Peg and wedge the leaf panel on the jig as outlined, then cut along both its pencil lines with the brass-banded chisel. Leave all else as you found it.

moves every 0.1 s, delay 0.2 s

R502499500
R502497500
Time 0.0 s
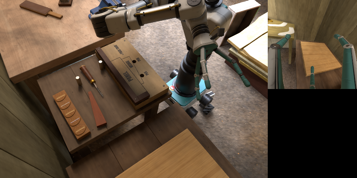C556 R573639341515529406402519490175t500404700i583548700m417548700e476635421

R503491501e500497505
R503483501499500501500e501491510
R504474502e502483514
R503467501e502479516
R502467500e502478516
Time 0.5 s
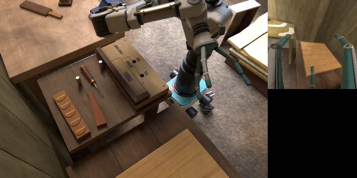C556 R573637341515529405402519490175t500404700i583548700m417548700e476633421

R501469500e502479516
R502472500e502479516
R502473500e501480516
R501474499e501480516
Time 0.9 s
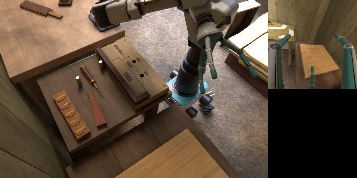C556 R574626341515528405402518490175t500404700i583548700m417548700e478625426

R501474499e501480515
R501476500e501481514
R501477500e501483513
R501477499e501483512
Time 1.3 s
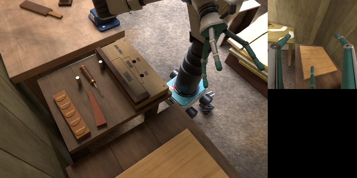C556 R574618341515528405402518490175t500404700i583548700m417548700e479618430

R501476499e502483511
R501476499501500500500e502484511
R500479499e501486511
R500485499e501492510
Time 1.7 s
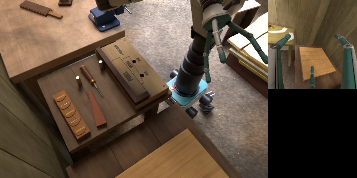C556 R574610341515528405402518490175t500404700i583548700m417548700e480611433

hold
R501497499
hold
hold
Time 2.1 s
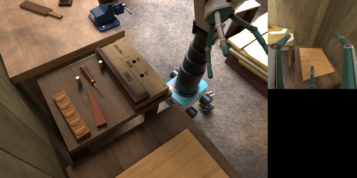C556 R573605341515529406402518490175t500404700i583548700m417548700e481607436

hold
hold
hold
B502506500
B507518500
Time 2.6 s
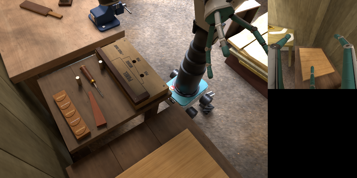C556 R573605341515529406402518490175t500404700i583548700m417548700e481607436

B514534500
B518545500
R507502491501500500500 B519548500
B517543500
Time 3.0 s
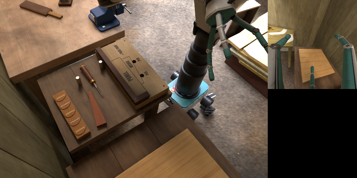C556 R574604336515528405402519490175t500404700i583548700m417548700e484607428

B512530500
B506513500
hold
hold
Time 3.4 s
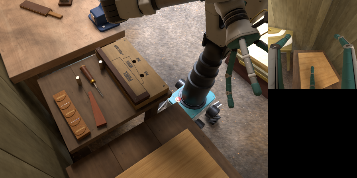C556 R583605313515530406402518490175t500404700i583548700m417548700e490607410

hold
hold
hold
hold
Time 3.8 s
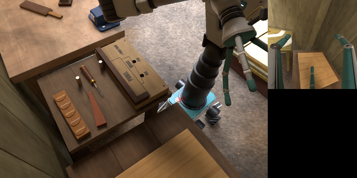C556 R580604317515529405402519490175t500404700i583548700m417548700e488608412

hold
hold
hold
hold
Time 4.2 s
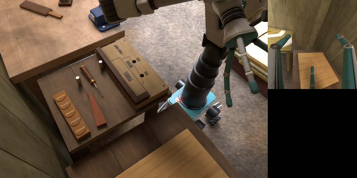C556 R581605315516529406402519490175t500404700i583548700m417548700e489608410

R491506503503502496500t500505500i496498500m504498500 B500500500
R479513505506505492500t500510500i491495500m509495500
R463522508510509486500t500512500i490494500m510494500
R453528511513511483500t500511500i491495500m509495500
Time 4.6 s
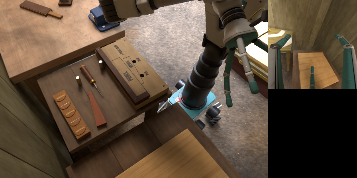C556 R581605315515529406402520490175t500405700i582547700m418547700e489608411

R447532513514513480500t500511500i491495500m509495500
R445533513515515480500t500511500i491495500m509495500
R444534513514516480500t500511500i491495500m509495500
R444534512514517481500t500511500i491494500m509494500
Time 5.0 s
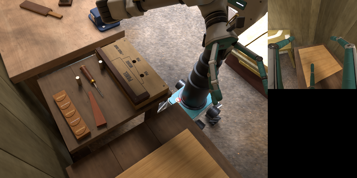C556 R566614319511539409407537504147t500421700i569540700m431540700e483616421

R444534512514518481500t500511500i490494500m510494500
R443533512514519481500t500511500i490494500m510494500
R443532512514520481500t500501500i499500500m501500500
R442531512513520481500t500510500i487493500m513493500
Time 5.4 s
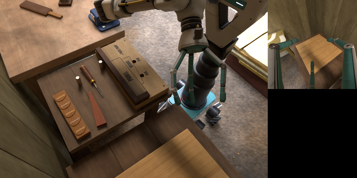C556 R547626323505551414421555528118t500436700i557533700m443533700e479625435

R442530512513521481500t500502500i498499500m502499500
R442529512514522482500t500503500i497498500m503498500
R441528512514523482500
R441528512514524482500
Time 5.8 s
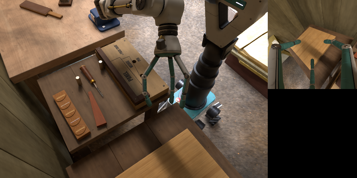C556 R527638328499563422444564552095t500445700i546527700m454527700e478631446

R440527512514525482500
R439525512515525482500
R438524512516526483500
R437523512516527483500
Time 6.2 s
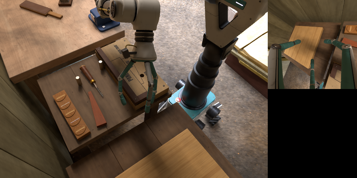C556 R507648333495575434474563573100t500444700i549528700m451528700e477633453

R438521512517528484500
R437520512517529485500
R437519511518530486500
R436518511519531487500
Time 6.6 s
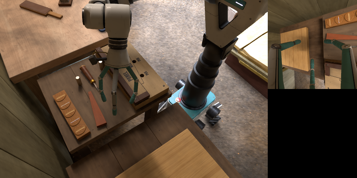C556 R486657339495587450511550586100t500444700i549528700m451528700e477632454

R436518511519531488500
R435518511519532490500
R436519511519532492500
R439521511519531494500
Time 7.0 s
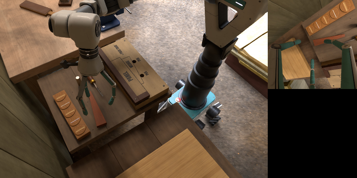C556 R464664344497596471547527584100t500444700i549528700m451528700e477627447

R449528510516526496500
R461534508513520498500
R476536505508513500500
R488532503
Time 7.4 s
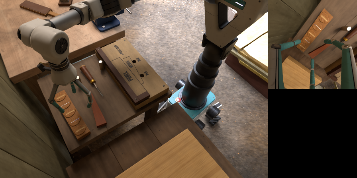C556 R444672349500600493575504566100t500444700i549528700m451528700e478620434

R496521501
R501510501
hold
hold
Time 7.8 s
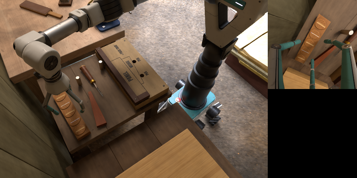C556 R437683351501600500582499557100t500444700i549528700m451528700e481621429

hold
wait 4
R503498500
R503497500
hold
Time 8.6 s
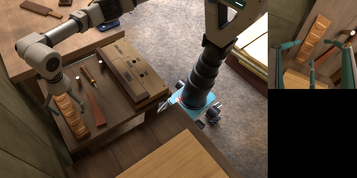C556 R437684351500600500582500557100t500444700i549528700m451528700e480622429

hold
hold
R502508500
R502516500
R502524500
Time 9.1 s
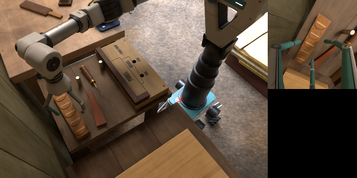C556 R438684351500600500582500557100t500444700i549528700m451528700e480622429

R502524500
R502522500
R502518500
R502511500
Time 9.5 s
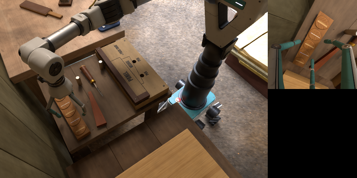C556 R438690351500600500582500557100t500444700i549528700m451528700e481625429

hold
hold
hold
Rt500514500i490494500m510494500
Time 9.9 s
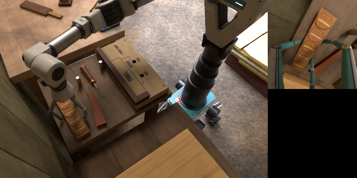C556 R438695351500600500582500557100t500444700i549528700m451528700e481627429

Rt500519500i488493500m512493500
Rt500518500
Rt500518499i495497500m505497500
Rt500521497i493494499m507494499
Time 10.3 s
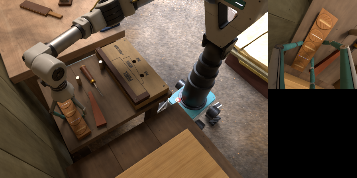C556 R438695351500600500582500557079t500456700i540524700m460524700e481627429

Ri491490498m509490498
Ri490485497m510485497
Ri490481497m510481497
Ri489477497m511477497
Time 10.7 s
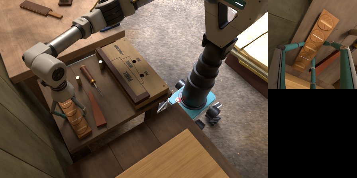C556 R438695351500600500582500557076t500461700i539527700m461527700e481627429

Ri489476497m511476497
hold
hold
R501485500
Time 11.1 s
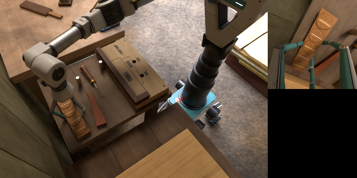C556 R438695351500600500582500557075t500455701i538520700m462520700e481627430

R502470501
R503450501
R508439505
R520442514500501500500
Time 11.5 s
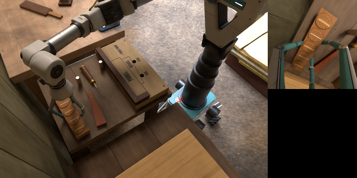C556 R438691351500600500582500557075t500454701i538519700m462519700e481625430

R534454525
R547472534e487504547
R554485540500501500500e486499554
R558494542e488494557
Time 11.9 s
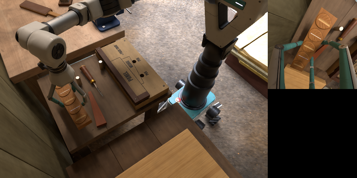C556 R444674355500600500582501557075t500454701i538519700m462519700e478620435

R560498544501502499500e491493554
R561500543e494491551
R561500543e497495546
R560500543e499498542
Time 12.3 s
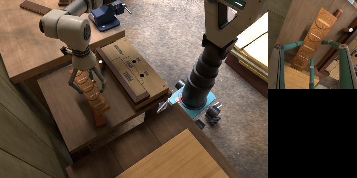C556 R462671369499600499583502556075t500454701i538519700m462519700e474619453

R560499543500501499500e501502540
R560499543500502499500e502503537
R560499542
R558502541
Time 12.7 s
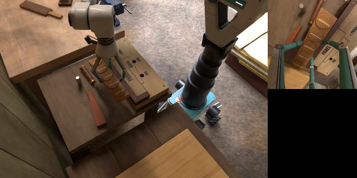C556 R482672383499600499584501555075t500454701i538519700m462519700e473618468

R554505538501501499500
R541513528
R526518518
R513515508
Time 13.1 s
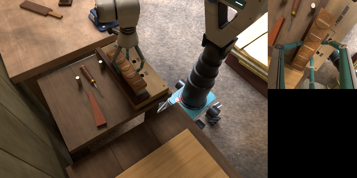C556 R500673396499600499585501553075t500454701i538519700m462519700e474619478

R506509503
hold
R502499500
hold
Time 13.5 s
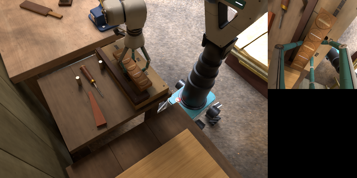C556 R505678399500600500585500553075t500454701i538519700m462519700e475621481

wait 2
R501504498
R502511498
R502515498
R502515499
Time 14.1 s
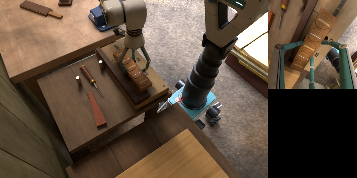C556 R504679399500600500585500553075t500454701i538519700m462519700e475622481

R501511500
R501508500
hold
hold
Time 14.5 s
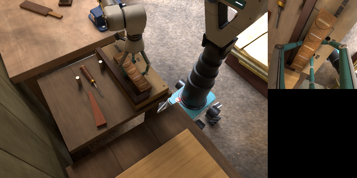C556 R505684399500600500585500553075t500454701i538519700m462519700e476624481

hold
Rt500518498i499502500m501502500
Rt500506500i500501500m500501500
Rt500499500i500499500m500499500
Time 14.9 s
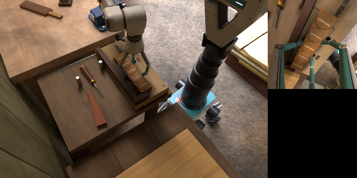C556 R505685399500600500585500553075t500454701i538519700m462519700e476624481

R502499500t500495500i501496500m499496500
Rt500496500i501497500m499497500
Rt500497500i502499500m498499500
Rt500495500i506503500m494503500
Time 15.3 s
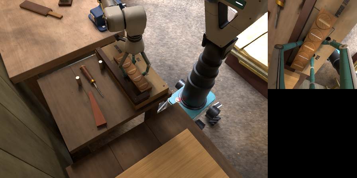C556 R505685399500600500585500553079t500452701i540521700m460521700e476624481

Rt500493499i508505499m492505499
Rt500496499i505505499m495505499
Rt500500499m498503500
hold
hold
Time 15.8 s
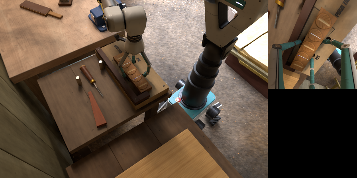C556 R505685399500600500585500553095t500445700i547525699m453525699e476624481

Rm501500500
R502498500498500503500
R503497501495500507500
R504496501492500512500
R503496501490500516500
R497497497489500517500
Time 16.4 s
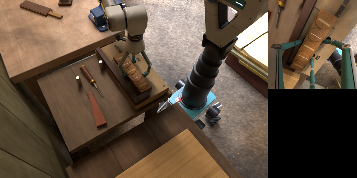C556 R505685399497600498585503553094t500447700i547526699m454527700e476624482

R491498492490500516500
R487499490493500511500
R488499491496500507500
R492499494
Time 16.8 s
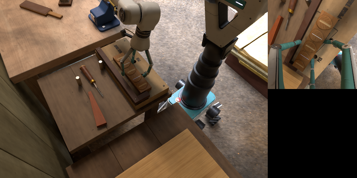C556 R502684397479597487582524552095t500447700i547527699m454527700e476623484

R497498498
R506492503i499500501e499493506
R512484507i499499501
R513475507
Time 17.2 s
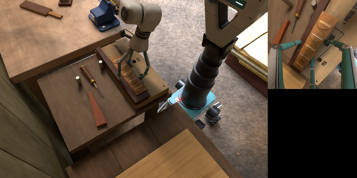C556 R499684395474595484581531551095t500447700i547528699m454528700e476623484

R510472505
R506478502
Ri501500500
R502495500
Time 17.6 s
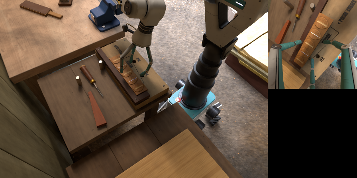C556 R502677397473595483580532550094t500447700i546527700m454527700e476620484

hold
hold
hold
hold
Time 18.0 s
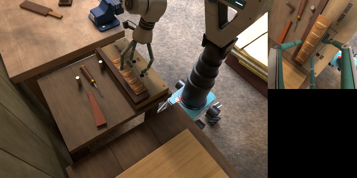C556 R502675397474595484580531551094t500447700i546527700m454527700e475619483

R493494503500500499500t500506500i496497500m505497500
R482489507501500498500t500511500i491495500m510494500
R466486513502500496500t500512500i490494500m510494500
R454487517503500494500t500512500i490494500m510494500
R445490519505500491500t500512500i489494500m511494500
R441494520507500489500t500512500i489494500m511494500
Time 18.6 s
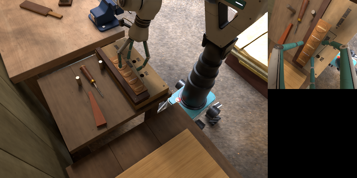C556 R497672399476596485581529551075t500457700i539522700m462522700e476617488

R442498519509500486500t500512500i489494500m511494500
R445502518511500484500t500511500i489494500m510494500
R451507515511500483500t500508498i489494497m511494497
R457511513511500484500t500502500i498499500m501499500
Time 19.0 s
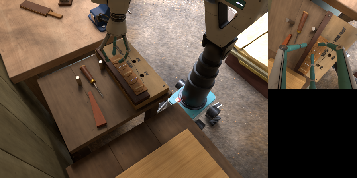C556 R479670406488599492584515553045t500472700i526515700m475515700e479615499

R469516510508500488500t500504499i495497498m505497499
R481519506506500493500t500514496i484490494m516491495
R492515503t500502499i496498499m503498499
Rt500495502i505503503m494503502
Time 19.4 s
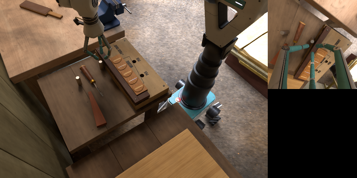C556 R465674412507600503584492553028t500480699i518510699m482510699e478617495

Rm489506504
hold
Ri502501500
hold
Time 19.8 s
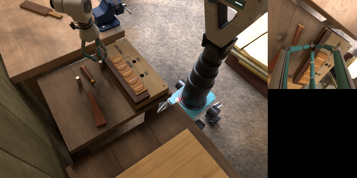C556 R463678413510599506584489553025t500480699i516509699m484509699e478618494

hold
R502508500
R502517500500500499500
R502523500e501504501
R501521500e501504501
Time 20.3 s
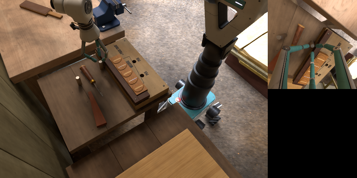C556 R463679413509599506584489553028t500480700i518510700m483510699e478618494

R501514500
hold
hold
hold
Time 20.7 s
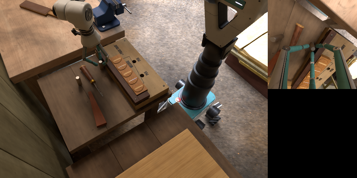C556 R463686413510599506584488553028t500480700i518510700m483510699e478620494

hold
Rt500509500i492495500m508496500
hold
Rm507496500
Rt500504499i492496499m506496499
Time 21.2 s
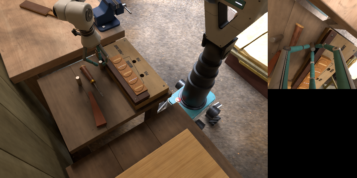C556 R463686413510599506584488553019t500485700i514508700m486508700e478620494

Rt500507499i488494498m509495498
Rt500509498i487494497m512493497
Rt500511497i485492494m514493495
Rt500513496i486492495m516493495
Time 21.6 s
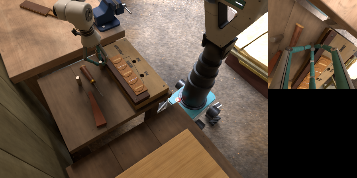C556 R463686413510599506584488553016t500487700i513507701m487507701e479620494

Rt500514494m516493494
hold
hold
hold
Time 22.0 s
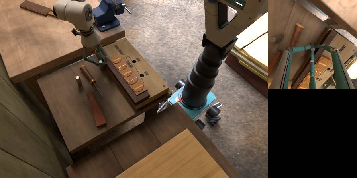C556 R463686413510599506584488553015t500489700i513508702m488508701e478620494

R502487500
R502472500
R502453499
R505442499500499500500
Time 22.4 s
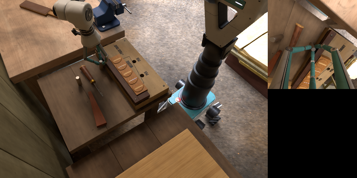C556 R463685413510599506584488553015t500490699i513508702m488509701e478620494

R513442495500493500500e496480493
R524450492500487500500e496477492
R533467489499482501500e497482493
R539482487498479501500
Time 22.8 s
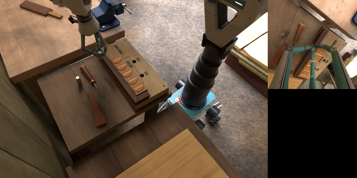C556 R465668412510599506582488556015t500490699i513508702m488509701e477615493

R541493486498477501500
R541497485498476501500e497496490
R542498485499476501500e497492489
R542498485499477500500e497492487
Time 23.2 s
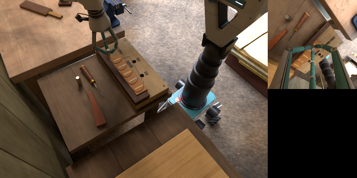C556 R477662408507600506567491574015t500490699i513508702m488509701e476610490

R542498485499477500500e496495486
R542499485499477500500
R542499485499476500500
R542498485499476501500e496495480
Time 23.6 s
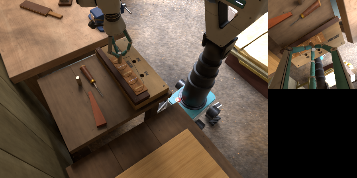C556 R490662403504600506545492589015t500490699i513508702m488509701e475608484

R542498486499476501500e497490479
R542499486499477501500e498489476
R540505487500478500500
R536513487500480500500
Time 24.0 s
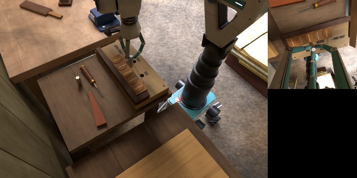C556 R503662398501600506519494598015t500490699i513508702m488509701e473606476

R526521491500486500500
R515523495
R507517499
R503509500
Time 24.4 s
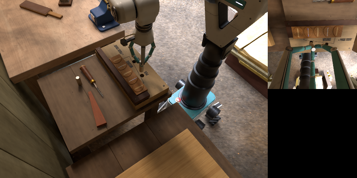C556 R513667394500600507498493600015t500490699i513508702m488509701e473606467

hold
hold
R501499500500499500500
hold
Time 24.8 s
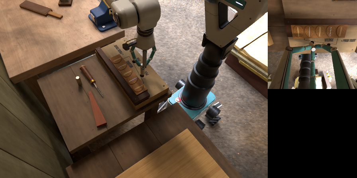C556 R514670394500600506497494600015t500490699i513508702m488509701e473608466

hold
hold
R502502499504500501500
R502506498508500503500
R503510496511500504500e500494473
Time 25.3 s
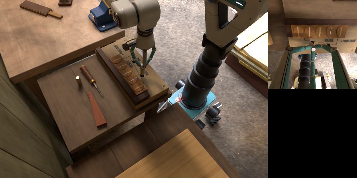C556 R514670394500600506496494600015t500490699i513508702m488509701e473609467

R503512495511500504500e501488472
R502511497509500503500e501490480
R502509499e500496492
R501508500
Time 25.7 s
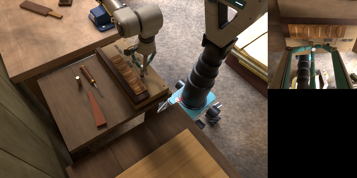C556 R514673394497599516497484599015t500490699i513508702m488509701e473607458

R501506500
R501504500
hold
hold
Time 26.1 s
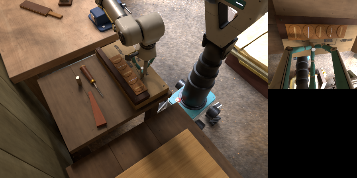C556 R514677394496598521497479598015t500490699i513508702m488509701e473606455

hold
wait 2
R502505500
R502511500
R502516500
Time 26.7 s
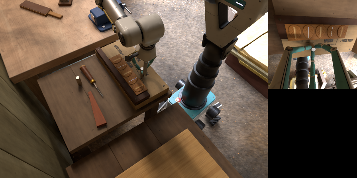C556 R514677394496598521497479598015t500490699i513508702m488509701e473607455

R502517499
R501515499
R501512499
R501507500
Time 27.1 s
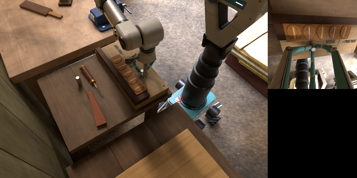C556 R514682394496598521497479598015t500490699i513508702m488509701e473609455

hold
hold
Rt500500501i497498498m502497499
Rt500500501i499499499m501499499
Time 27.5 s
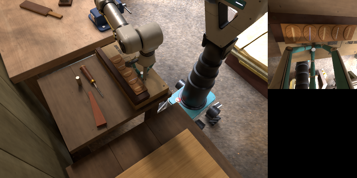C556 R514685394496598521497479598015t500490699i513508702m488509701e473611455

Rt500500499i501500500m500501500
R502500500t500500499i501500500m500501500
Rt500499499i501501500m499501500
Rt500498500i502501500m498501500
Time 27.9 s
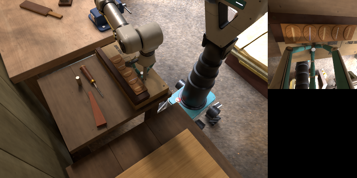C556 R514685394496598521497479598018t500488700i514509702m487509701e473611455

Rt500494500i505503499m495502499
Rt500489501i507504499m492503499
Rt500490501i506503499
Rt500494500i503501499
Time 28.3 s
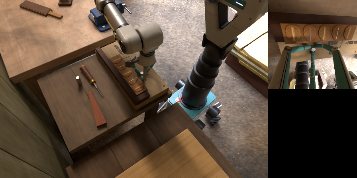C556 R514686394496598521497479598023t500485699i517510702m484511701e473611455

Rt500496500
Rt500496500m500500499
hold
hold
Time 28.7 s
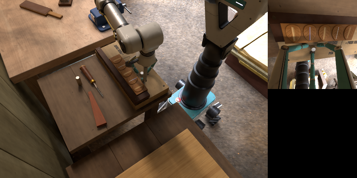C556 R514686394496598521497479598038t500476699i522513700m478513700e473611455

R501497500
R500486500t500498501
R498473500499499500500
R490463499496495502500t500501500i500500499
R479460500493490503500
R469468500490485506500
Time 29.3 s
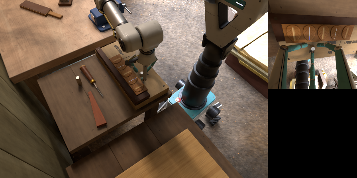C556 R513682394496598520497480598040t500473700i522513700m478513699e473609456

R462479501489483507500t500501500
R460488500489481508500
R458491500489481509500
R456492499490480509500e504497547
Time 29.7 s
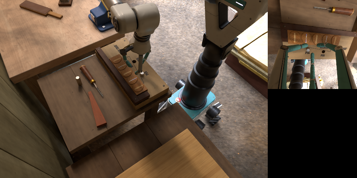C556 R504672393489599510484489598039t500474700i522513699m478513699e473604465

R453493499491479509500e506497547
R449495499494478507500
R446497498496477506500
R443499497500477503500
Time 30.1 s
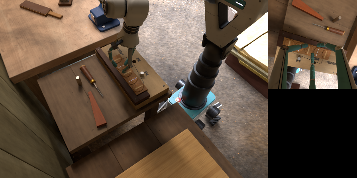C556 R489669392479598494463497593038t500475700i522513699m478513699e474602479

R442500496503476500500
R444502496506477497500
R446504495508478494500
R448505495509479492500
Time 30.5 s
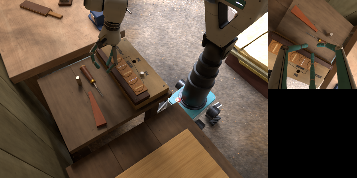C556 R470669391478597487440497580038t500475700i522513699m478513699e476603488

R450505495509480491500
R451507495509480491500
R455510495508481491500
R465516496506486493500
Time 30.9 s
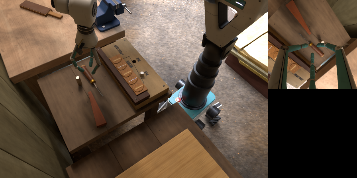C556 R453671390489599492422496563038t500475700i522513699m478513699e475604483

R478520498504491496500
R489516500502495499500
hold
hold
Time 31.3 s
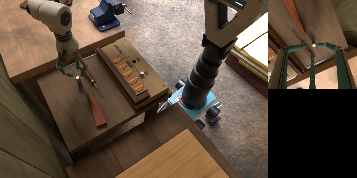C556 R440676389500600499413500548038t500475700i522513699m478513699e473606473

R502499499
R502498499500500500500
hold
hold
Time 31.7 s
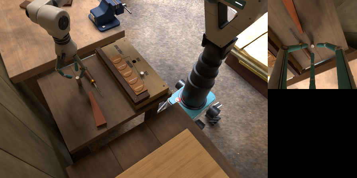C556 R439678389500600500411500546038t500475700i522513699m478513699e473607472

hold
R502508501
R502517501
R502524502e500508501
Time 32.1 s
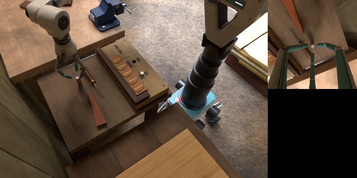C556 R439678389500600500411500546038t500475700i522513699m478513699e473607472

R501522501
R501514500
R501507500
hold
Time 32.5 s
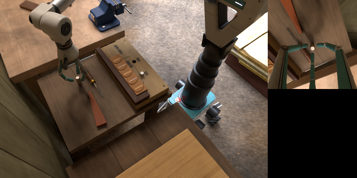C556 R439686389500600500411500546038t500475700i522513699m478513699e473609472

R502499500
hold
R502498500
Rt500509501i492496501m508495501
hold
Rt500510500i492495501m508495501
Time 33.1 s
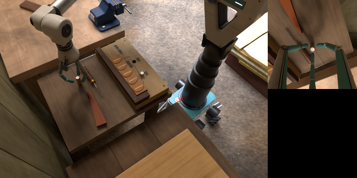C556 R439687389500600500411500546038t500475700i522513699m478513699e473610472

Rt500507499i493496499m507496499
Rt500505499
Rt500507499i493496499m505497499
Rt500509498i490494498m508495498
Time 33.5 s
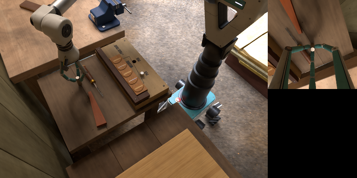C556 R439687389500600500411500546018t500485700i514508700m487508700e473610472

Rt500511497i489493497m511493497
Rt500513496i487491496m513491496
Rt500514495i486490494m514490494
Rt500515494i486489494
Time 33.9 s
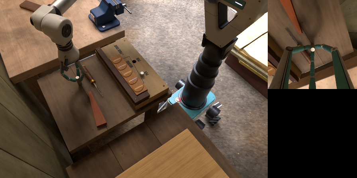C556 R439687389500600500411500546016t500487700i513508701m488508701e473610472

hold
hold
hold
R501486500
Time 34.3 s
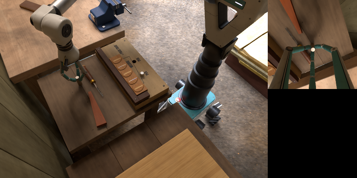C556 R439687389500600500411500546015t500488700i513508701m488507701e473610472

R502472500
R502453500
R506441501500498500500
R516441506500493500500
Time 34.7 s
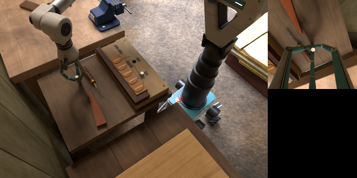C556 R439684389500600500411500546015t500488700i513508701m488507701e473609472

R529450512500488500500
R541467517500482500500
R548482520500479500500
R551493521501477500500
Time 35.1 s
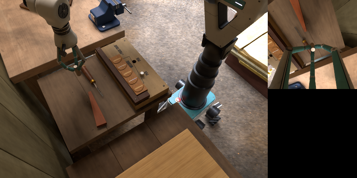C556 R443666391500600500409500541015t500488700i513508701m488507701e473602475

R553497522501476500500
R553498522501476499500e506500527
R553498522500476499500e507499528
R553499521500477499500
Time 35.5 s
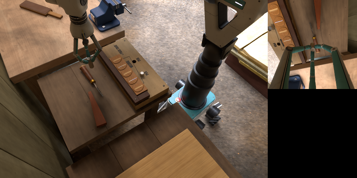C556 R458662397499600500401499517015t500488700i513508701m488507701e475602484

R553499521500477499500
R553499521501477499500
R552498522501476499500
R552498522501476500500
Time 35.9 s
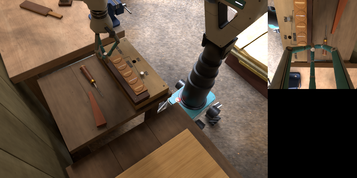C556 R476662404499600499400499490015t500488700i513508701m488507701e477601493

R552500522500476500500
R550506520500478499500
R545513518500480499500
R532520512501486499500e503507511
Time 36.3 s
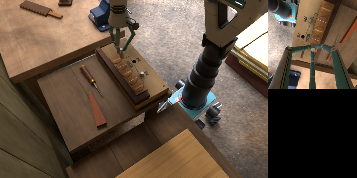C556 R492662412499600500407499464015t500488700i513508701m488507701e479602498

R519523507e503505508
R508517503e502505507
R504509501500499500500e503502505
Re502503507
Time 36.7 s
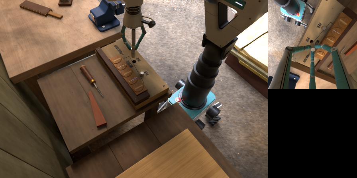C556 R504668416500600500415500447015t500488700i513508701m488507701e480604501

hold
hold
hold
hold
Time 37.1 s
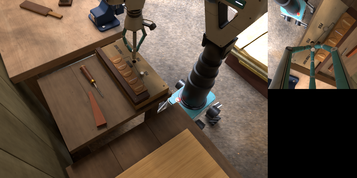C556 R505671417500600500416500447015t500488700i513508701m488507701e480604501

R502505501498500502500
R503512501496500503500
R503516502496500503500
R503514502497500502500
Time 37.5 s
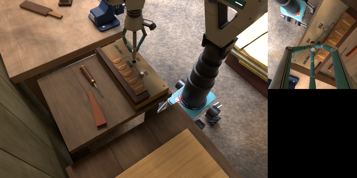C556 R504671417499600499416499447015t500488700i513508701m488507701e480605501

R502510500
R502508500
hold
hold
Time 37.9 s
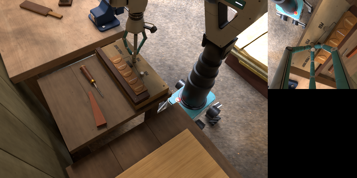C556 R505676417497600496416495447015t500488700i513508701m488507701e481607504

hold
hold
R502505500
R501511500
R502516500
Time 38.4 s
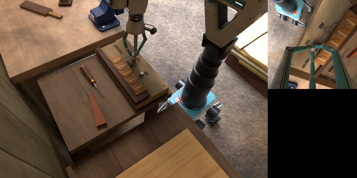C556 R505678417497600495416495447015t500488700i513508701m488507701e482607504

R501517499
R502515499
R502512500
R501507500
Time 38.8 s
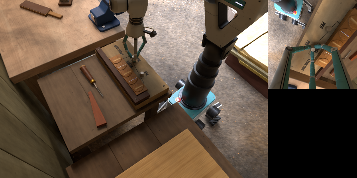C556 R505682417497600496416495447015t500488700i513508701m488507701e482609505

hold
hold
hold
Rt500501500i498499499m501499499
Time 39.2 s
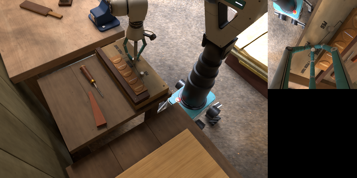C556 R505686417497600496416495447015t500488700i513508701m488507701e482610505

Rt500501500i500500501m500500501
Rt500499500i501500500m499500500
Rt500499500i501500500m499501500
Rt500498499i502501499m499501499
Rt500498500m498501500
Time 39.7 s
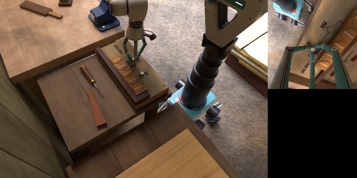C556 R505686417497600495416495447019t500486700i514509701m486508701e482610505

Rt500492499i506503499m494503499
Rt500488500i509505499m490505499
Rt500484500i512507499m487507499
Rt500484500i513508499m486508499
Rm490506500
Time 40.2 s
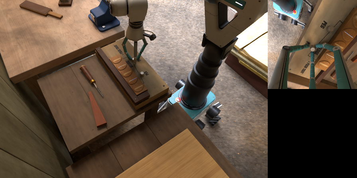C556 R505686417497600495416495447033t500478699i520512700m481511700e482610505

hold
hold
Ri501500500
hold
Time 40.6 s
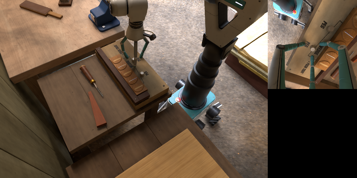C556 R505686417497600495416495447064t500462699i533520699m467519700e482610505

hold
R502492499
R501480499500500501500
R497467492498501502500
R490459480495502505500e497484494
R482461466492504508500
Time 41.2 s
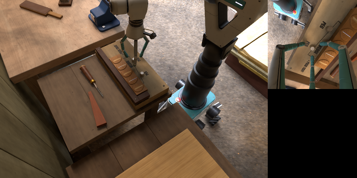C556 R505683417496600495416494447064t500462699i533519699m467519700e482609504

R476471454490505510500
R471481447489506510500
R469488443490506510500
R467492441491506508500
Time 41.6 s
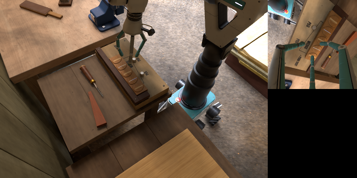C556 R498671405488598487414483451064t500462699i533519699m467519700e479605499

R467495440493506505500e490499462
R466497440496505502500e491500458
R465498440499505499500e493499450
R464501439503506495500e494501443
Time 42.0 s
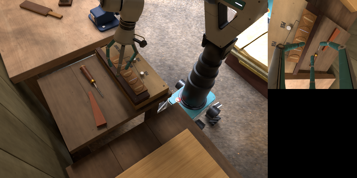C556 R486669386479596480413472459064t500462699i533519699m467519700e475604486

R463504438507506491500
R464508438510506488500
R464511439512506487500
R469518447511505488500
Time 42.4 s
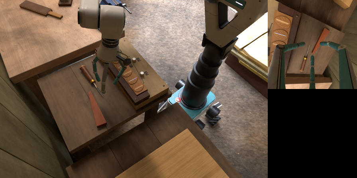C556 R474670366485598485409480464064t500462699i533519699m467519700e473604467

R476528458509504491500
R484534473506503494500
R491535486
R497527495
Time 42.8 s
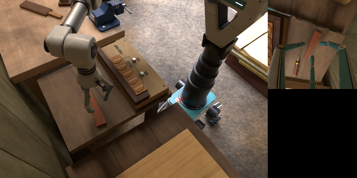C556 R464677350499600499405498468064t500462699i533519699m467519700e475606442

hold
R501505500
hold
hold
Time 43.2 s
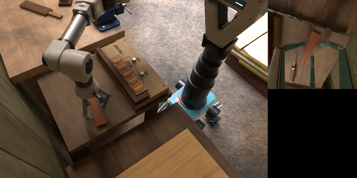C556 R463686348500600500405500469064t500462699i533519699m467519700e477611436

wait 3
R501506500
R501514500
R501520500
R501521500
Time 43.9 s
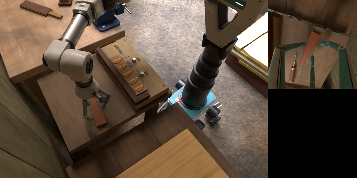C556 R462686348500600500405500469064t500462699i533519699m467519700e477611436

R502518500
R502515500
R502510500
hold
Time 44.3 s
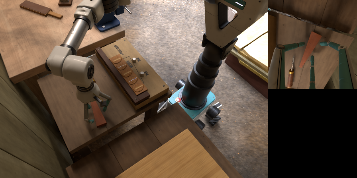C556 R462693348500600500405500469064t500462699i533519699m467519700e477615436

hold
hold
hold
Rt500508501i492495500m508495500
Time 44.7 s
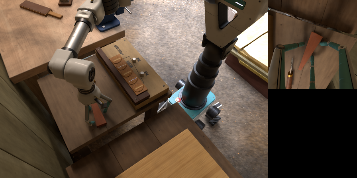C556 R462696348500600500405500469064t500462699i533519699m467519700e477616436

hold
Rt500508501m507496500
Rt500509500
Rt500510499
Rt500510499i498498500m502498499
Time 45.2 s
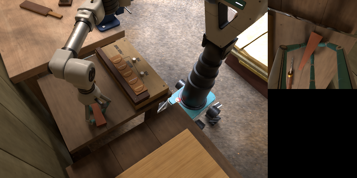C556 R462696348500600500405500469048t500469700i526515699m474515700e477616436

Ri497496500m503496499
Ri496493500m503493499
Ri495490499m504491498
Ri495488498m504489498
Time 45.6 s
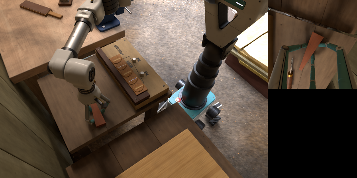C556 R462696348500600500405500469046t500474701i526517700m474517700e477616436

Ri495487497m505488497
hold
hold
hold
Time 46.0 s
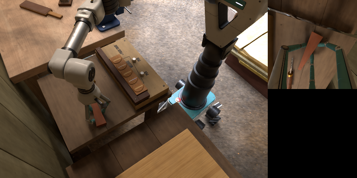C556 R462696348500600500405500469045t500470702i525513700m474513699e477616436

hold
R501500500
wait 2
R501486500
R502471500
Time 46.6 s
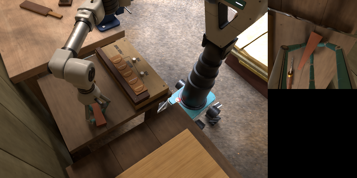C556 R462696348500600500405500469045t500470702i525513699m474512699e477616436

R502450501500501500500
R504438504500504500500
R507439516500517500500
R512449530500532500500
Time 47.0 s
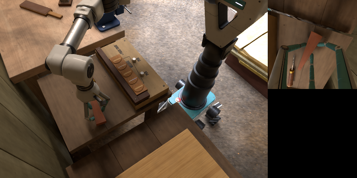C556 R462689348500600500405500469045t500469702i525512699m475512699e477613436

R516468544500546500500
R519483552500554500500
R520494555500558500500
R521498556500559499500e495500555
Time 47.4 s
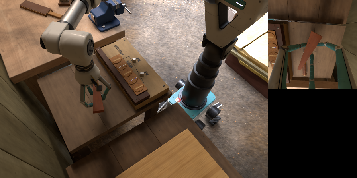C556 R465672355500600500400500497045t500469702i525512699m475512699e475605444

R521499556501560499500
R521498556501560499500
R521498555501560499500
R521499555500560499500
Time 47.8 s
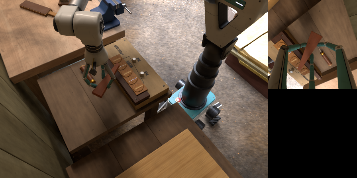C556 R471671374499600499419500559045t500469702i525512699m475512699e473605463

R521499555500560499500
R521499555500560499500
R521499555501560499500e513499555
R521499555501560499500
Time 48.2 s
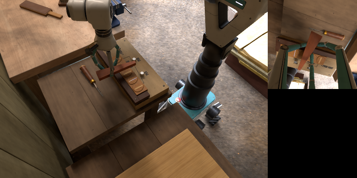C556 R478671392500600499474501597045t500469702i525512699m475512699e474606481

R521498555501560499500
R521498555501560499500
R521500554501559500500
R520504552501556500500
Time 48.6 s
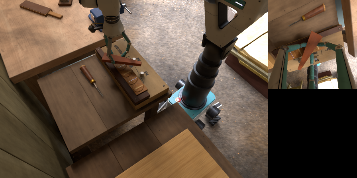C556 R485671410500600499541501591045t500469702i525512699m475512699e479605499

R516511540501544500500
R511516526500529499500
R506515512500515499500
R503508504
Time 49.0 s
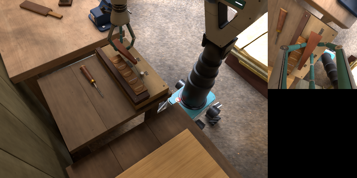C556 R491672427499600500587501550045t500469702i525512699m475512699e488606515

R502502501501502500500
R502499500
hold
hold
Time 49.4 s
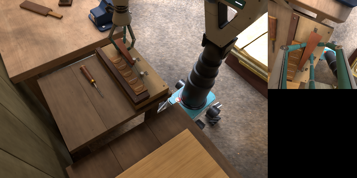C556 R492676431500600500593500538045t500469702i525512699m475512699e490607519

hold
R502506500
R502514500500499500500
R502521500
R502522500
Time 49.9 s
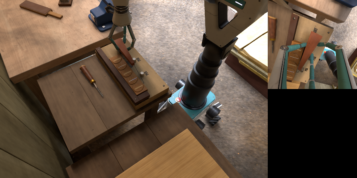C556 R492676431500600500593500538045t500469702i525512699m475512699e490607518

R502518500
R502512500
R502506500
hold
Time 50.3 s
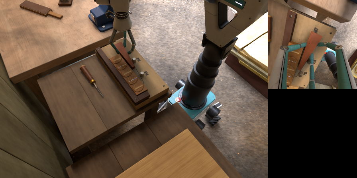C556 R492684431500600500592500539045t500469702i525512699m475512699e490609519

hold
Rt500508498i500502500m500502500
Rt500503499i500501500m500501500
R501500500t500499500i500499500m500499500
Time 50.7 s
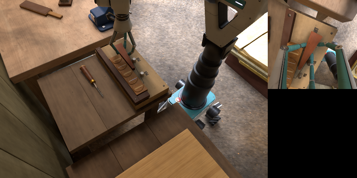C556 R492685431500600500592500539045t500469702i525512699m475512699e490609519

Rt500497501i501498500m499498500
Rt500497501i502499500m498499500
Rt500497500i503500500m497500500
Rt500494499i505502500m495503500
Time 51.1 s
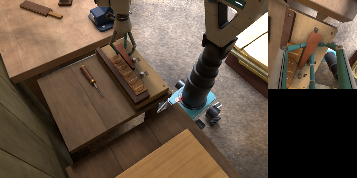C556 R492685431500600500592500539048t500468702i526514700m474513699e490609519

Rt500494498i506504500m493505500
Rt500497498i503504500m496505500
Rt500501499m499502501
hold
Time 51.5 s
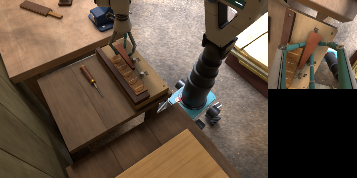C556 R492685431500600500592500539059t500462701i531516700m469516699e490609519

Rm501500500
R501497500
R501490502
R500483507t500501499
R499483522501500498500
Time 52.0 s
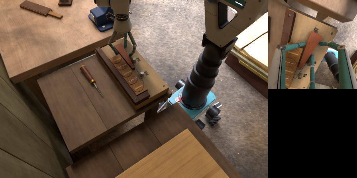C556 R492685431500600500592500539061t500463700i532518700m468518699e490609519

R497488538502500497500
R495496549503500496500
R495501550503500496500
R496509537502500497500
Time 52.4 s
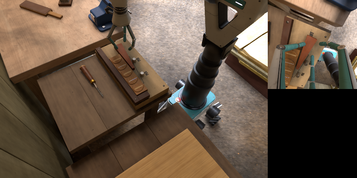C556 R491681439502600501592497539060t500464699i532518700m468518699e494608524

R499513519
R505512498
R510507483
R515502473
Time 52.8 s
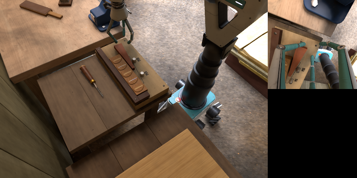C556 R490684450506600503592494539060t500464699i532518700m468518699e503607534

R518499469
R519499468e477502473
R519499468e478501473
R516499472
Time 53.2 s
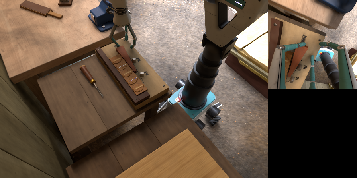C556 R494685442506600504592494539060t500464699i532518700m468518699e498608529

R514498477
R511498482
R510498484
R509499485
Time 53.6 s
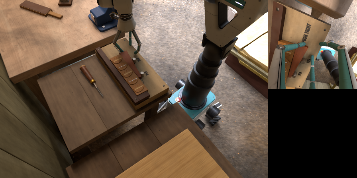C556 R499685433505600504592494538060t500464699i532518700m468518699e490609519

R509499485t500500501
R509499485
R509498485
R509499486
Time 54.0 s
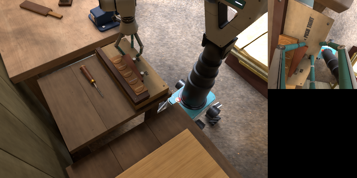C556 R501685428506600504592494538060t500464700i532518700m468518699e487609514

R510499484
hold
R508498486499497499500
R504498493t500501499
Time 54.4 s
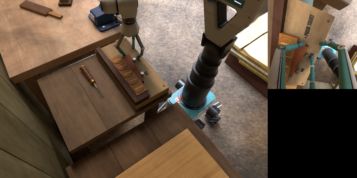C556 R502685427505600505593494536061t500463700i532518700m468518699e484610510

R500498500
R496496505497496500500
R492493507495496501500t500501500
R485484502491497504500
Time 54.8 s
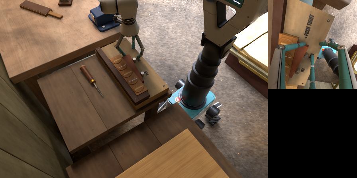C556 R502685427506600504593493536060t500464699i532518700m468518699e484610509

R478476495486498506500
R474469489483499508500
R473468486482500509500t500499500
R477472486484500508500
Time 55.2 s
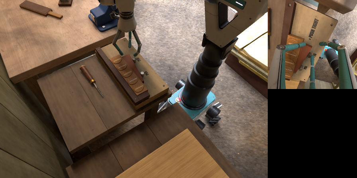C556 R497680426501600494592501538060t500464699i532518700m468518699e489609517

R483478489488500506500
R491486493492500504500
R496492496496500502500
R500497498
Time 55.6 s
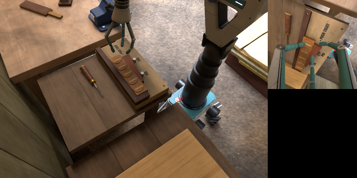C556 R488672421493597477592515537060t500464699i532518700m468518699e494607525

hold
hold
hold
hold
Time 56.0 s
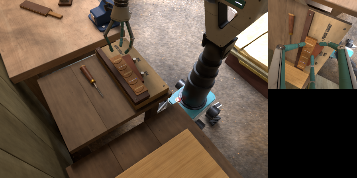C556 R487670420492597475591517537060t500464699i532518700m468518699e495606526

Rt500478501i488493500m512493500
hold
Rt500477500m510494500
Rt500477498
Rt500477497
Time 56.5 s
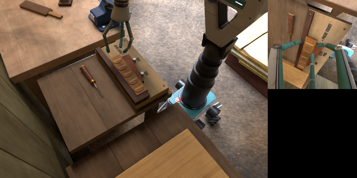C556 R488671420492597475591517537058t500443700i521512700m479512699e495606526

Rt500477496
Rt500478494
Rt500481495
Rt500485496
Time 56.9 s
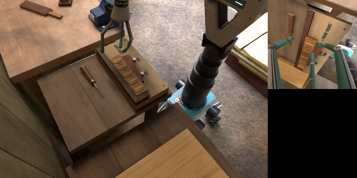C556 R488671420492597475591517537075t500414697i520511699m480511699e495606526

Rt500490498
Rt500491498
Rt500491498
Rt500491497
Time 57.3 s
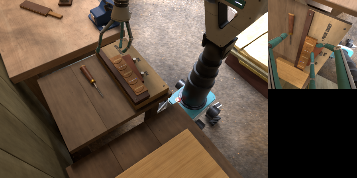C556 R488671420492597475591517537088t500394691i520511699m480511699e495606526

Rt500491497
R499497497500504500500t500491496
R494494492499510500500t500492497
R487492485498519500500t500492496
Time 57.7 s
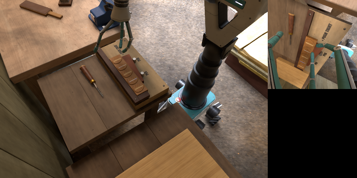C556 R488671420492597475591517537096t500382688i520511699m480511699e495606526

R480491478497528500500t500493496
R476491473496534499500t500492496e482496475
R473492470495537498500t500494497
R472493469495537496500t500495497
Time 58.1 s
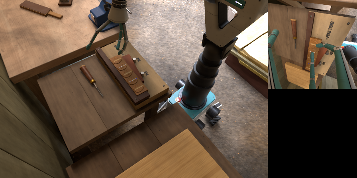C556 R482668415487596475597517515103t500371683i520511699m480511699e492606522

R471495469496537493500
R471498470497536489500
R471500470499535486500
R471502471500534483500
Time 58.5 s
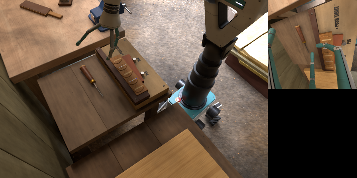C556 R472667405482596477596511473107t500365679i520511699m480511699e485605511

R471503472502533482500
R472508473504532481500e486503460
R474516475505530481500e487505457
R478525479505525485500
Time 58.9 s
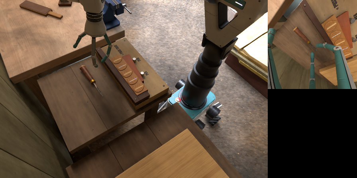C556 R463668396494598483579494438108t500365679i520511699m480511699e479606498

R485534485504517490500
R492537492502510495500
R498535497
R500526499
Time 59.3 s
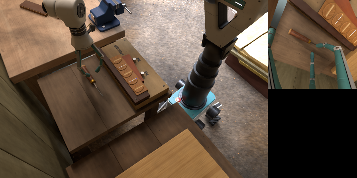C556 R456677390507599488558486419108t500365679i520511699m480511699e475608485

hold
hold
R502500500500500500500
hold
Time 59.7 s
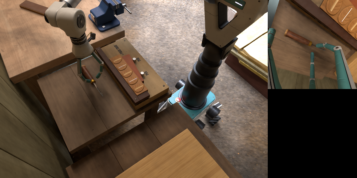C556 R456685390508599488555486418108t500365679i520511699m480511699e475612484

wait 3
R502507499
R501514499500499500500
R501520499
R501520499
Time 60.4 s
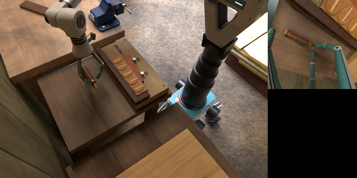C556 R456686390508599488555486418108t500365679i520511699m480511699e475612484

R501518499
R502515500
R501509500
R502504500
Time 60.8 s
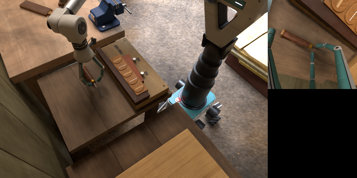C556 R456693390508599488556486418108t500365679i520511699m480511699e475615483

hold
hold
hold
R501499500t500510507i490494500m510494500
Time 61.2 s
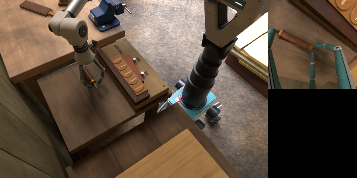C556 R456695389508599488556486418108t500365679i520511699m480511699e475616483

Rt500520513i485491497m515492497
Rt500521512i484491496m515491496
Rt500521511i484491494m516491494
Rt500522510i483488492m516488492
Rt500522510i485487492
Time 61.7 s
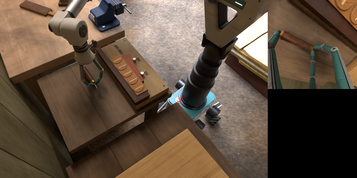C556 R456695390508599488556486418085t500377687i509507699m491507698e475616483

Ri487487493m513487493
Rm513486493
Ri488486493
Rt500519509m512485493
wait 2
R502485500
R502469500
R502448501500499500500
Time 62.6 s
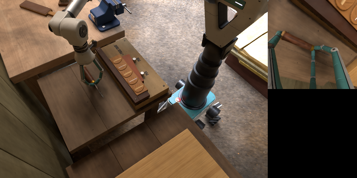C556 R456695389508599489556486418082t500381689i507508698m492508698e475616483

R503437504500496500500
R508439513502486499500e500477505
R514449524503475498500e502480511
R519467534504465496500
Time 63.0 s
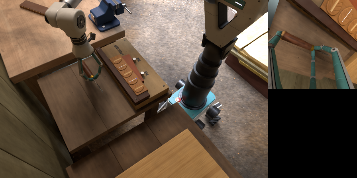C556 R456682390508599489557486419082t500381689i507508699m492508698e475612484

R522482539504460495500
R523492541503458494500
R523496541502458493500
R523498542501458491500
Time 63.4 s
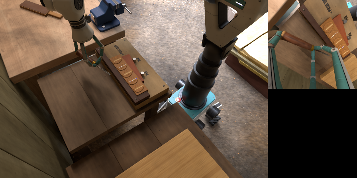C556 R461670400514599496580486442082t500381689i507508699m492508698e476607488

R524498542501458490500
R524498542500458489500
R524498541499458488500
R524498542498458487500
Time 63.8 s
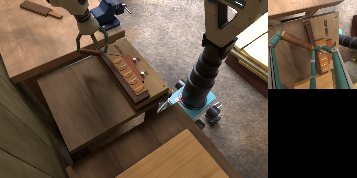C556 R469669414523597506596479485082t500381689i507508699m492508698e478607495

R522501540497460486500
R518511533497468488500
R514522523498477491500e506505514
R509526513499487495500
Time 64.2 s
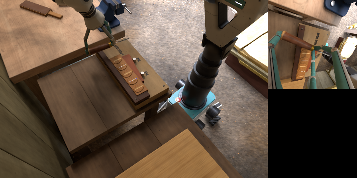C556 R477669429531594516589466530082t500381689i507508699m492508698e480609502

R505524505
R502519501
R502520501
R501516501
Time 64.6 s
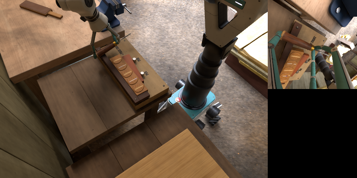C556 R481675435534592521578460549082t500381688i507508698m492508698e482610505

hold
hold
hold
hold
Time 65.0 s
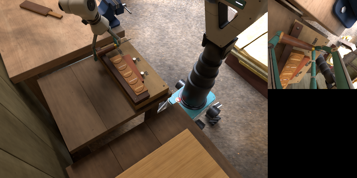C556 R481680435533592520578462549083t500380688i507510699m493510698e482611506

hold
R501487500
R502473499501499498500
R505458496497489496500
R511453494492477495500
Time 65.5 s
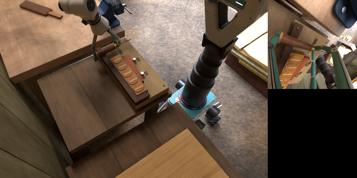C556 R481680435533592521578461549083t500380688i507510699m493510698e482611505

R516462491486462492500
R520477489482452491500
R521489488480446489500e498499495
R522494487479443489500
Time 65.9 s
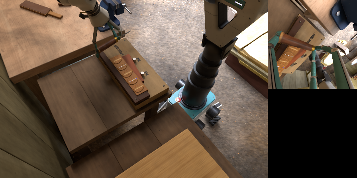C556 R483667434533592521564462567083t500380688i507510699m493510698e481609504

R522494487479443489500
R522495487479442490500
R522495488479442490500
R522495487479442490500
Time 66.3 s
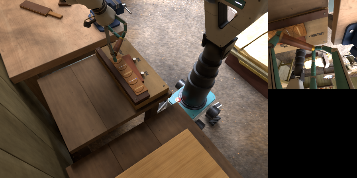C556 R489664429532593520506477597083t500380688i507510699m493510698e480609502

R522495487480442490500e498502495
R522495487481442490500e497501493
R522495488481442491500
R523495488481441491500
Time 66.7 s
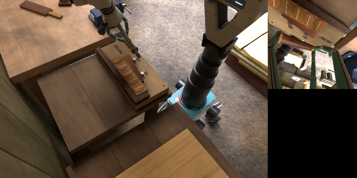C556 R496663425529594518443502582083t500380688i507510699m493510698e479610499

R522495487481441491500
R522495487482441491500
R522495487483442492500
R521497488484444492500e497504489
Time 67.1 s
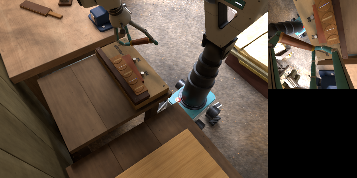C556 R503661421527595517406522527083t500380688i507510699m493510698e478611495

R517505491487455494500
R512513494491469496500
R507513497495484498500
hold
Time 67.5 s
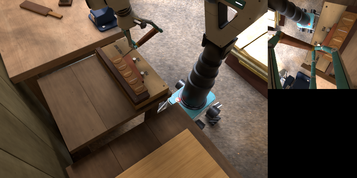C556 R509661417525596515412529462083t500380688i507510699m493510698e477612490

R502502499
hold
R502499500500500500500
hold
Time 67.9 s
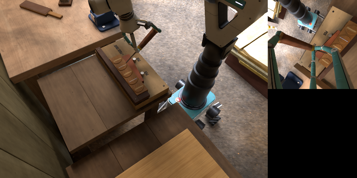C556 R510665416525596515419529449083t500380688i507510699m493510698e477614490

hold
R500502499
R499505499
R499505499
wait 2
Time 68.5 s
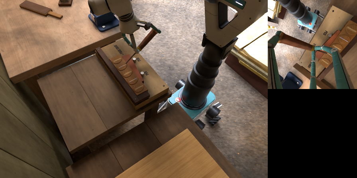C556 R510666416525596515419529449083t500380688i507510699m493510698e477614490

hold
R502500500
R502501500
hold
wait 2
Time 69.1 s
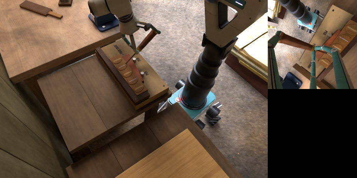C556 R510667416525596515419529449083t500380688i507510699m493510698e477615490

R500502499501500499500
R500503498
R498504497500500500500
R495505496499500502500
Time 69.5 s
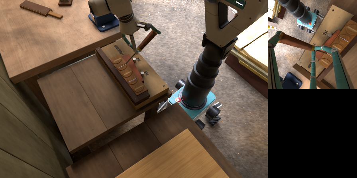C556 R510667416524596515419528449083t500380688i507509698m493509698e477615491

R492506494499500502500
R489505493499500502500i489487494
R487505491i489489494m511488494
R486504490500500501500i489490494m511489494
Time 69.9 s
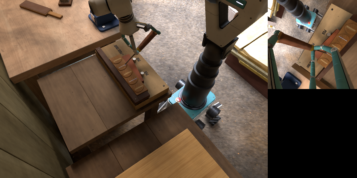C556 R508667415522597514418526448083t500376686i507507698m493506698e477615490

R486504490m510490495
R486504490
R486504490i489490495
R486504491
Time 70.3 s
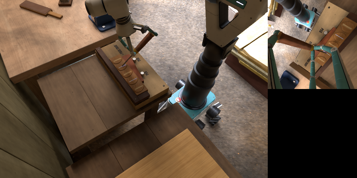C556 R505668413521597513418525448083t500376686i507506698m493506698e476615489

hold
R493504495
hold
hold
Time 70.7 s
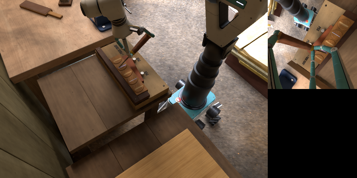C556 R501668411521597513418525448083t500376686i507506698m493506698e476615487

hold
R502499500
R507495503
R515493509501500498500
R524493514502500497500
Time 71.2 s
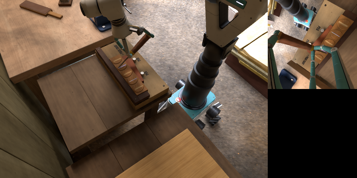C556 R501668411521597513418525448083t500378687i507508698m493508698e476615487

R527495516502500497500
R524499514502500497500
R515503508
R507505503
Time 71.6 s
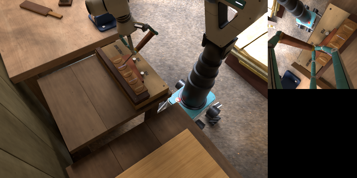C556 R508666415523596514419527448083t500381688i506510699m493510699e476615489

R501505499500500500500
R497505497499500501500
R494506495499500502500
R491506494499500502500
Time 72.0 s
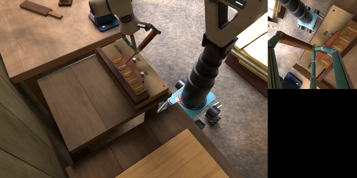C556 R510667416524596515419528448083t500380688i506510698m492510698e477616490

R489505492e500498501
R487504491
R486504491
R487504491
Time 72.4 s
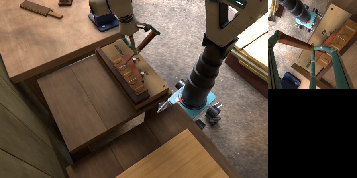C556 R508668415522597513419525448083t500377686i506507698m492507698e477616490

R487504491
R487504491
R487504491
R487504492
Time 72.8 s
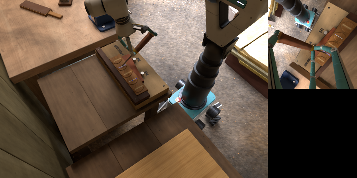C556 R505668412522597513419526448083t500377686i506507698m492507698e476615489

R490504493
hold
hold
hold
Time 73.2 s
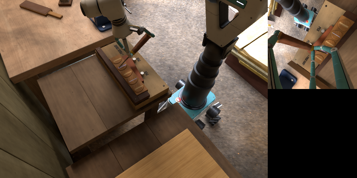C556 R502668411522597513419525448083t500377686i506507698m492507698e476615487

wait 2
R501499500
R506495503
R514493509501501499500
R523493514502500498500
R526495516502500497500
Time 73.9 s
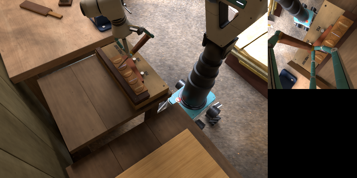C556 R501667411521597513418525448083t500380688i506509698m493509698e476615487

R523499513502500497500
R515503508
R507505503
R501505499500500500500
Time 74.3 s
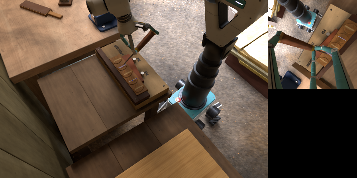C556 R508666415524596515419528449083t500381688i506510699m493510699e477615490

R497505497499500501500
R494506495499500502500
R491506494499500502500
R489505492499500502500
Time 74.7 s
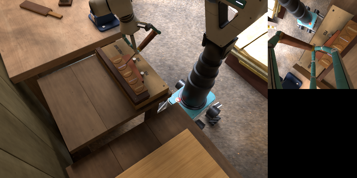C556 R510667416524596514419528449083t500380688i506510698m492510698e477615490

R487505491
R486504491
R486504491
R487504491
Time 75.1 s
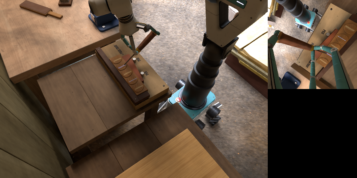C556 R508668414522597513418525448083t500377686i506507698m492507698e477615490

R487504491
R487504491
R487504492
R490504493
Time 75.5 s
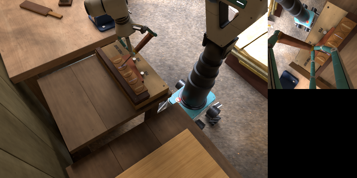C556 R504668412521597513418525448083t500377686i506507698m492507698e476616488

hold
hold
hold
hold
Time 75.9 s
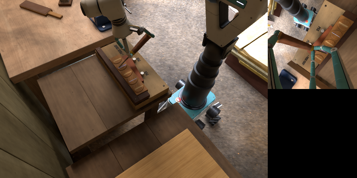C556 R501668411521597513418525448083t500377686i506507698m492507698e476616487

hold
R501497500
R507491500e499494501
R520489491501500499500e496489490
R535490479502500498500e493487475
R546492468502500498500e493491457
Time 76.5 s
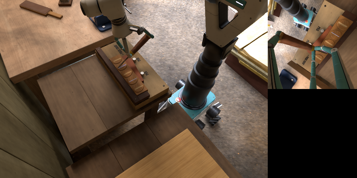C556 R502667410521597513418525448083t500381688i506510699m493510699e476615487

R549495463502500497500e494497451
R544498467
R535501475501500498500
R522501486
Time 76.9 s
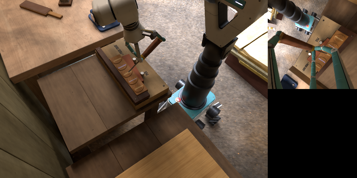C556 R516665401523596515419528449083t500381688i506510699m493510699e473612475

R512500494
hold
R502499500
hold
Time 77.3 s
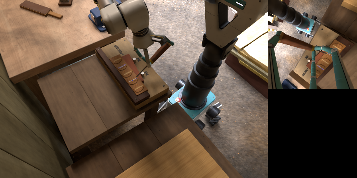C556 R523665396525596515419529449083t500381688i506510699m493510699e473613465

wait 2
R502502500
R502504501
R502506501
R501505500
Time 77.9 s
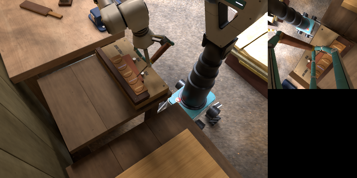C556 R523665396525596515419529449083t500381688i506510699m493510699e473613465

R499504498499500501500
R496505496499500502500
R492505494498500502500
R490505493499500502500
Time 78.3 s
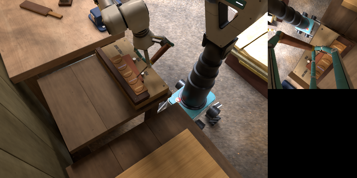C556 R522667396524596514419528449083t500380688i506510699m493510698e473613466

R487505491
R485504490500500501500
R484504489
R485503490
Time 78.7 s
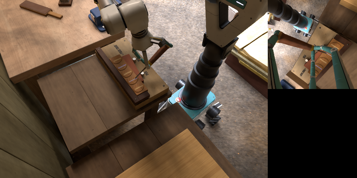C556 R520667394522597513419526448083t500377686i506507698m493507698e473613466

R485503490
R486503490
R489504492
hold
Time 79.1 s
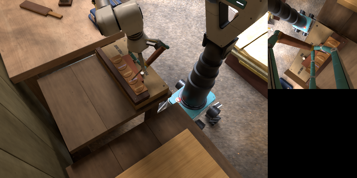C556 R516667392522597513419526448083t500377686i506507698m493507698e473613465

hold
hold
hold
R501499500
R506495503
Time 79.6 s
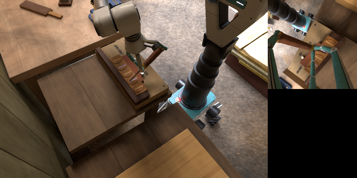C556 R514667390522597513419525448083t500377686i506507698m493507698e473613464

R514493509501501499500
R523492514502500497500
R526495516502500497500e500499508
R522500513502500497500
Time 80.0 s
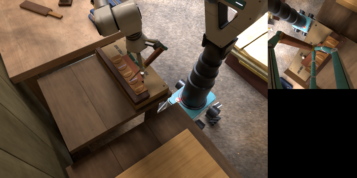C556 R516666392522597513418526448083t500381688i506510699m493510698e473613464

R514504507
R507505503
R501505499500500500500
R497505497499500501500
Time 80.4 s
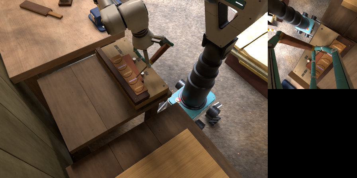C556 R522667396525596515419529449083t500381688i506510699m493510698e473613466

R494505496499500502500
R491505494499500502500i490487494
R489505492t500522511i490489495m510488495
R487504491499500501500t500522511i490491495m509490495
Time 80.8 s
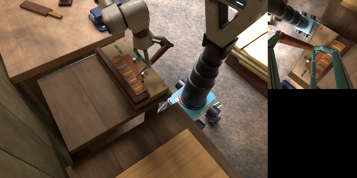C556 R522667395523596514419527448083t500379687i506508698m493508698e473613466

R486504490m509491495
R486504491
R487504491
R487504491
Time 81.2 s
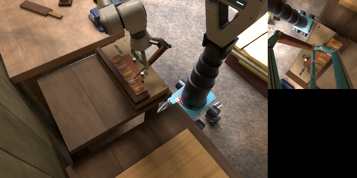C556 R519667393522597513419525448083t500377686i506508698m493507698e473613466

R487503491
R487503491
hold
R493503495
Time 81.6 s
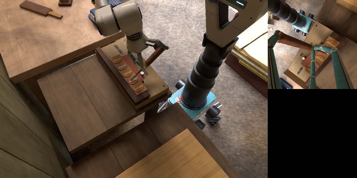C556 R515667391522597513419525448083t500377686i506508698m493508698e473613465

hold
hold
hold
hold
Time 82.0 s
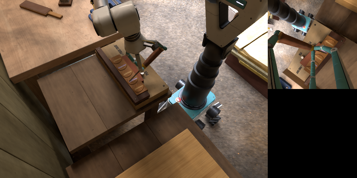C556 R514667390522597513419525448083t500377686i506508698m493508698e473613464

R501499500
R506495503
R514494509501500499500
R524493515502500497500
R527496516502500497500
R523500513502500497500
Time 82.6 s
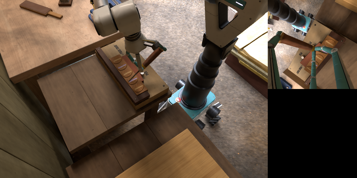C556 R515667391522597513418525448084t500382689i505512698m493511698e473613465

R514503507
R507505503
R501505500500500500500
R497506498500500501500
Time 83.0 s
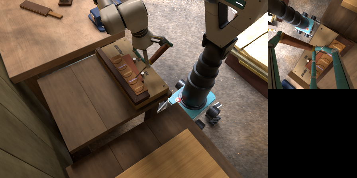C556 R522666396525596515419529448084t500382689i505512698m493511698e473614466

R494506496499500502500
R491506494499500502500
R489505492t500520510i491490496m509489496
R487505491t500523511i491492496m509492496
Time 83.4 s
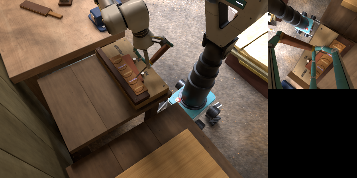C556 R522667396523596514419527448084t500380688i506510698m492510698e473614466

R486504491i492493496e500498500
R486504491
R487504491
R487504491
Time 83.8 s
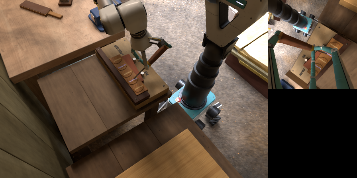C556 R519667394522597513419526448083t500378687i506509698m492509698e473614466

R487504491
R487504491
hold
hold
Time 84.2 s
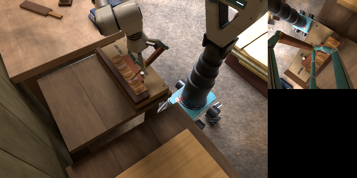C556 R516667392522597513419526448083t500379687i506509698m492509698e473613465

R496504497
hold
hold
R500497500
R502490501501501501500
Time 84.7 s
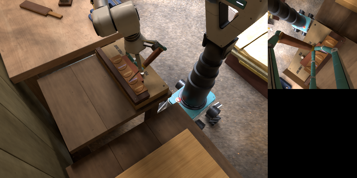C556 R514667390522597513419525448083t500379687i506509698m492509698e473613464

R502483502501504501500
R502478503502509501500
R495483502504524504500
R486491501506539506500
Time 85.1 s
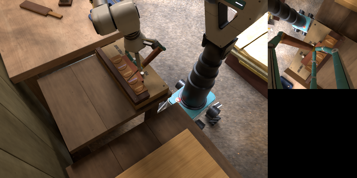C556 R514665391522597513417525450085t500384690i506514698m493514698e473612464

R479499500508551507500
R476501500509557508500e500492519
R475502500509560508500
R475502500508561508500
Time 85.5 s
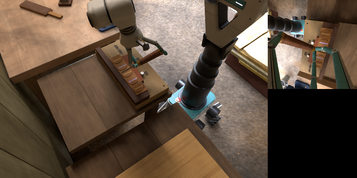C556 R509662391521597511403522491084t500384690i506514698m493514698e473609467

R475503500508561507500
R474502501508561506500
R475502500508561505500
R474502500507561505500e502495515
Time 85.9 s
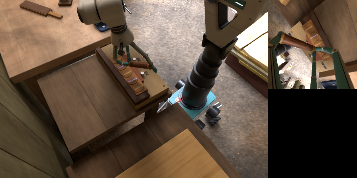C556 R500663391519598506419512557084t500384690i506514698m493514698e473607472

R475502500507561505500e502495515
R475502500506561504500e502495514
R475503501506561503500e502497514
R474503500506561502500
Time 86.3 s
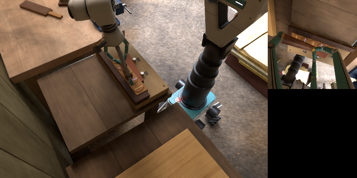C556 R491664391517599502474502597084t500384690i506514698m493514698e474606476

R474502500506562501500
R475502500506562501500
R475502500505562500500
R475502500505561500500
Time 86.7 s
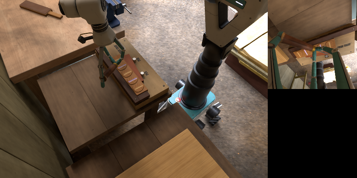C556 R482665391515599498542495591084t500384690i506514698m493514698e474605480

R475502500505561499500
R475502500505562499500e501498507
R475502500504562498500e501497506
R475502500504562497500e501498506
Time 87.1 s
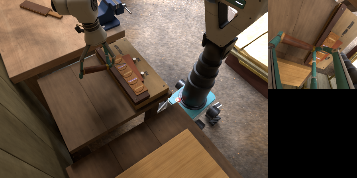C556 R473667390513599494590490542084t500384690i506514698m493514698e475605482

R475502500503561496500e501500505
R475503500503561496500e501501505
R475509500503560496500e501503505
R477518500503557495500
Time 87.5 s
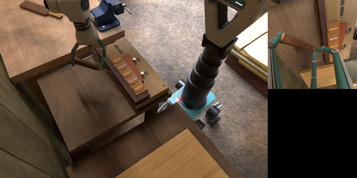C556 R464668390511599490595486473084t500384690i506514698m493514698e475604484

R482533500502544496500
R489546500501529497500
R495554500
R499553500
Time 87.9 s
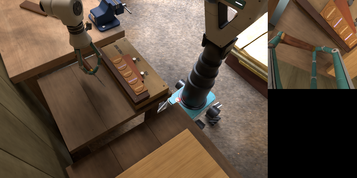C556 R456675390510599487563484424084t500384690i506514698m493514698e475606485

R501543500
R502531500
R502517500500500501500
hold
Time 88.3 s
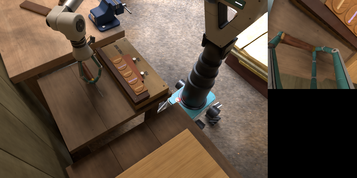C556 R455692390510599486556483419084t500384690i506514698m493514698e475612485

hold
hold
hold
hold
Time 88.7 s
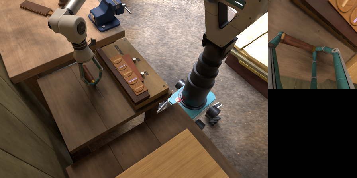C556 R455694390510598484556482419085t500385691i506515698m493514698e475614486

Rt500482490i511506500m490506500
Rt500480488i509505499m491505499
Rt500480487i509505499m491505499
Rt500482485i506501500m494502500
R502498500501500500500t500492494i504496502m497496502
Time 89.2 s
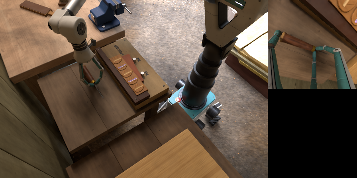C556 R455695390510598485556482419102t500371683i512517698m487517698e475614485

Rt500499500i503494502m498494502
Rt500505505i501494502m500494502
Rm500496501
Rt500503502i500498500
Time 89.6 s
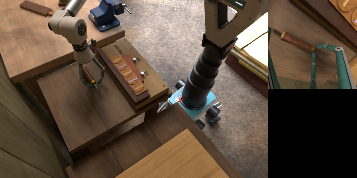C556 R455695390509599486556483419115t500358673i519515699m481516699e475614485

Ri500499500
hold
hold
R501484500
R502468500
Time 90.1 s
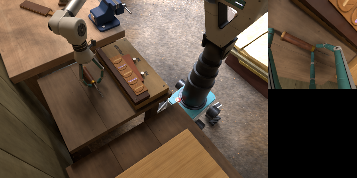C556 R455695390510599487556483419108t500363677i519512700m481512700e475614485

R504449501499501503500e501480509
R507440503498501507500e502475513
R511443506496501513500
R516452508495501518500
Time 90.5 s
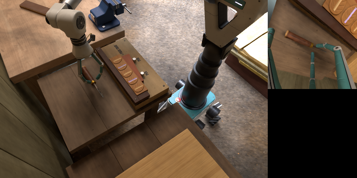C556 R456685390508599486556484419108t500363677i519512700m481512700e475611485

R519461510494502522500
R520466510493502523500
R520468510493502524500
R519470509493502523500
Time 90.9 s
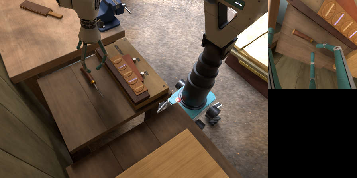C556 R459670393487597480557491419108t500363677i519512700m481512700e477604494

R517474508494501520500
R513480506496501515500
R508487503497501509500
hold
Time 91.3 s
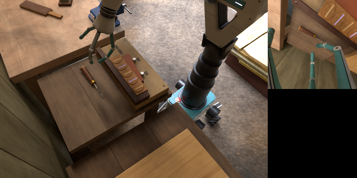C556 R463660395463589474557499418108t500363677i519511700m481512700e480601502

hold
hold
hold
hold
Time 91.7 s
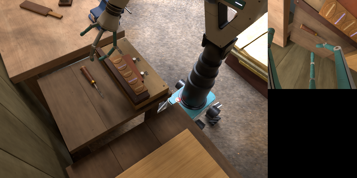C556 R463658396458586472556501417108t500363677i519512700m481512700e481600503

hold
hold
hold
hold
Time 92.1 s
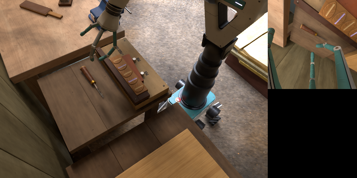C556 R463658396458586472556501417108t500363677i519511700m481512700e481600503

hold
hold
hold
hold
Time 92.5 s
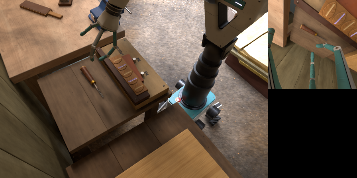C556 R463658396458586472556501417108t500363677i519512700m481512700e481600503

done
